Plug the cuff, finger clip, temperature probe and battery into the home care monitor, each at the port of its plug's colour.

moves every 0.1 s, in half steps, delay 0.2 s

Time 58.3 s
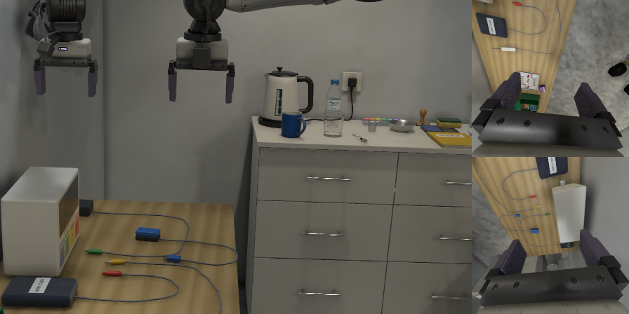C515 R413572620500600500400500499094e388544696 L484565586500600500600500501094e562501603

hold
R506506505
R529524523e522510523
R561544549500500497500e549518551
R584552567e565520569
R578544562500498497500e562514564
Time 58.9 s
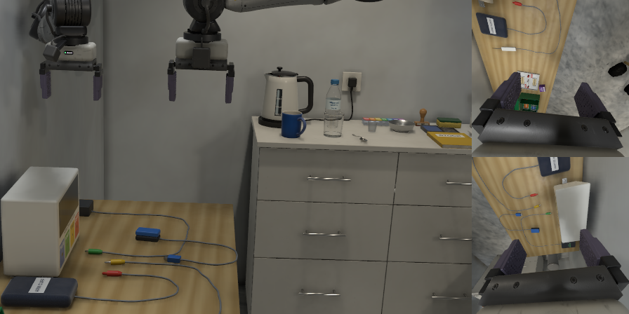C515 R417575624500600500400500499094e390544698 L484565586500600500600500501094e562501603

R550524541e541508542
R519508516499500498500
hold
hold
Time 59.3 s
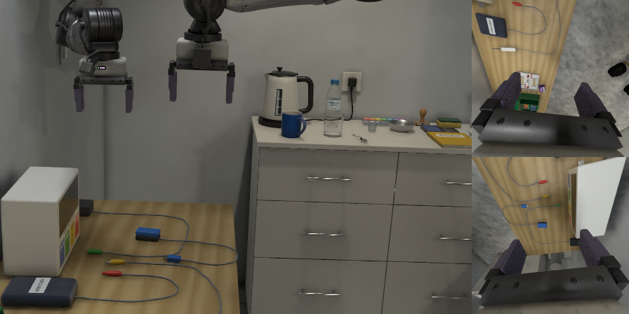C515 R431583635502600500400502498094e402548710 L484565586500600500600500501094e562501603

hold
L498502501
L498506507504498505500
L496512515507496510500
R500500500 L493518525512494516500e517516510
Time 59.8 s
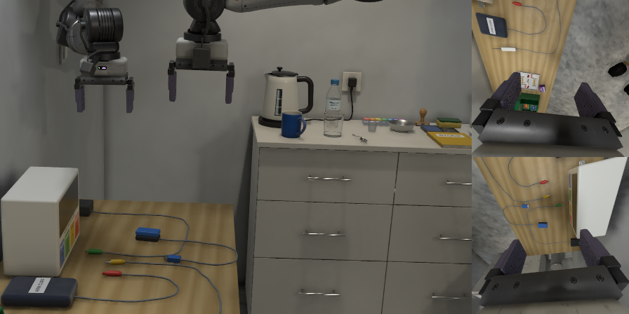C515 R431583635502600500400502498094e402548711 L483565586500600500600500501094e562502603

L489524533515490521500e524520512
L487528539518486529500e530528518
L483528547522482533500e536534526
L483526552527476537500e541538532
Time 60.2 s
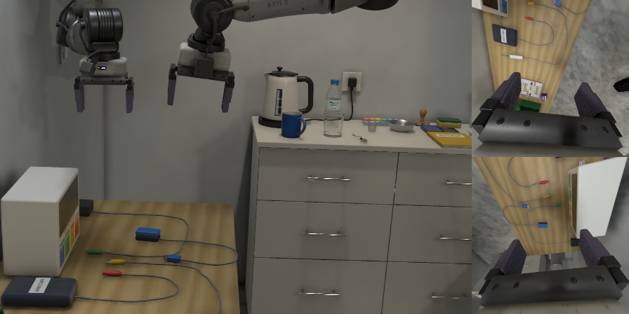C515 R431583635502600500400502498094e402548711 L482570592486599509599513508094e565505605

L483524555530472540500e546542536
L483518555530466545500e551544542
L485512551533460545500e555544549
L490506544533454545500e556544556
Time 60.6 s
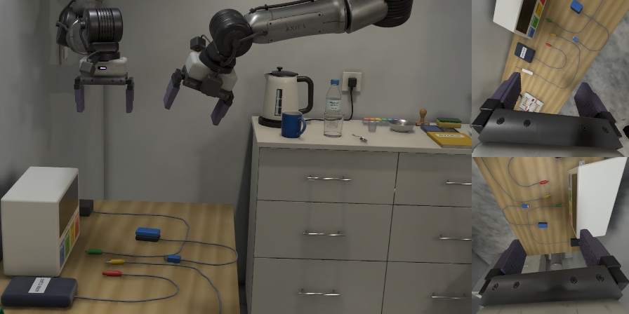C515 R431583635502600500400502498094e402548711 L478575603456587522588537531094e573513611

L497502537535450544500e558542559
L507496527536446543500e560538565
L519496516535440541500e561534569
L532498506534436537500e560528572
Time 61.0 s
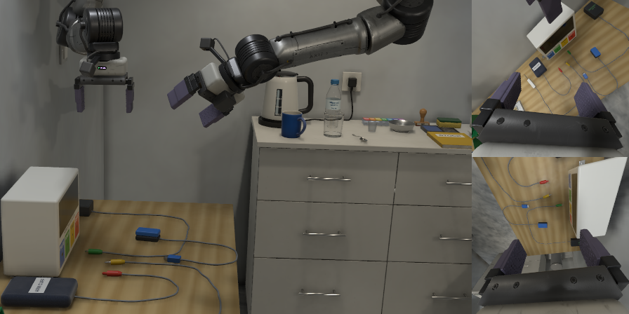C515 R431583635502600500400502498094e402548711 L476576612423561520555548568094e585522622

L546504499534434532500e559524573
L558508492531432529500e557518575
L571514488529432523500e554512574
L582520490529432519500e550506572
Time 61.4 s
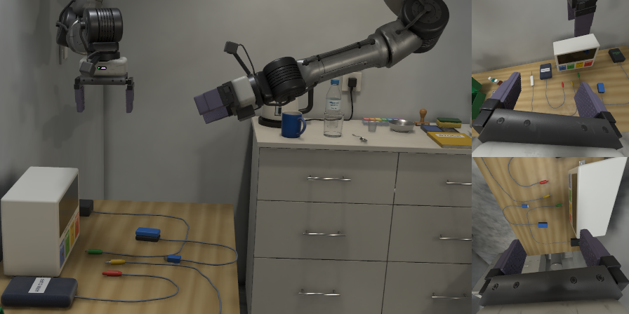C515 R431583635502600500400502498094e402548711 L484576613407536490504535594094e598529638

L590524494525434514500e548502569
L595526497524438509500e544498564
L597528501521442505500e540494558
L594528506518446501500e533490552
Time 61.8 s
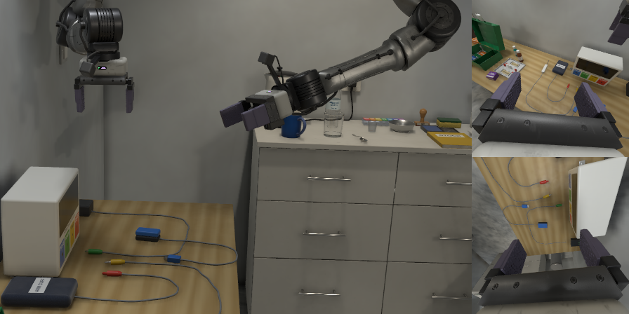C515 R431583635502600500400502498094e402548711 L503581611418531452454513588094e609530653

L587526511516452501500e529490546
L578522512513460498500e524490537
L568520515510466497500e521490529
L555514514508474497500
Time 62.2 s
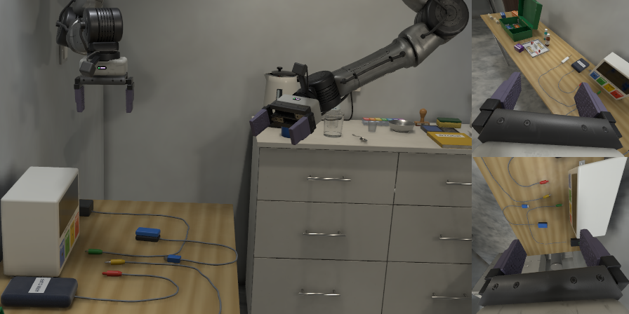C515 R431583635502600500400502498094e402548711 L522587613441538429424502565094e617528664

L538510512506482498500
L525506504503488498500
L510504503502494499500
hold
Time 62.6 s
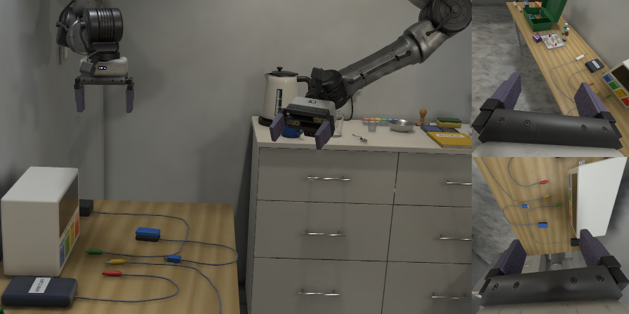C515 R431583635502600500400502498094e402548711 L533589615454543422414500551094e621526670

L500500500
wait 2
B500500497
B500500490
B500500480
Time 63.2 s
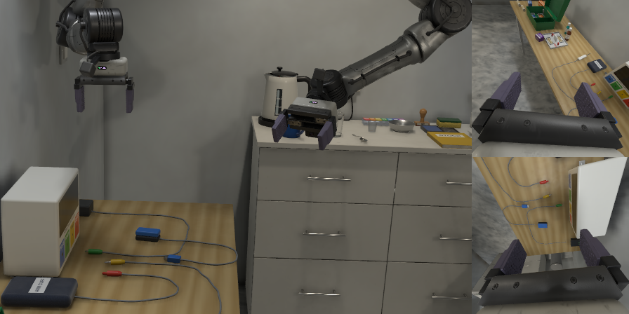C515 R431583635502600500400502498094e402548711 L534590616456544422413500549094e621526670

B500500471
B500500462
B500500454
B500500446
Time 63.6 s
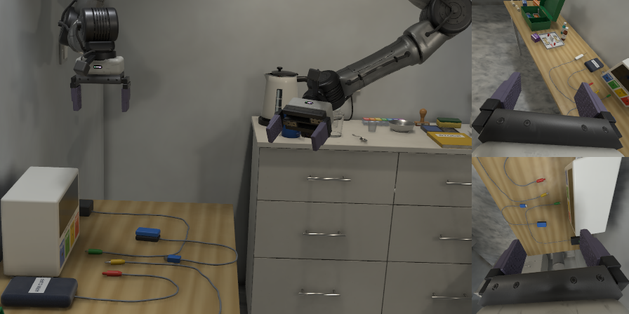C515 R428583638502600500400502504094e403548716 L530590614452544424416500554094e620526664

B500500439
B500500433
B500500428
B500500424
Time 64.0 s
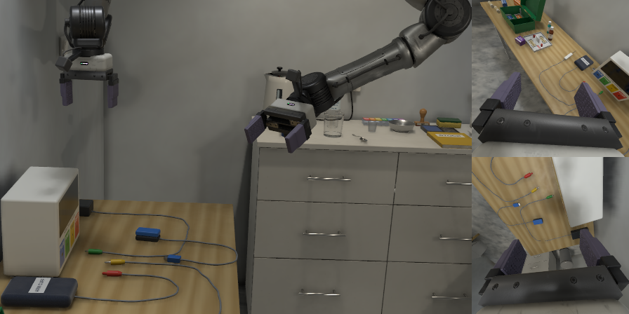C515 R419583650502600499402503520094e407548730 L516590609440544433425500566094e613526644

B500500421
B500500419
B500500418
B500500418
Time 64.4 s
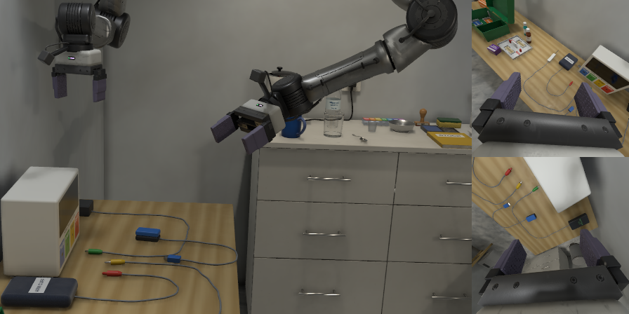C515 R410583668502600499409503541094e417548749 L496590607427544448442500581094e598526619

B500500420
B500500423
B500500427
B500500431
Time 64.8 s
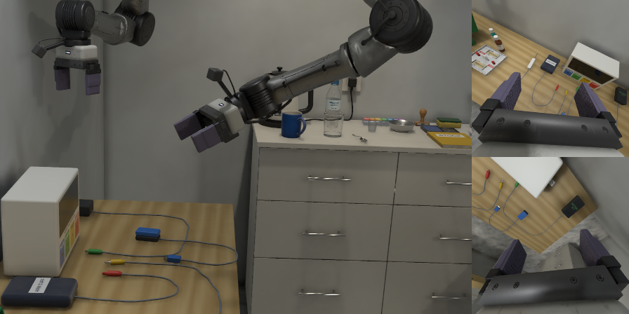C515 R406583689502600498422503562094e432548766 L473590609416544467464500593094e575526596

B500500437
B500500443
B500500451
B500500459
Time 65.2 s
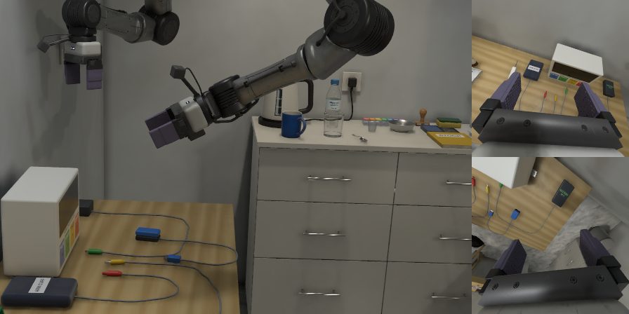C515 R406583708501600498436503577094e448548778 L455590616411544485484500599094e553526582

B500500467
B500500476
B500500485
hold
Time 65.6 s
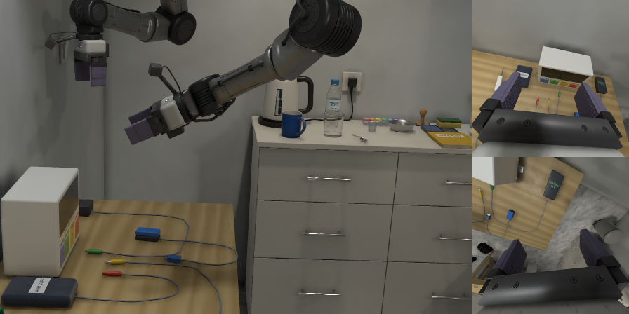C515 R408583720501600498447503585094e458548783 L445590621410544497497500600094e537526575

hold
B500500500
R500504500 L500504500
R500512500e500512500 L500512500e500512500
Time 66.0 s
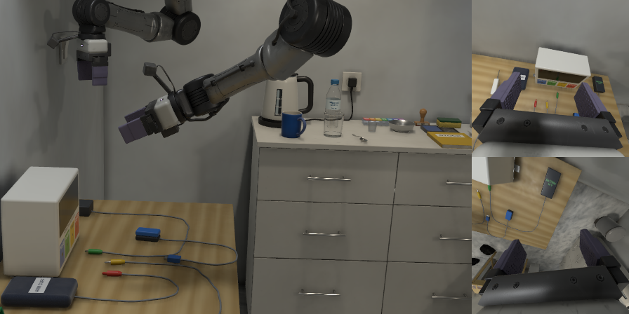C515 R409583722501600498449502586094e461548784 L443590623410544500499500600094e534526574

R500524500e500526500 L500524500e500526500
R500536500e500538500 L500536500e500538500
R500546500e501540502 L500546500e500544503
R500552500e503542500 L500552500e498546504
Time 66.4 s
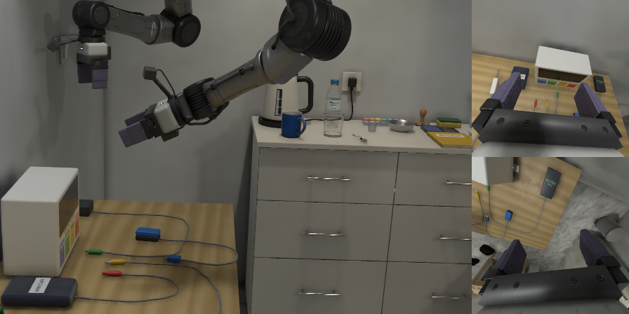C515 R409586722501600498449502586094e461550784 L443593623410544500500500600094e534529574

R501548502e503542500 L500546500e500544503
R500540500e500542500 L500540500e500542500
R500538500e500542500 L500540500e500540500
R500540500e500540500 L500542500e500542500
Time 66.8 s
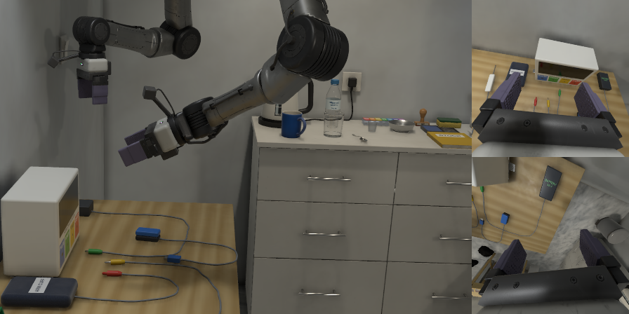C515 R409596722501600498449502586094e461559784 L443603623410544500500500600094e534538575

R500542500e500540500 L500542500e500542500
R500542500e500540500 L500540500e500542500
R500540500e500542500 L500540500e500542500
R500540500e500542500 L500540500e500542500
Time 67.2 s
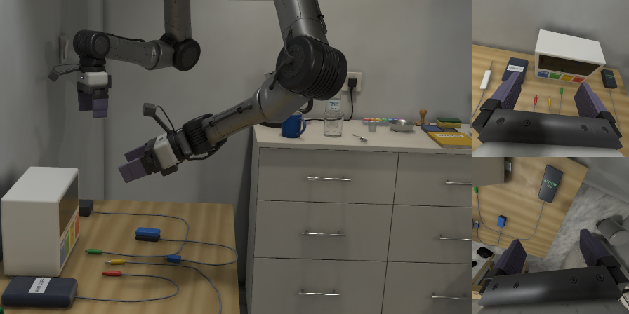C515 R409605722501600498449502586094e461568784 L443612623410544500500500600094e534547575

R500540500e500542500 L500542500e500542500
R500540500e500542500 L500540500e500540500
R500540500e500542500 L500540500e499540498
R500540500e500542500 L500540500e499540498
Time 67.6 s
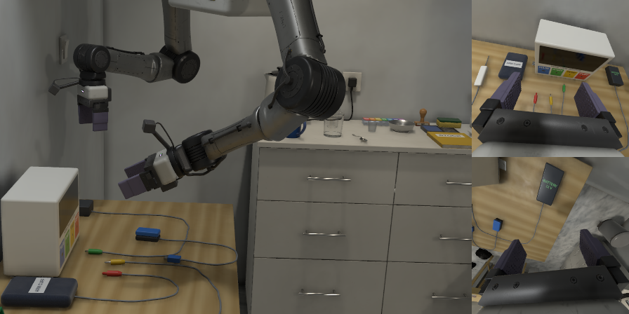C515 R409614722501600498449502586094e461577784 L443621623410544500500500600094e534556575

R500536500e497542500 L500534500e500538497
R500526500e497538500 L500524500e502532496
Re497520500 L500512500
hold
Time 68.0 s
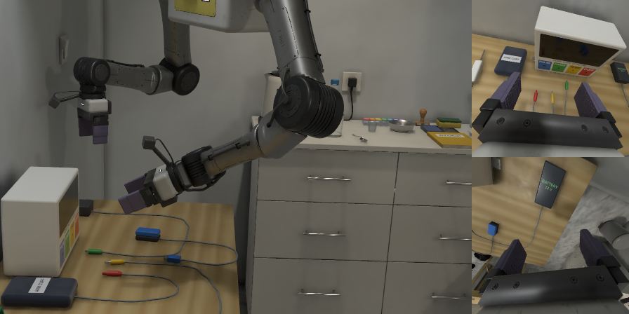C515 R409622722501600498449502586094e461586784 L443629623410544500500500600094e534565575

hold
hold
hold
hold
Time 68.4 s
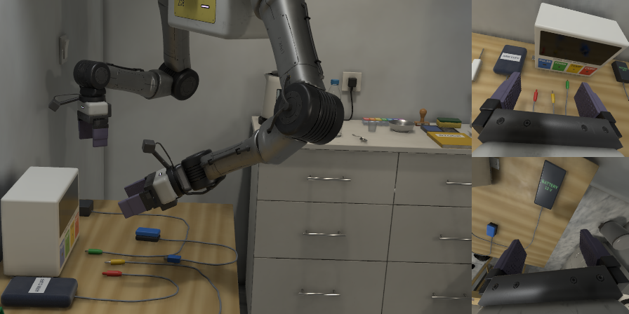C515 R409624722501600498449502586094e461589784 L443631623410544500500500600094e534567574

R500502500
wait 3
L500502500500500500460
L500512497500500500460
L501526492500500500460
L502548486500498500500
L503568480500496500500
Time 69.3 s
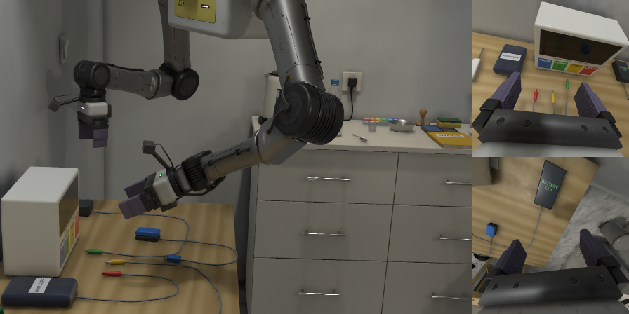C515 R409624722501600498449502586094e461589784 L443632623410544500500500600094e534567574

R500500500 L506580478500496500460e489528525
L506580478500496500500e483528525
L505568479
L504556485499498498500
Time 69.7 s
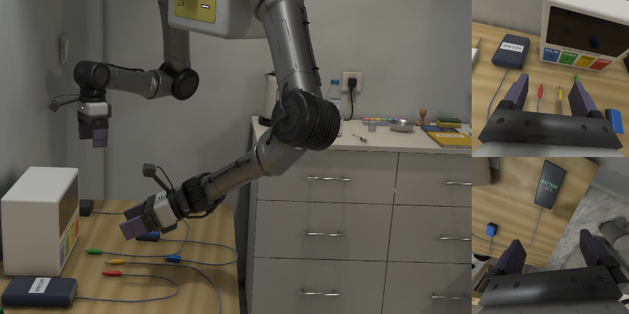C515 R409624722501600498449502586094e461589784 L444645619410543498498500600066e533572579

L502538489
L501524494
L502510496
L502504499
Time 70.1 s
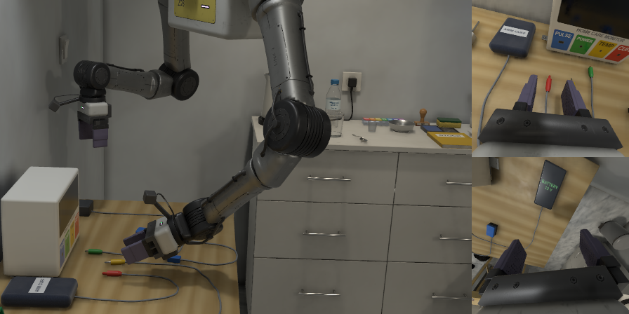C515 R409624722501600498449502586094e461589784 L444657615410544496496500600044e530577583

hold
hold
hold
hold
hold
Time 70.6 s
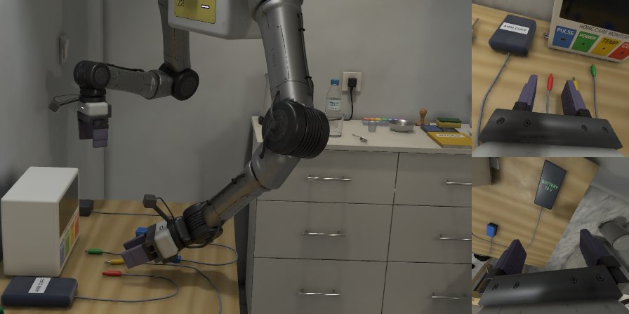C515 R409624722501600498449502586094e461589784 L444659615410544496496500600044e529577584

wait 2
L494506499500500500479
L487514499
L478524501
L476532501
L477532499
L482530499
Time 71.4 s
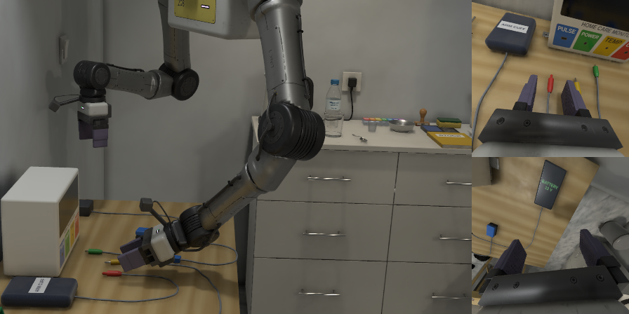C515 R409624722501600498449502586094e461589784 L442662615410544496496500600044e527579586

L486524501
L490518500
L488518501502498499500
L488522501502498499477
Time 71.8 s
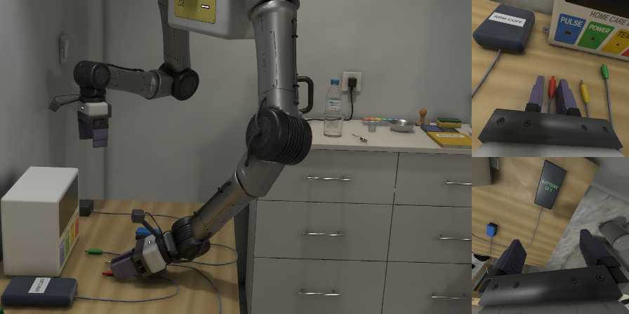C515 R409624722501600498449502586094e461589784 L438667615410544496496500600023e522582590

hold
hold
hold
hold
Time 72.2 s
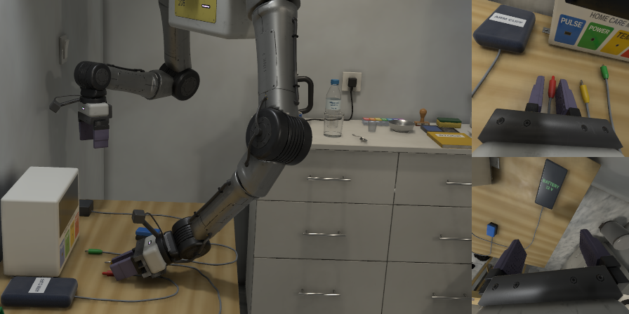C515 R409624722501600498449503586094e461589784 L438667615410543496496500600023e522583590

hold
hold
hold
L494512502500498497500
L497502500500496497510e498498497
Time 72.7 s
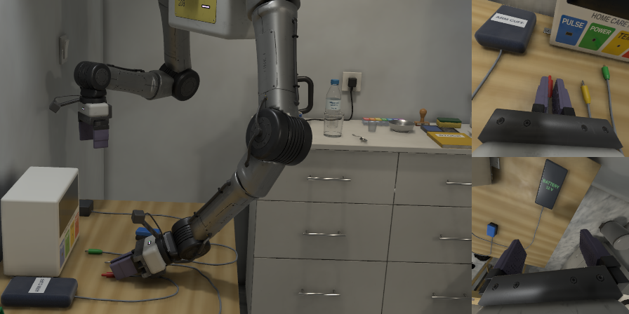C515 R409624721501600498449503586094e461589784 L438667614410543496495500600011e522583590

L500500500500498500508
L500498500500500500500
hold
hold
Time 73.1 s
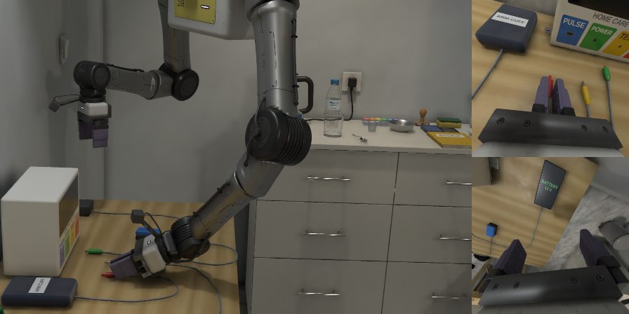C515 R409624722501600498449502586094e461589784 L438667614410543495494500600011e522583589

hold
hold
L494500499
L492500499
L492500499
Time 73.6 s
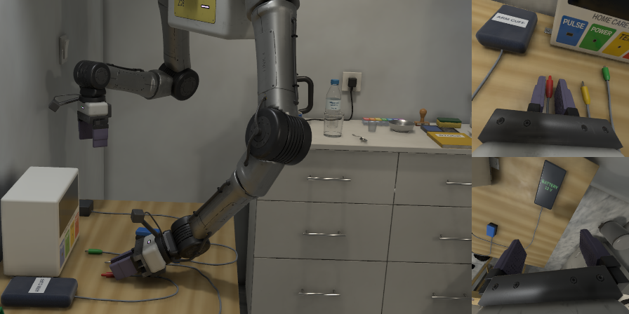C515 R409624722501600498449502586094e461589784 L438667614410544495494500600019e522582589

L497502500
hold
hold
L500500500500498500481
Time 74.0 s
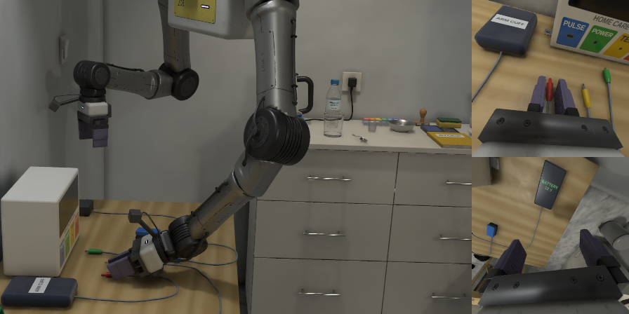C515 R409624722501600498449502586094e461589784 L437667614410544495494500600019e521582589

hold
L501502502500500500500
hold
L500500500
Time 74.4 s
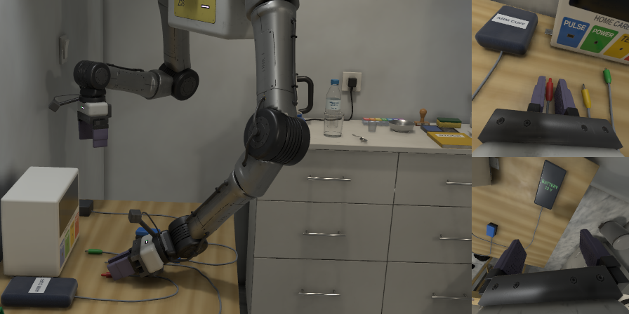C515 R409624722501600498449502586094e461589784 L437667614410544494493500600019e521583590

hold
hold
hold
L500490500
L500480503
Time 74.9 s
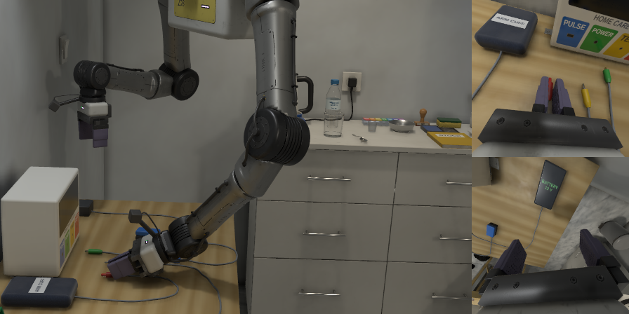C515 R409624722501600498449502586094e461589784 L437667614410544494494500600011e521583590

L498466514
L495456531
L489456555500502500500e507500500
L484462579e493510515
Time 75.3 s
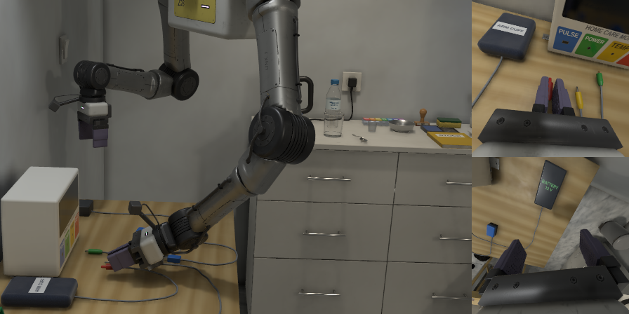C515 R409624722501600498449502586094e461589784 L436662616410544494493500600011e523581588

L479474597501504502500e486522532
L480488604e480530544
L477498604500504500500e473534554
L472502600500504500500e468534558
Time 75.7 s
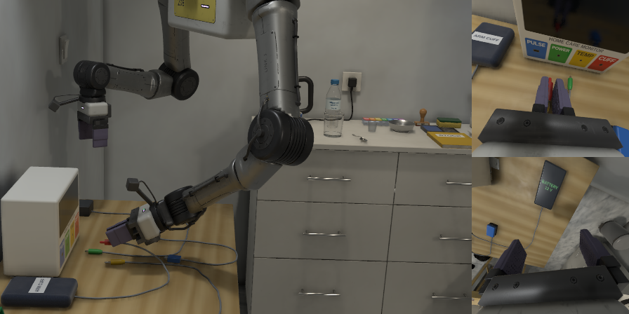C515 R409624722501600498449502586094e461589784 L433655633410544496496500600011e523583591

L467506591500504500500e464530559
L464510579e463526557
L465512560500502500500e463520552
L468512544e468514541
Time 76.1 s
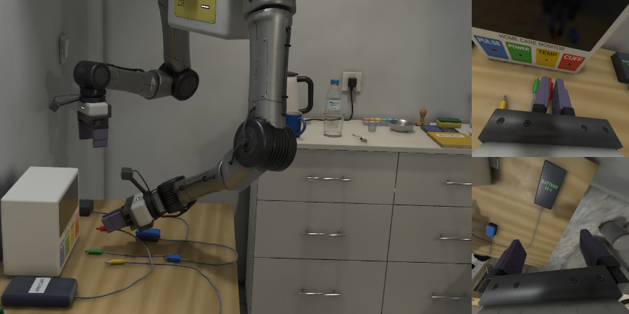C515 R409624722501600498449502586094e461589784 L427655654410543498498500600011e516590603

L475510526
L483506515
L492504506
hold
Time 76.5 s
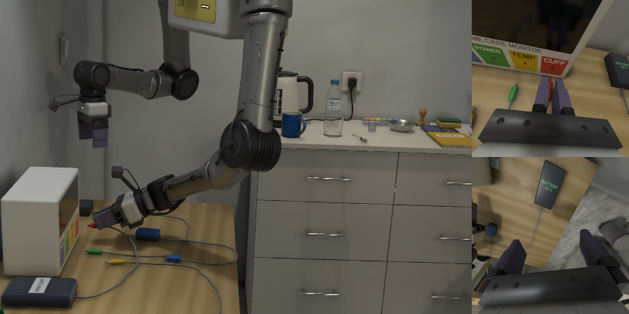C515 R409624722501600498449502586094e461589784 L420658662410543499499500600011e510594612

hold
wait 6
L490500500
L480500500
L474500499
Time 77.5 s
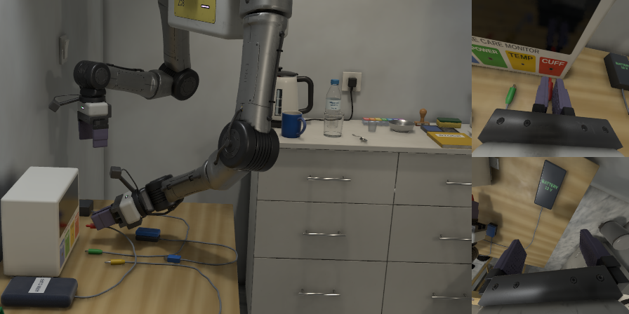C515 R409624722501600498449502586094e461589784 L420658663410543499499500600011e509594614

L477500499499500498500
L483500500
L483500500
L481500501501500502500
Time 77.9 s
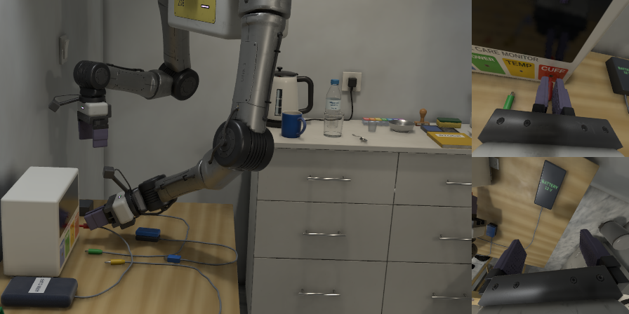C515 R409624722501600498449502586094e461589784 L415658663410544499499500600011e506594615

L480498500
L477496499500500503500
L473494497
L469492498501500504500
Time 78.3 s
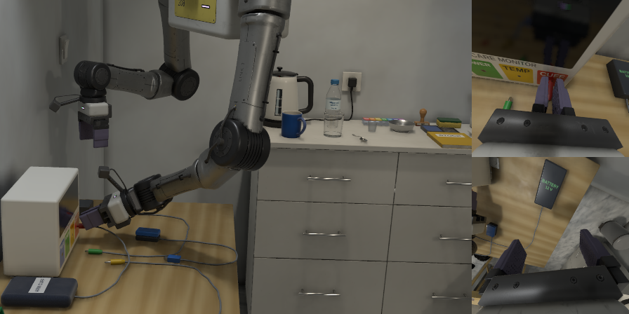C515 R409624722501600498449502586094e461589784 L413658663410544499499500600011e504594616

L469490498500498507500e480498503
L470490497
hold
hold
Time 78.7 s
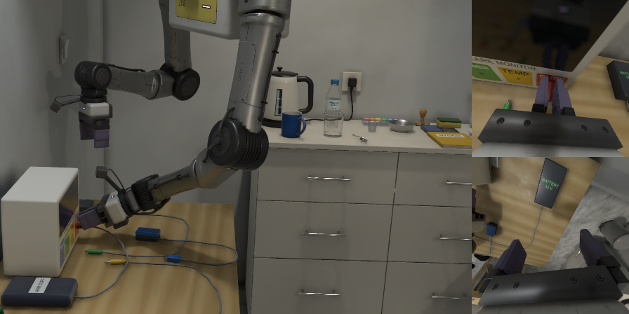C515 R410624722501600498449503586094e461589784 L411658663410544499499500600011e502594616

L483494497500500503500
L493496498500500500500
L500498500
L503500500
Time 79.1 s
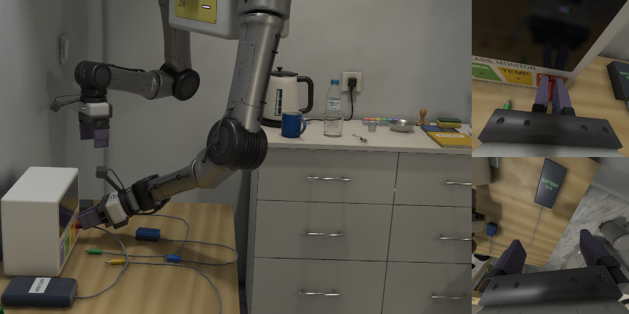C515 R409624722501600498449502586094e461589784 L411658663410544499499500600011e502594616

L504500499
hold
hold
L502500499
hold
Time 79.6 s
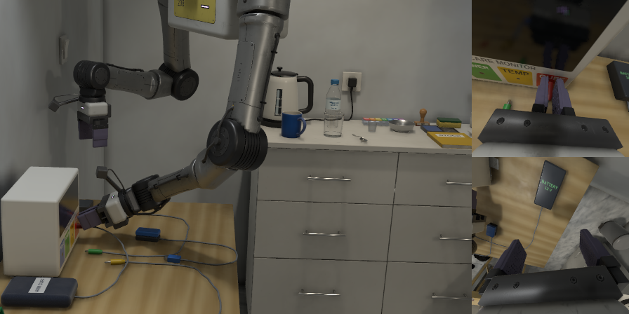C515 R409624722501600498449502586094e461589784 L411658663410543499498500600011e503594616

hold
hold
L502500499500500500511
hold
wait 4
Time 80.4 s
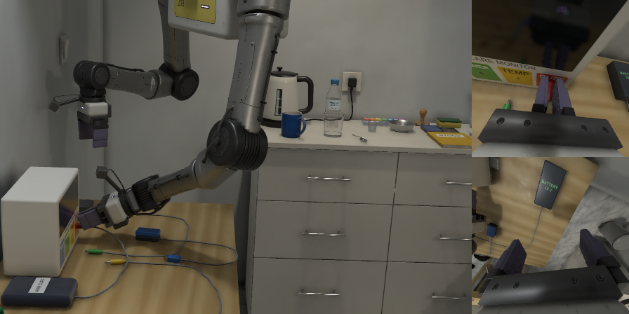C515 R409624722501600498449502586094e461589784 L411658663410543499499500600015e503594616

L501500502500500500522
L508494501
L520484497
L542476489
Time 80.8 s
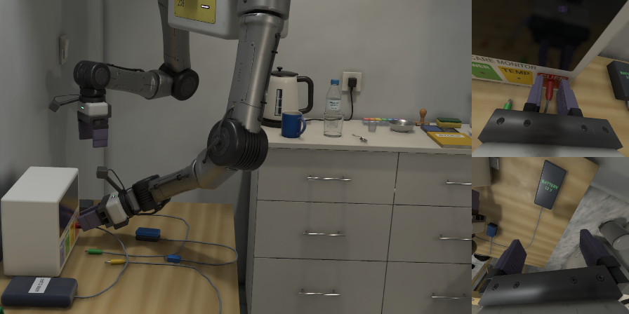C515 R409624722501600498449502586094e461589784 L412658663410543499499500600031e503594616

L561472482
L577476473500502500500
L585482467500504500500e563478444
L589490462500506500500e562472442
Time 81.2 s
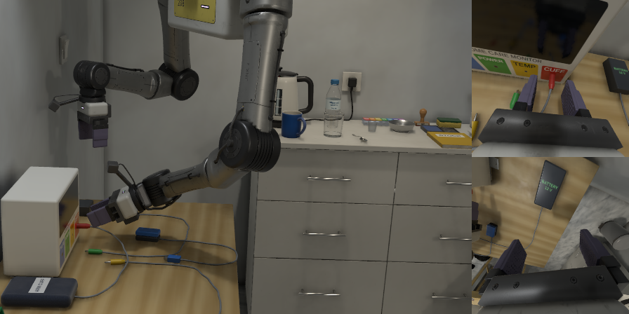C515 R409624722501600498449502586094e461589784 L420654661410543499498500600044e511593610

L589496459500508500500e561470448
L590502461500508500500e560468453
L589506462500510500500e555466457
L588508461500510500500e550466461
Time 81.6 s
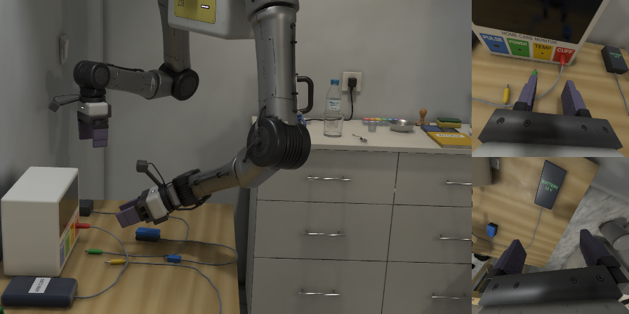C515 R409624722501600498449503586094e461589784 L439651653410544503503500600044e525588599

L588510461500508500500e547466463
L586512462500508500500e541468468
L581512465500508500500e534468472
L569512469500506500500
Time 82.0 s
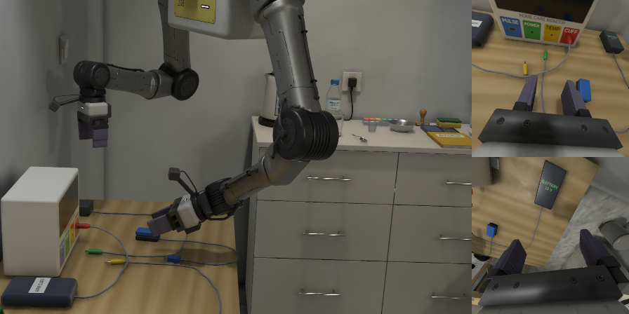C515 R409624722501600498449502586094e461589784 L458653645411544508509500600044e536580590

L554510475500504500500
L537506483
L526504488
L514504495
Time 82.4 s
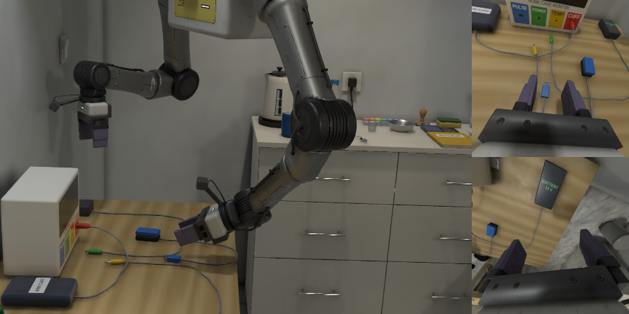C515 R409624722501600498449502586094e461589784 L474655638411544513514500599044e543574585

hold
hold
hold
hold
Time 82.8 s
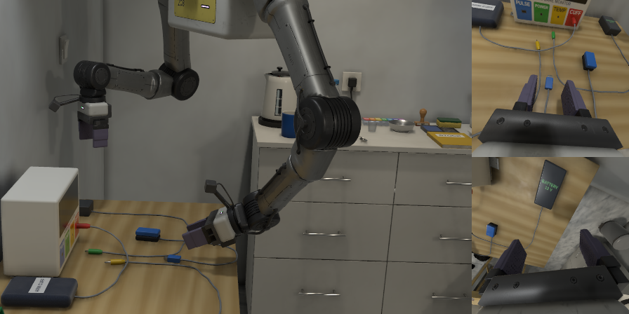C515 R409624722501600498449502586094e461589784 L477656636411544513514500599044e544573584

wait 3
L494506502500502500478
L487514502
L479524505
L476532508
L476534508
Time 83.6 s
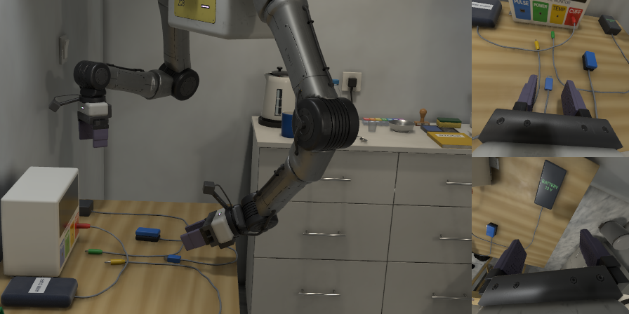C515 R409624722501600498449502586094e461589784 L476657637411544514515500599044e543574585

L479530505500502500500
L484524502
L488520501
L494514502
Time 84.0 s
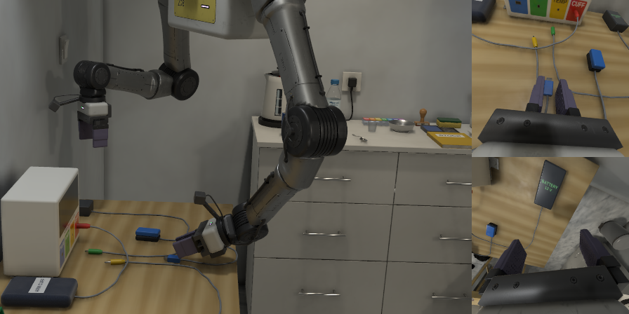C515 R409624722501600498449502586094e461589784 L471664638411544514516500599022e538579589

L497508502
hold
hold
L500502500500500500478
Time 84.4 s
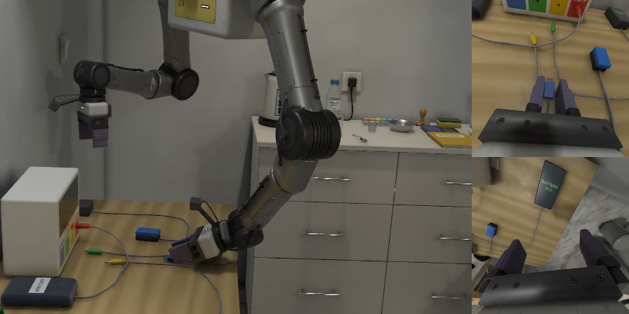C515 R409624722501600498449502586094e461589784 L469667639411544514516500599022e536581591

hold
hold
hold
hold
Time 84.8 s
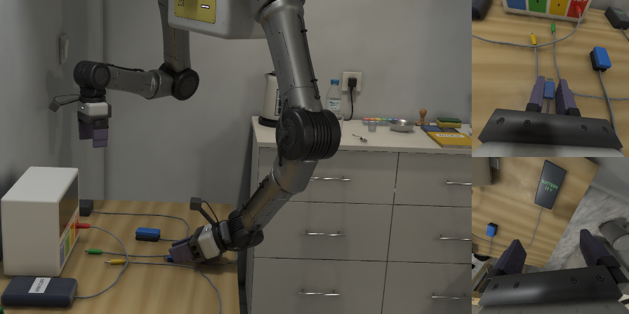C515 R409624722501600498449502586094e461589784 L469667639411544514516500599022e536581591

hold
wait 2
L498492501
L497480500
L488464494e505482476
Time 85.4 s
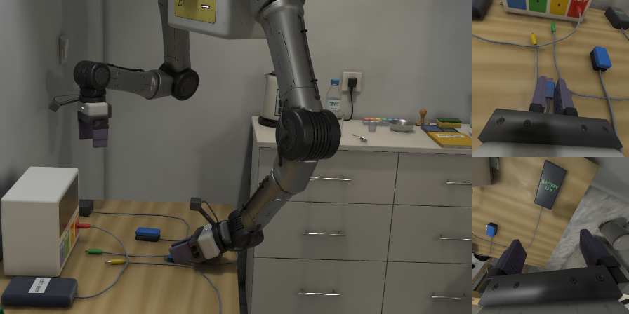C515 R409624722501600498449502586094e461589784 L469667639411544514516500599017e536581591

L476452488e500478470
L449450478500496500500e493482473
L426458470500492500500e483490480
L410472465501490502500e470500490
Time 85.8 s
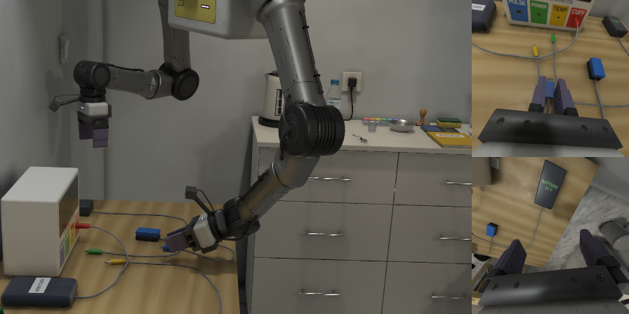C515 R409624722501600498449502586094e461589784 L465659637411544514516500599017e537578587

L404486461501488502500e460508497
L403496459500486500500e454514504
L403502462500486500500e447516509
L410508465500488500500
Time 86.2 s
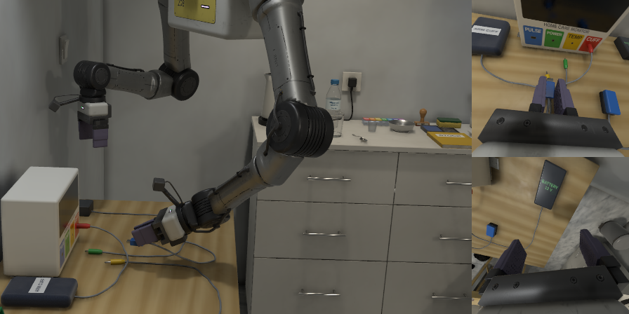C515 R409624722501600498449502586094e461589784 L446653629410544507508500600017e531577584

L418512469500492500500
L435514476499494498500
L450514482
L466512490
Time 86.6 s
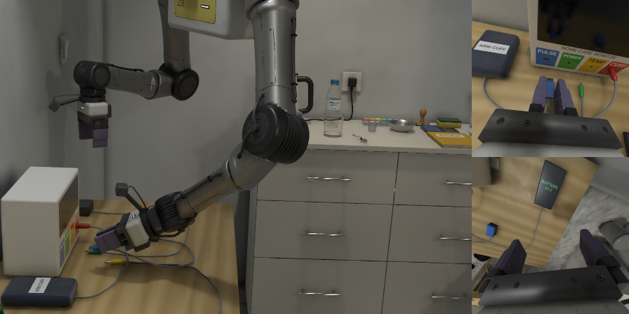C515 R409624722501600498449502586094e461589784 L427655622410543500500500600017e520581587

L480510493
L490506497
hold
hold
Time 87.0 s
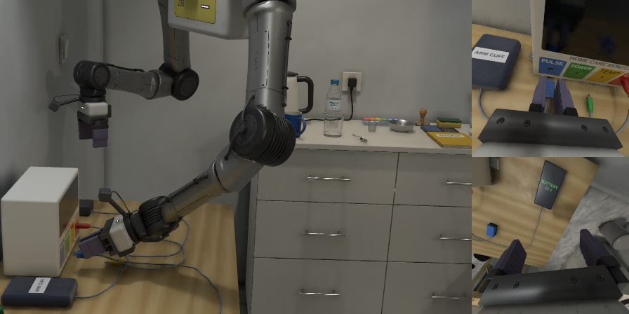C515 R409624722501600498449502586094e461589784 L420658619410544499499500600017e514582589

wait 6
L490500500
L481500501e481500501
L476500501500500503500
L476500501
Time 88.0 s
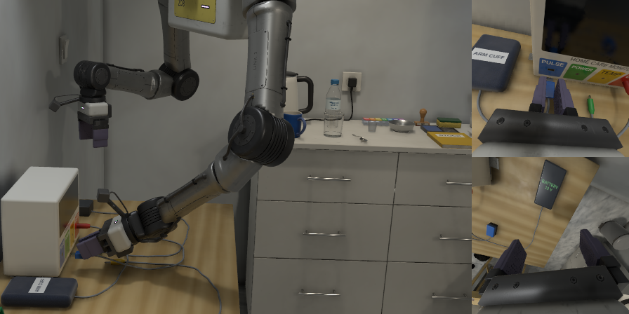C515 R409624722501600498449502586094e461589784 L419658619410544499499500600017e513583589

L480500500500500500500
L482500499
L482498499
L480496500500500503500
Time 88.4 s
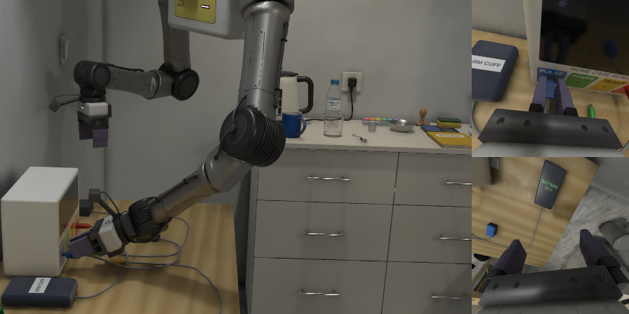C515 R409624722501600498449502586094e461589784 L414658619410543499499500600017e509583590

L473494500501500504500
L469490498
L464488499500500507500
L460486500
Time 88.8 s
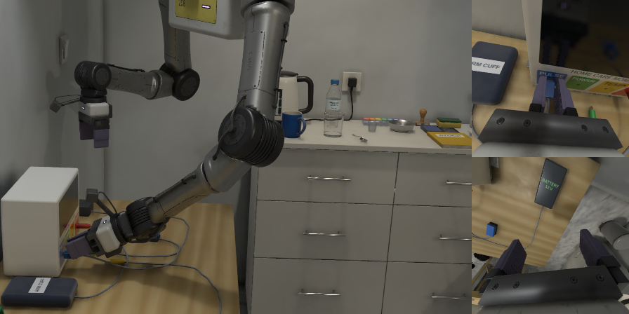C515 R409624722501600498449503586094e461589784 L413658619410544499499500600017e508583591

L467486499499498508500
hold
hold
hold
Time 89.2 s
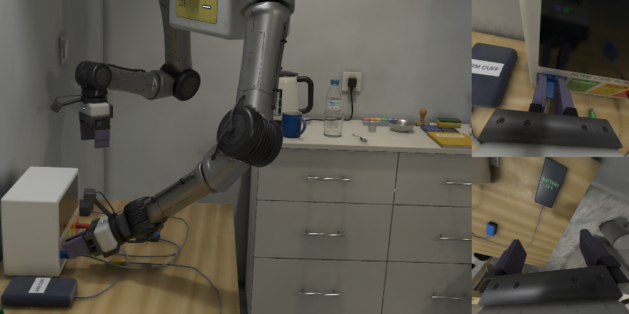C515 R410624722501600498449503586094e461589784 L412658619410543499499500600017e507584591

L482492499501500504500
L494496499501500502500
L500500500
L506500501498500501500
hold
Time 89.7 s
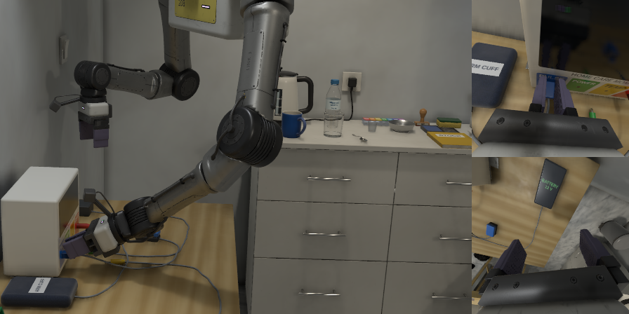C515 R409624722501600498449502586094e461589784 L412658619410544500499500600017e508584591

hold
hold
L503500500
hold
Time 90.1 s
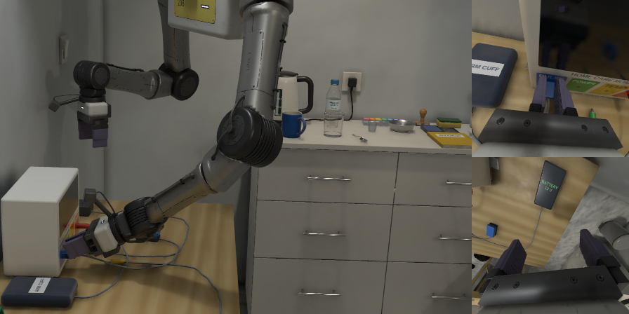C515 R409624722501600498449502586094e461589784 L412658619410543499499501600017e508584591

hold
hold
L500500500
hold
hold
hold
L500500500500500500510
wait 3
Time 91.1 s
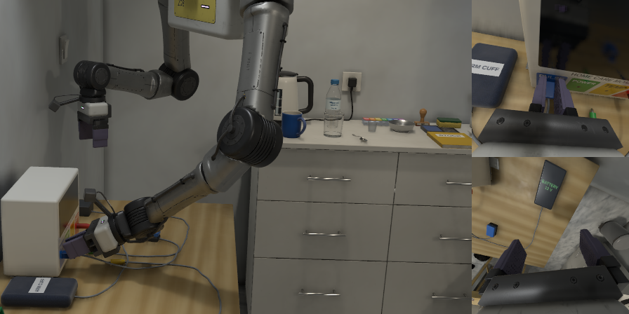C515 R409624722501600498449502586094e461589784 L412658619410543499499501600017e508584592

L503498500500500500517
L513492501
L524482502
L542472506500498500500
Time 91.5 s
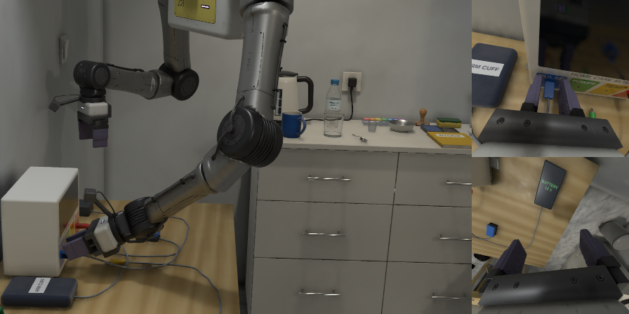C515 R409624722501600498449502586094e461589784 L412658619410543499499500600035e508584591

L558468515500494500500
L573478528500490500500e554494493
L577492538501486502500e552502507
L576506539501486502500
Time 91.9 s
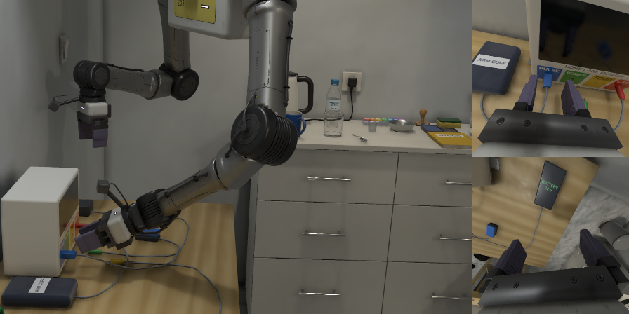C515 R409624722501600498449502586094e461589784 L421652621410544497497501600044e517582588

L569516536500488500500
L556518529500490500500
L543516521500492500500
L528512514
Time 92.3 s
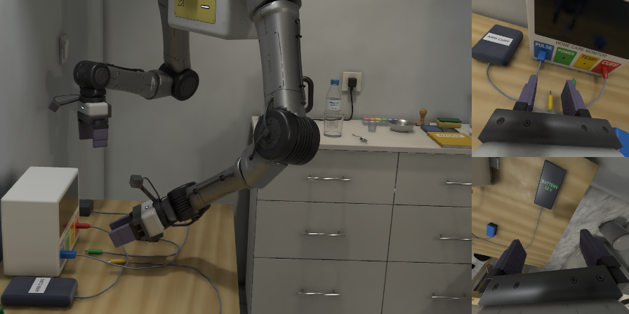C515 R409624722501600498449502586094e461589784 L437653629411543489488500599044e527583591

L517506510500498500500
L508502504
hold
hold
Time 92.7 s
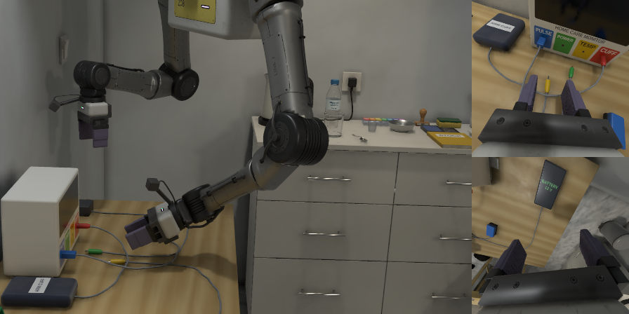C515 R409624722501600498449502586094e461589784 L444656632411543485484500599044e531585595

hold
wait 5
L494508499500500500475
L489516498
L479524498e474508509
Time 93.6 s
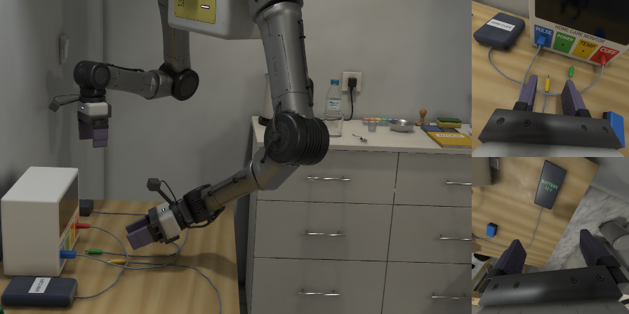C515 R409624722501600498449502586094e461589784 L444656632411543485484500599044e531585595

L475530496
L476530495
L483528497
L486522498
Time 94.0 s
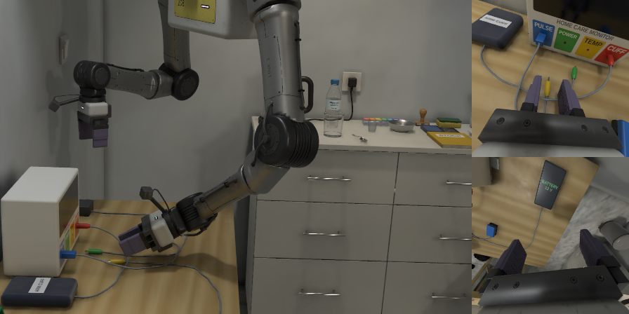C515 R408624722501600498449502586094e461589784 L440661632411543485484500599027e527587597

L489518498
L494514499
L497510500
hold
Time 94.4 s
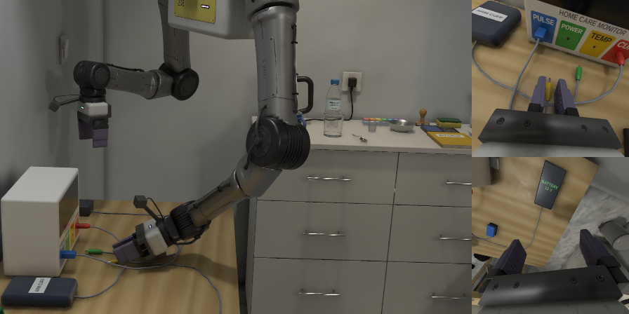C515 R409624722501600498449502586094e461589784 L437666631411543485484500599019e523589600

hold
L502500499500500500491
L502500499500500500491
L500500500500500500491
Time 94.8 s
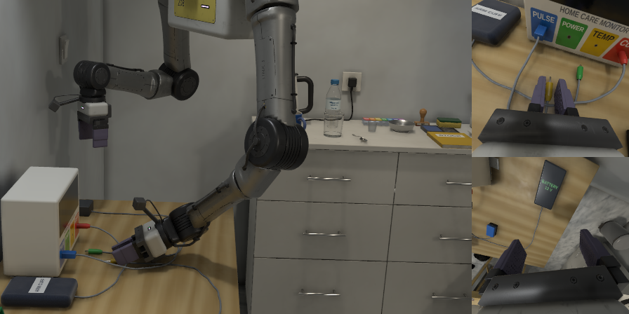C515 R409624722501600498449502586094e461589784 L436667631411543485484500599019e522589601

hold
L500500500500500500494
L500500500500500500494
L500500500500500500494
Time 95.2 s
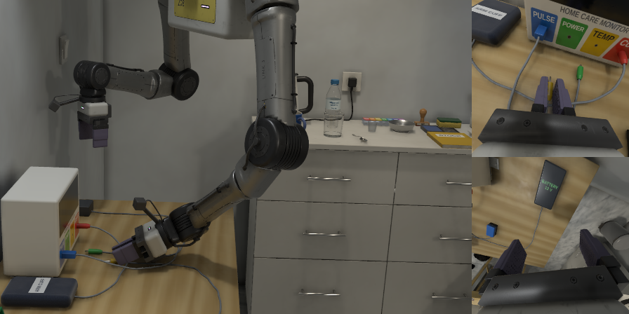C515 R409624722501600498449502586094e461589784 L437667631411543485484500599012e522589601

hold
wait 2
L500492500
L500480503
L498464504500502500500
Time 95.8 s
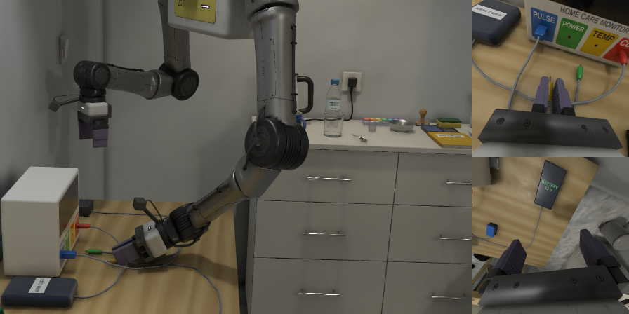C515 R409624722501600498449502586094e461589784 L437667631411543485484500599011e522589601

L494452512500504500500e509486476
L482450533500510500500e495492484
L469458555500514500500e483500497
L456480565500516500500e466510515
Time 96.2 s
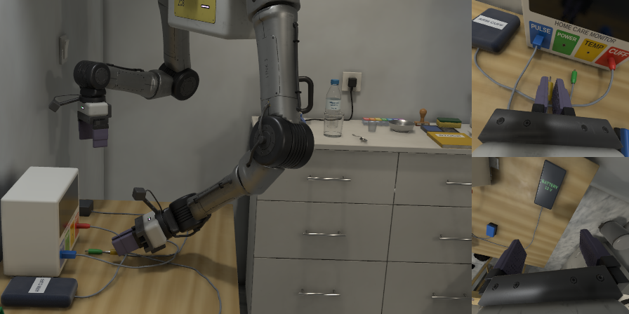C515 R409624722501600498449502586094e461589784 L436660633411544487485500599011e524587597

L451500561501516502500e456516525
L452512543501512502500
L459516525500506500500
L472514513
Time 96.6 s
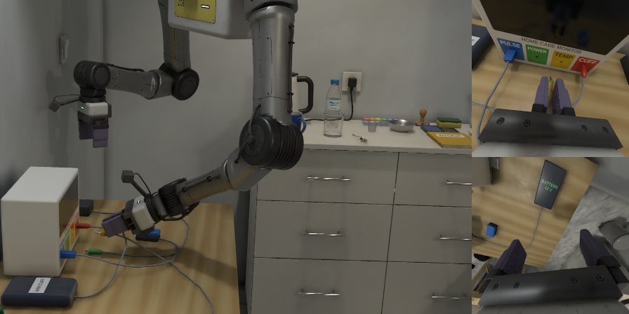C515 R409624722501600498449502586094e461589784 L428655645410543497496500600011e518589600

L483510507
L491506501
hold
hold
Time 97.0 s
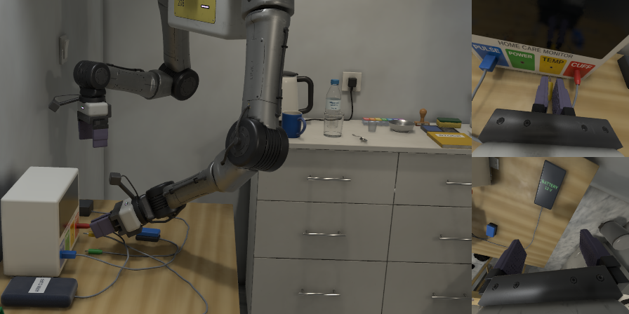C515 R409624722501600498449502586094e461589784 L421658649410543499499500600011e512591604

hold
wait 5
L491500501499500496500
L483502500499500491500
L476500501
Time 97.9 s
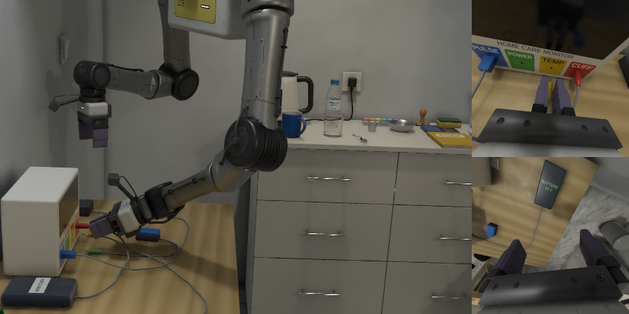C515 R409624722501600498449502586094e461589784 L420658649410544499499500600011e512591604

L476500501
L480502500
L480500500
L477498499
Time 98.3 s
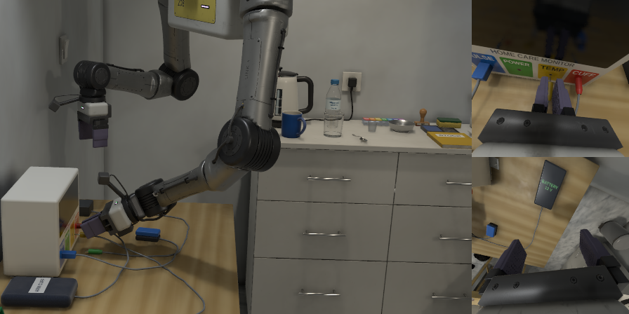C515 R409624722501600498449502586094e461589784 L415658649412547499499501600011e508591605

L474496499501500502500
L473494497e478498501
L470492497499500506500
L466490498500500507500
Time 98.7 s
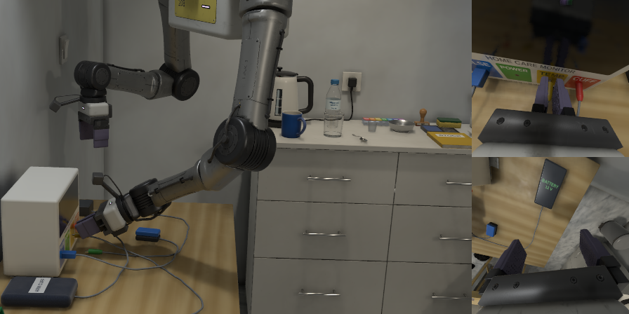C515 R409624722501600498449503586094e461589784 L413658649412548499499500600011e506591606

L463490497500500507500
hold
hold
L473490497
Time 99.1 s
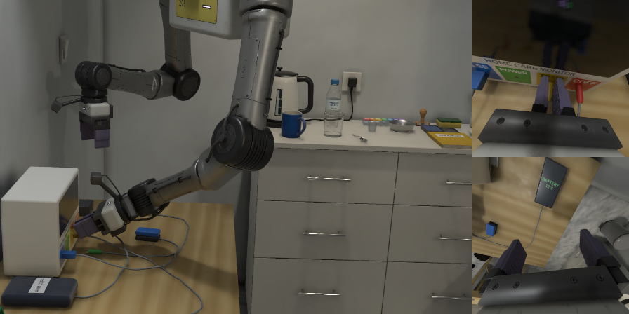C515 R410624722501600498449503586094e461589784 L411658649412547499499500600012e504591606

hold
L476490498
L484494499500500503500
L494498499500500500500
L500500500
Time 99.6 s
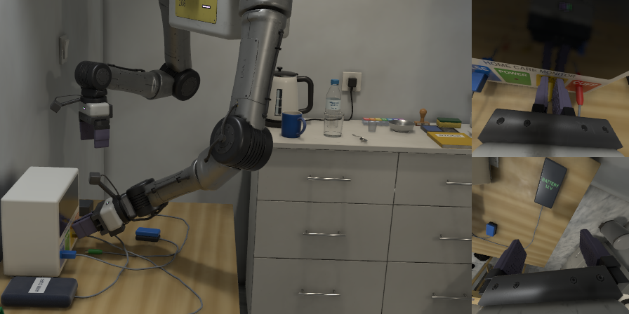C515 R409624722501600498449503586094e461589784 L411658649412547499499500600011e504591606

L506502501
hold
hold
hold
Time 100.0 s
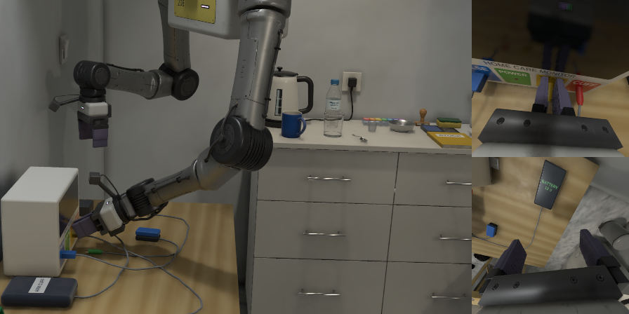C515 R409624722501600498449502586094e461589784 L411658649412547499499500600011e505591606

L506502501500500500510
hold
hold
hold
hold
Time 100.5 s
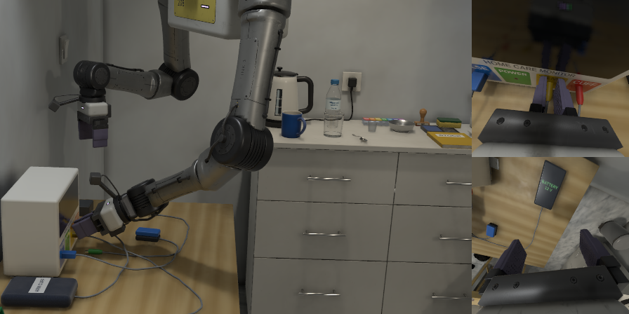C515 R409624722501600498449502586094e461589784 L412658649412547499499500600020e505591606

hold
L504496499500500500522
L514488499
L532482496500502500500
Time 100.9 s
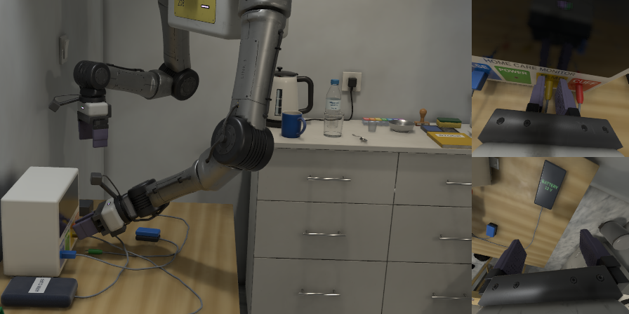C515 R409624722501600498449502586094e461589784 L412658649412547499499500600026e505591606

L553482491500504503500e541488468
L561488485499504506500e546488469
L558498485e544490475
L546504489501502504500
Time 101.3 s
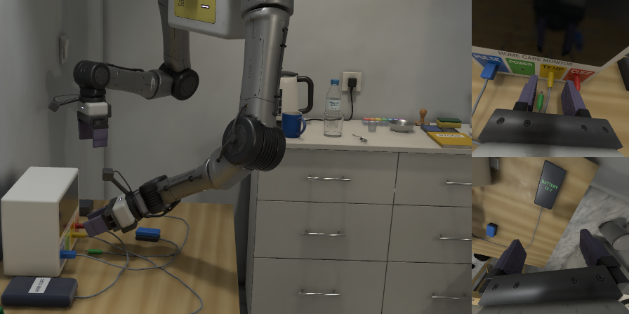C515 R409624722501600498449502586094e461589784 L420655647411546501501500600043e511590602

L528506492
L515504494
hold
hold
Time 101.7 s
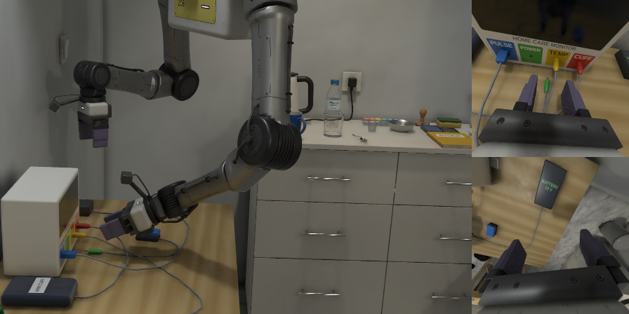C515 R409624722501600498449502586094e461589784 L429656645410544502502500600043e518588598

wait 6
L492500499499502498462
L482500496500502497500
L478500494500500497500
L478502494500500497500
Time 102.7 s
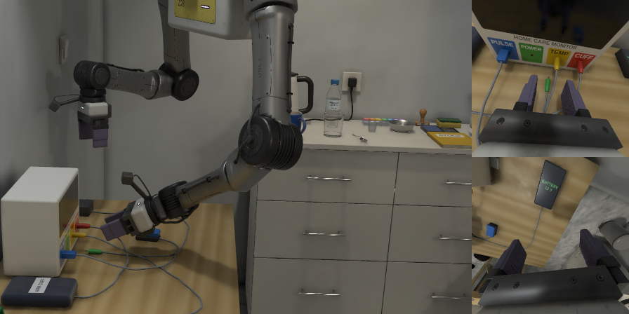C515 R409624722501600498449502586094e461589784 L429656645410544502503500600043e518588598

L476504495499500496500
L478506494
L486514498
L497522500
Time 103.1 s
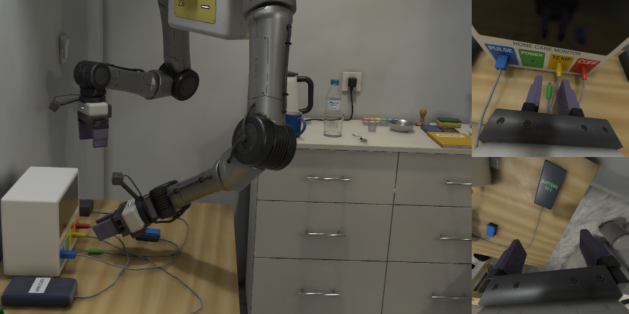C515 R409624722501600498449502586094e461589784 L424656643411546502503500600025e515588598

L501526502
L500524500
L500520500
L501518502
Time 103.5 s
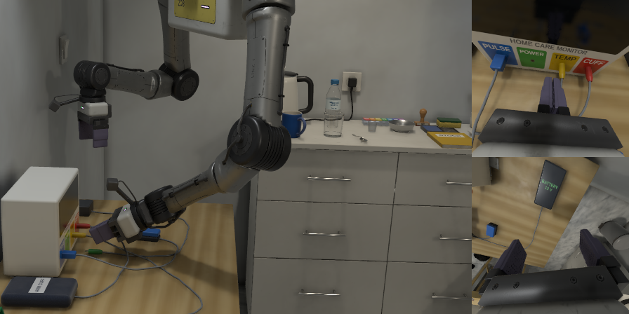C515 R409624722501600498449502586094e461589784 L422660643412547502503500600001e513589600

L500510507
L499502513500500500519
L500500510
hold
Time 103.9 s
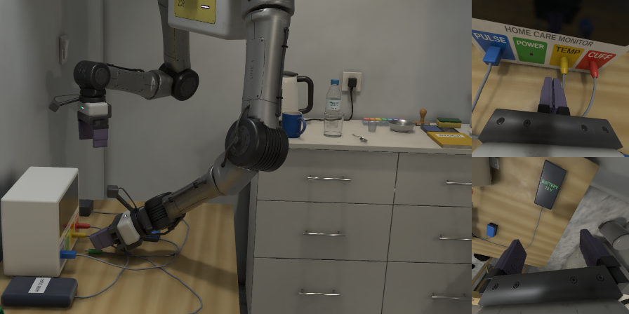C515 R409624722501600498449502586094e461589784 L422664644412547502503500600001e512590603

hold
hold
hold
L501502502
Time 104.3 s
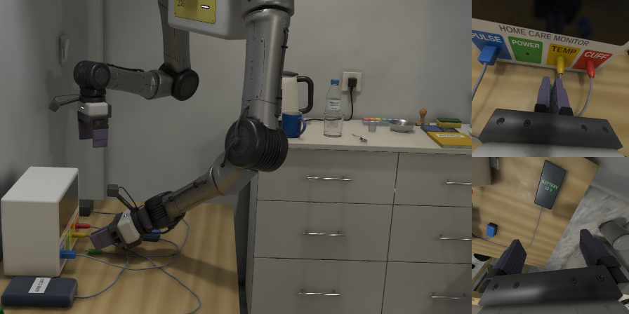C515 R409624722501600498449502586094e461589784 L422664645412547502503500600012e512591604

L502510503e490498500
L502516503e488500504
L500516503e493502508
L501514502e498504507
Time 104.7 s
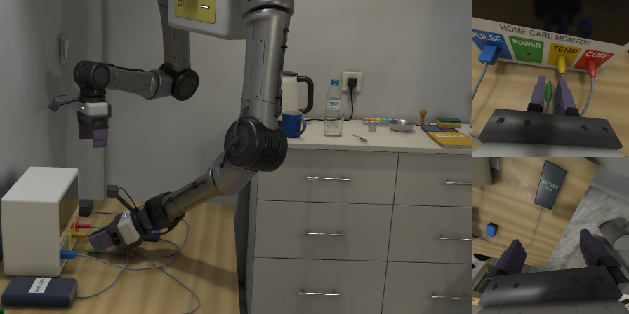C515 R409624722501600498449502586094e461589784 L422665645412547502503500600020e511591604

L501508502e498502504
Le501500502
hold
L501502502499500498480
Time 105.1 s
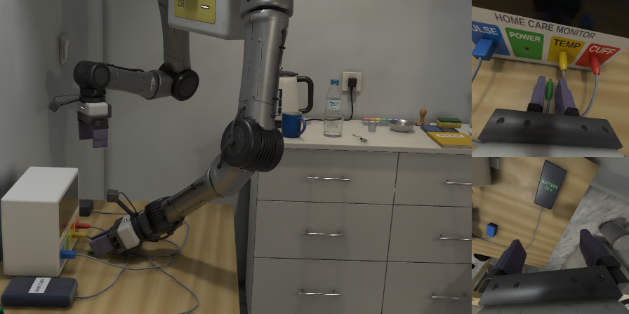C515 R409624722501600498449502586094e461589784 L422667645411546502503500600020e510591605

hold
hold
hold
hold
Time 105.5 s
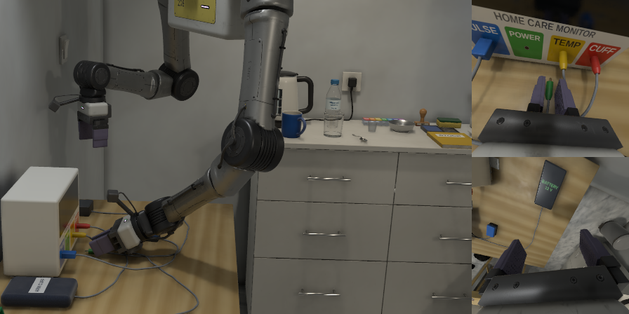C515 R409624722501600498449502586094e461589784 L422667645412547502503501600020e510591605

hold
hold
hold
L499492498
L499482498
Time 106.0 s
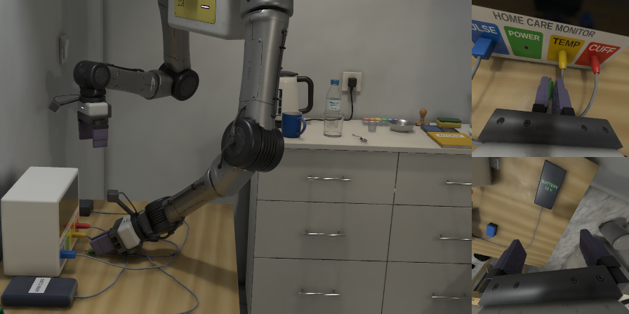C515 R409624722501600498449502586094e461589784 L422667645412547502503501600011e510591605

L502464499
L503452498
L507456475501496502500
L506468454501494502500e516480461
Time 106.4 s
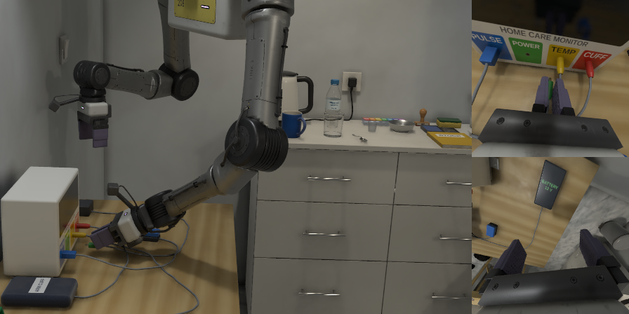C515 R409624722501600498449502586094e461589784 L422662645412547502503501600011e512590603

L497488448500496500500
L485504456500498500500
L482512476
L486510491
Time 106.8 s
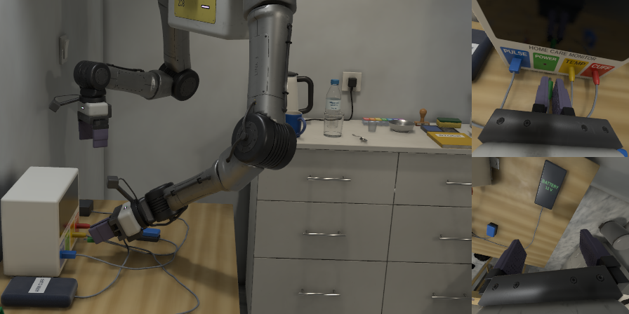C515 R409624722501600498449503586094e461589784 L422657636412547500500500600011e515587596

L492504496
hold
hold
hold
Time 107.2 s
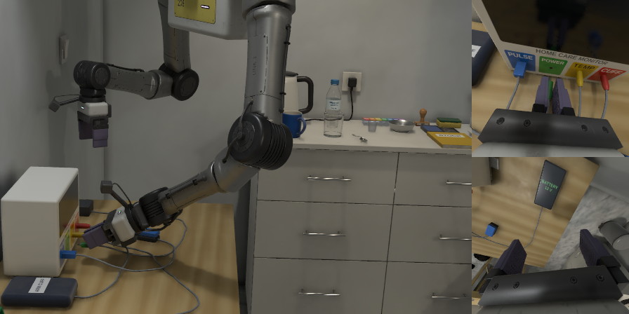C515 R409624722501600498449502586094e461589784 L420658634412547500500500600011e514587596

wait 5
L490502500
L481502501
L474500502500498500500
L476500501
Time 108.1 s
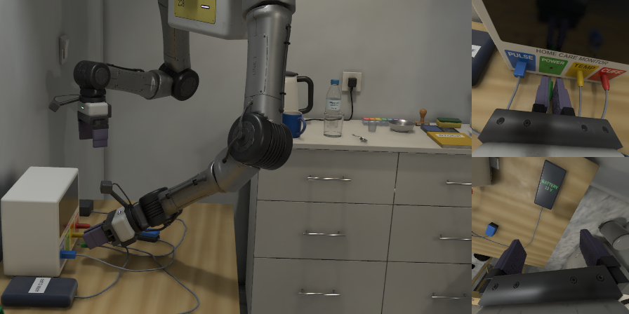C515 R409624722501600498449502586094e461589784 L420658634412547499500500600011e513587596

L480500500
L482498499
L482498499
L480496500501500502500
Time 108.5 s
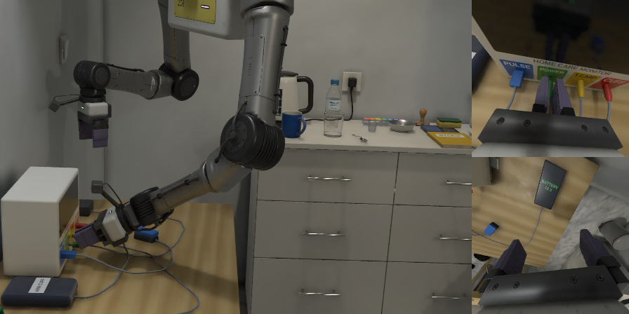C515 R409624722501600498449502586094e461589784 L414658634412547499499500600011e510588598

L477496499501500504500
L474494499499500506500
L474492499499500506500e482498503
L472490498
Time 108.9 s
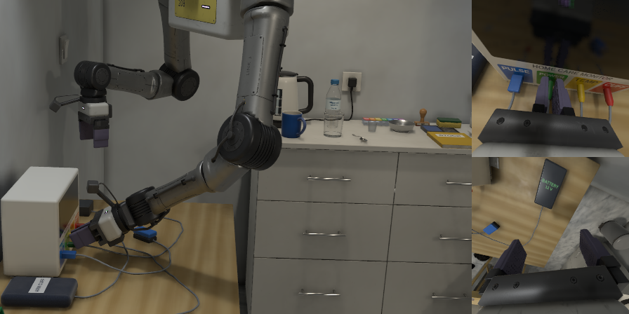C515 R409624722501600498449502586094e461589784 L412658634412547499499500600011e508588599

hold
L470490497500500507500
hold
hold
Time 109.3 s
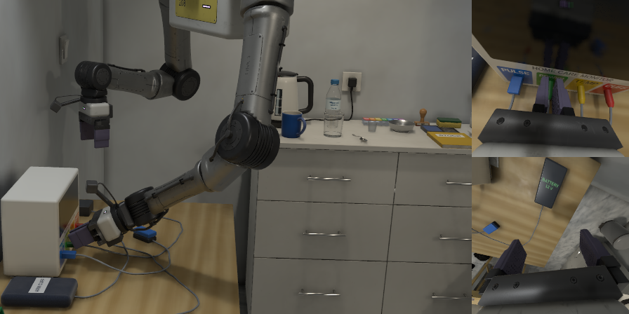C515 R410624722501600498449503586094e461589784 L412658634412547499499500600010e506587598

L483494500500500503500
L493498500500500500500
L500500500
L503502500
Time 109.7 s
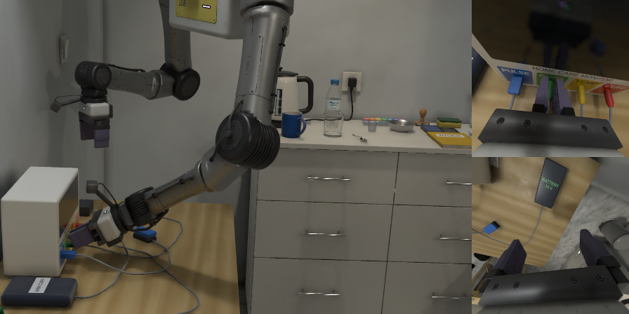C515 R409624722501600498449503586094e461589784 L412658634412547499499500600011e507587598

L506502501
hold
hold
hold
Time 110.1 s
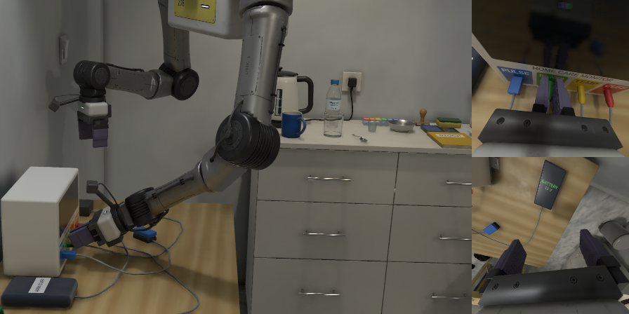C515 R409624722501600498449502586094e461589784 L412658634411546499499500600011e508588598

L506502501500500500511
hold
hold
hold
hold
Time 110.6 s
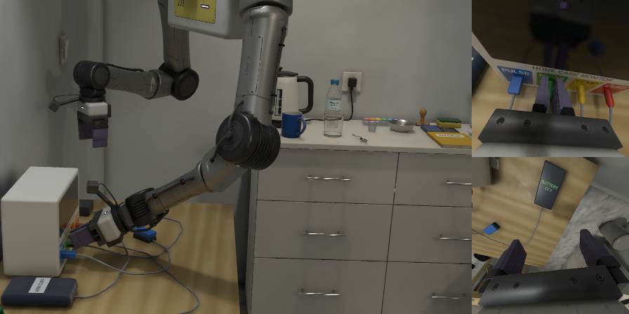C515 R408624722501600498449502586094e461589784 L412658634411546499499500600014e508588598

hold
L503496500500500500522
L510488500
L524474499
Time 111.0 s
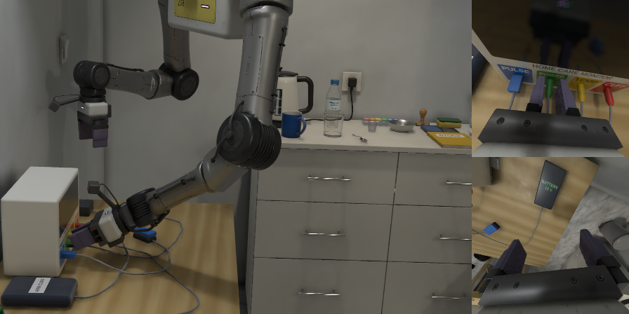C515 R409624722501600498449502586094e461589784 L413659634411546499499500600022e508588598

L542460499
L557448500e544476455
L564442500
L566440499
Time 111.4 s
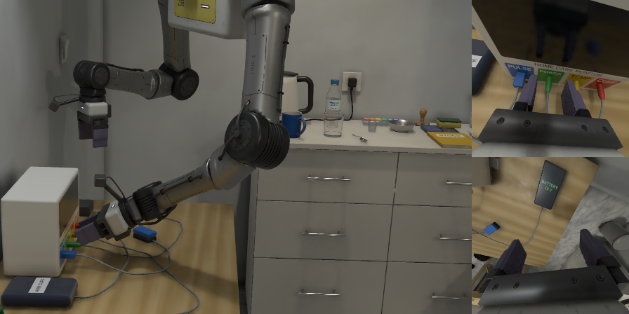C515 R409624722501600498449502586094e461589784 L418653634411546499499500600044e513586594

L564444503
L556452501500500500500
L544462500
L532472499
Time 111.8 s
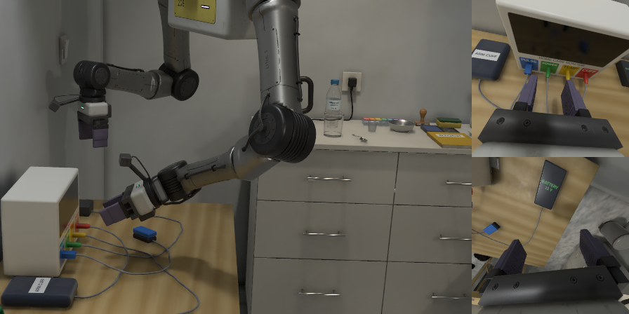C515 R409624722501600498449503586094e461589784 L432641634411546499499500600044e525579585

L521480502
L511488502
hold
hold
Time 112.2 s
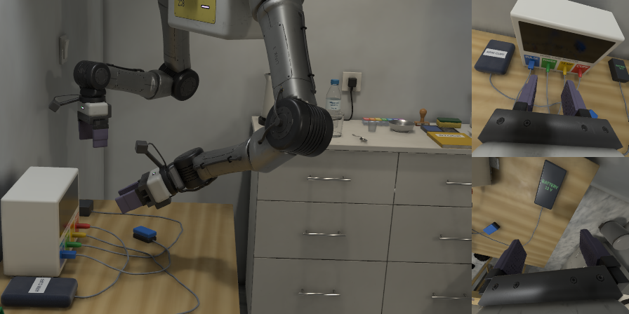C515 R409624722501600498449502586094e461589784 L439634634412547499499500600044e531576582

L500500500
hold
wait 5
L501506514500506500506
L504514532500512500500
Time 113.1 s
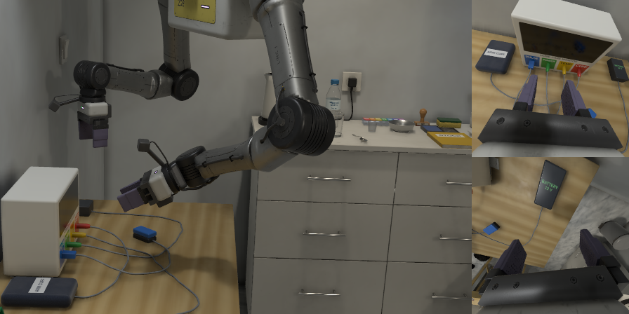C515 R409624722501600498449502586094e461589784 L440634634411546499499500600044e532575582

L506522552499522498500
L508528566499532498500e475510506
L508528568500538497500
L506526562500540497500
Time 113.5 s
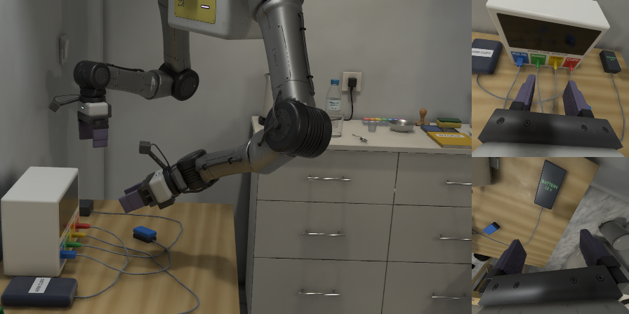C515 R409624722501600498449502586094e461589784 L441637642412547510511500599050e530577583

L508526561499538498500
L511528559498538497500
L509530560500540497500
L509536563500538497500
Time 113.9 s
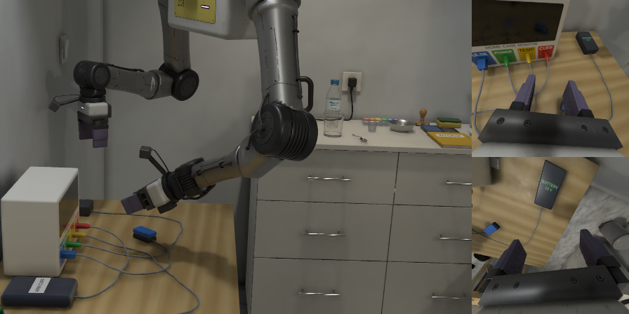C515 R409624722501600498449502586094e461589784 L443643656419548534539501592050e524579585

L510548565499532498500
L510560562499526498500
L506560542500516500500
L504554519e520530555
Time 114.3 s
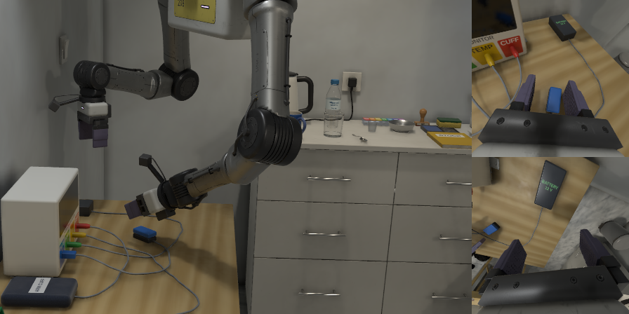C515 R409624722501600498449502586094e461589784 L445652670431550553562500579050e517583589

L506548505499500498500e489514525
L500536500e470504507
L497522500e476502505
L500510500e491500501
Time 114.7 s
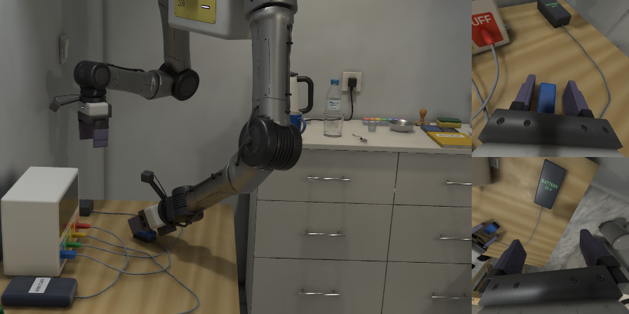C515 R409624722501600498449502586094e461589784 L446663674434550556565500576050e519589600

hold
hold
L500500500502500499479
hold
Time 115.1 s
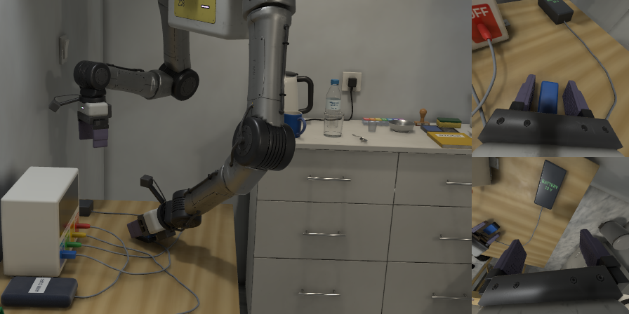C515 R409624722501600498449502586094e461589784 L445665674434550556565500576050e515589600

hold
hold
hold
hold
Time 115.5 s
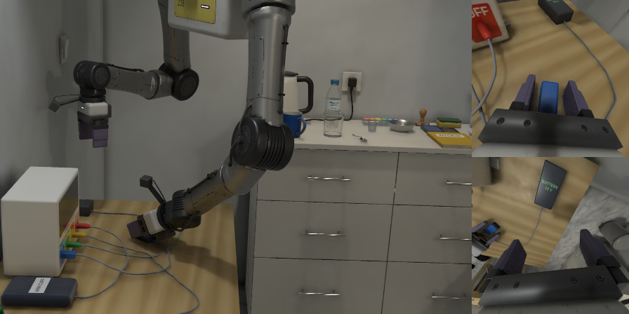C515 R409624722501600498449502586094e461589784 L445665674434550556565500576046e515589600

hold
hold
L497498500500494500500
L494498495500480500500
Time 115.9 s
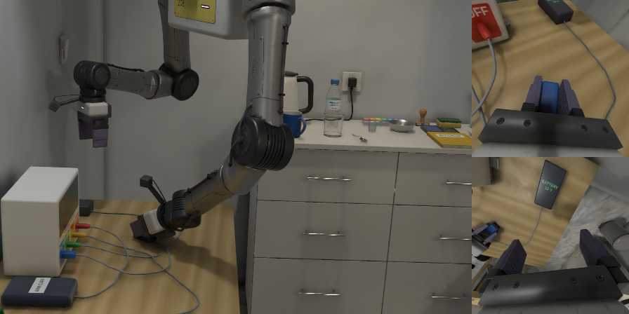C515 R409624722501600498449502586094e461589784 L445665674434550556565500576030e515589600

L493500490500468500500
L495502486498464501500
L494500485498464501500
L494500485500464500500
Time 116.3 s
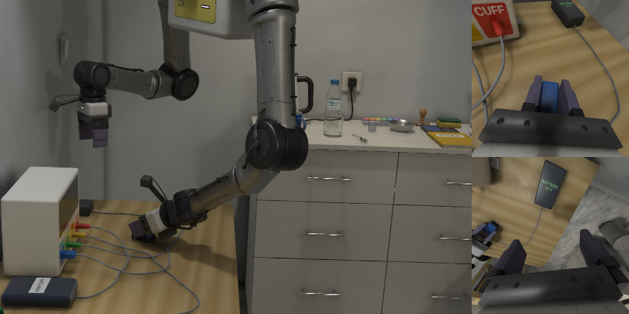C515 R409624722501600498449502586094e461589784 L444665673426550545552499586030e523591605

L496500488500470500514
L498500494500484500500
hold
hold
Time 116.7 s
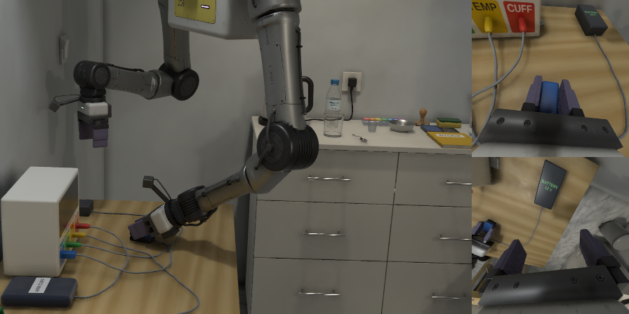C515 R409624722501600498449502586094e461589784 L443665670418550527531500595030e529593613

hold
hold
L500494500
L503480500
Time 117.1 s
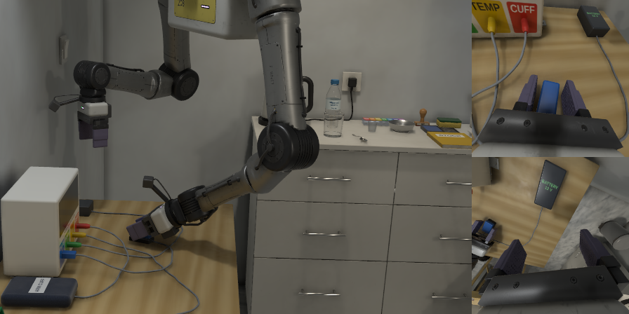C515 R409624722501600498449502586094e461589784 L443665670417550526530500595044e529593613

L510460500
L520436500
L530426500
L532432499
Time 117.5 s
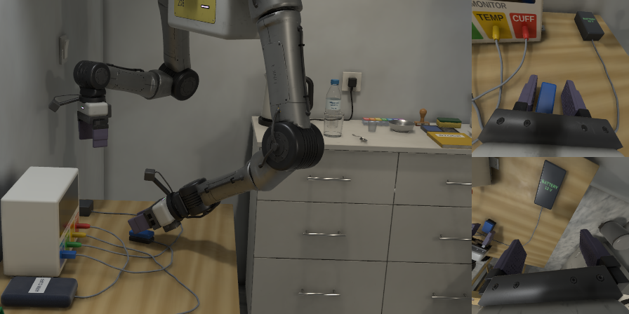C515 R409624722501600498449502586094e461589784 L444659670417550526530500595044e532592611

L527446500
L518464501e511486477
L511480502
hold
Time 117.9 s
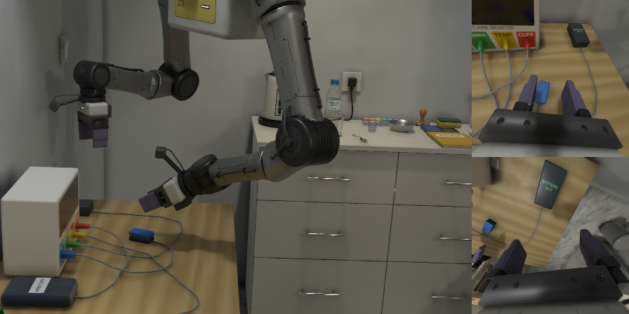C515 R409624722501600498449503586094e461589784 L451646670418550526530500595044e538587603

hold
hold
hold
hold
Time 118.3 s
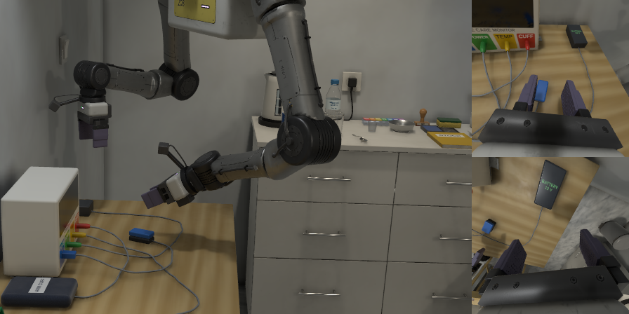C515 R409624722501600498449502586094e461589784 L452644670417550526530500595044e538586602

hold
hold
hold
hold
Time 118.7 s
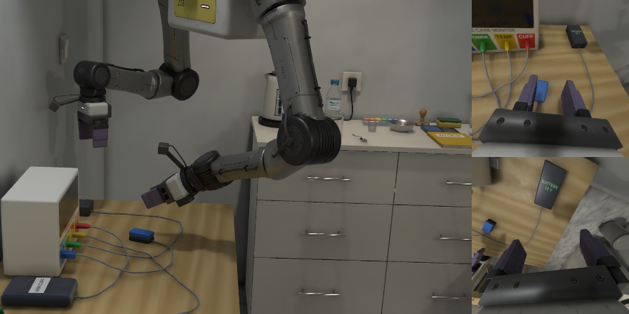C515 R409624722501600498449502586094e461589784 L452644670417550526530500595044e538586602

hold
hold
hold
hold
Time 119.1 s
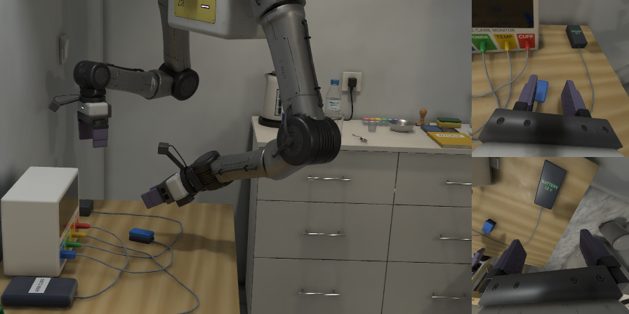C515 R409624722501600498449502586094e461589784 L452644670417550526530500595044e538586602

done
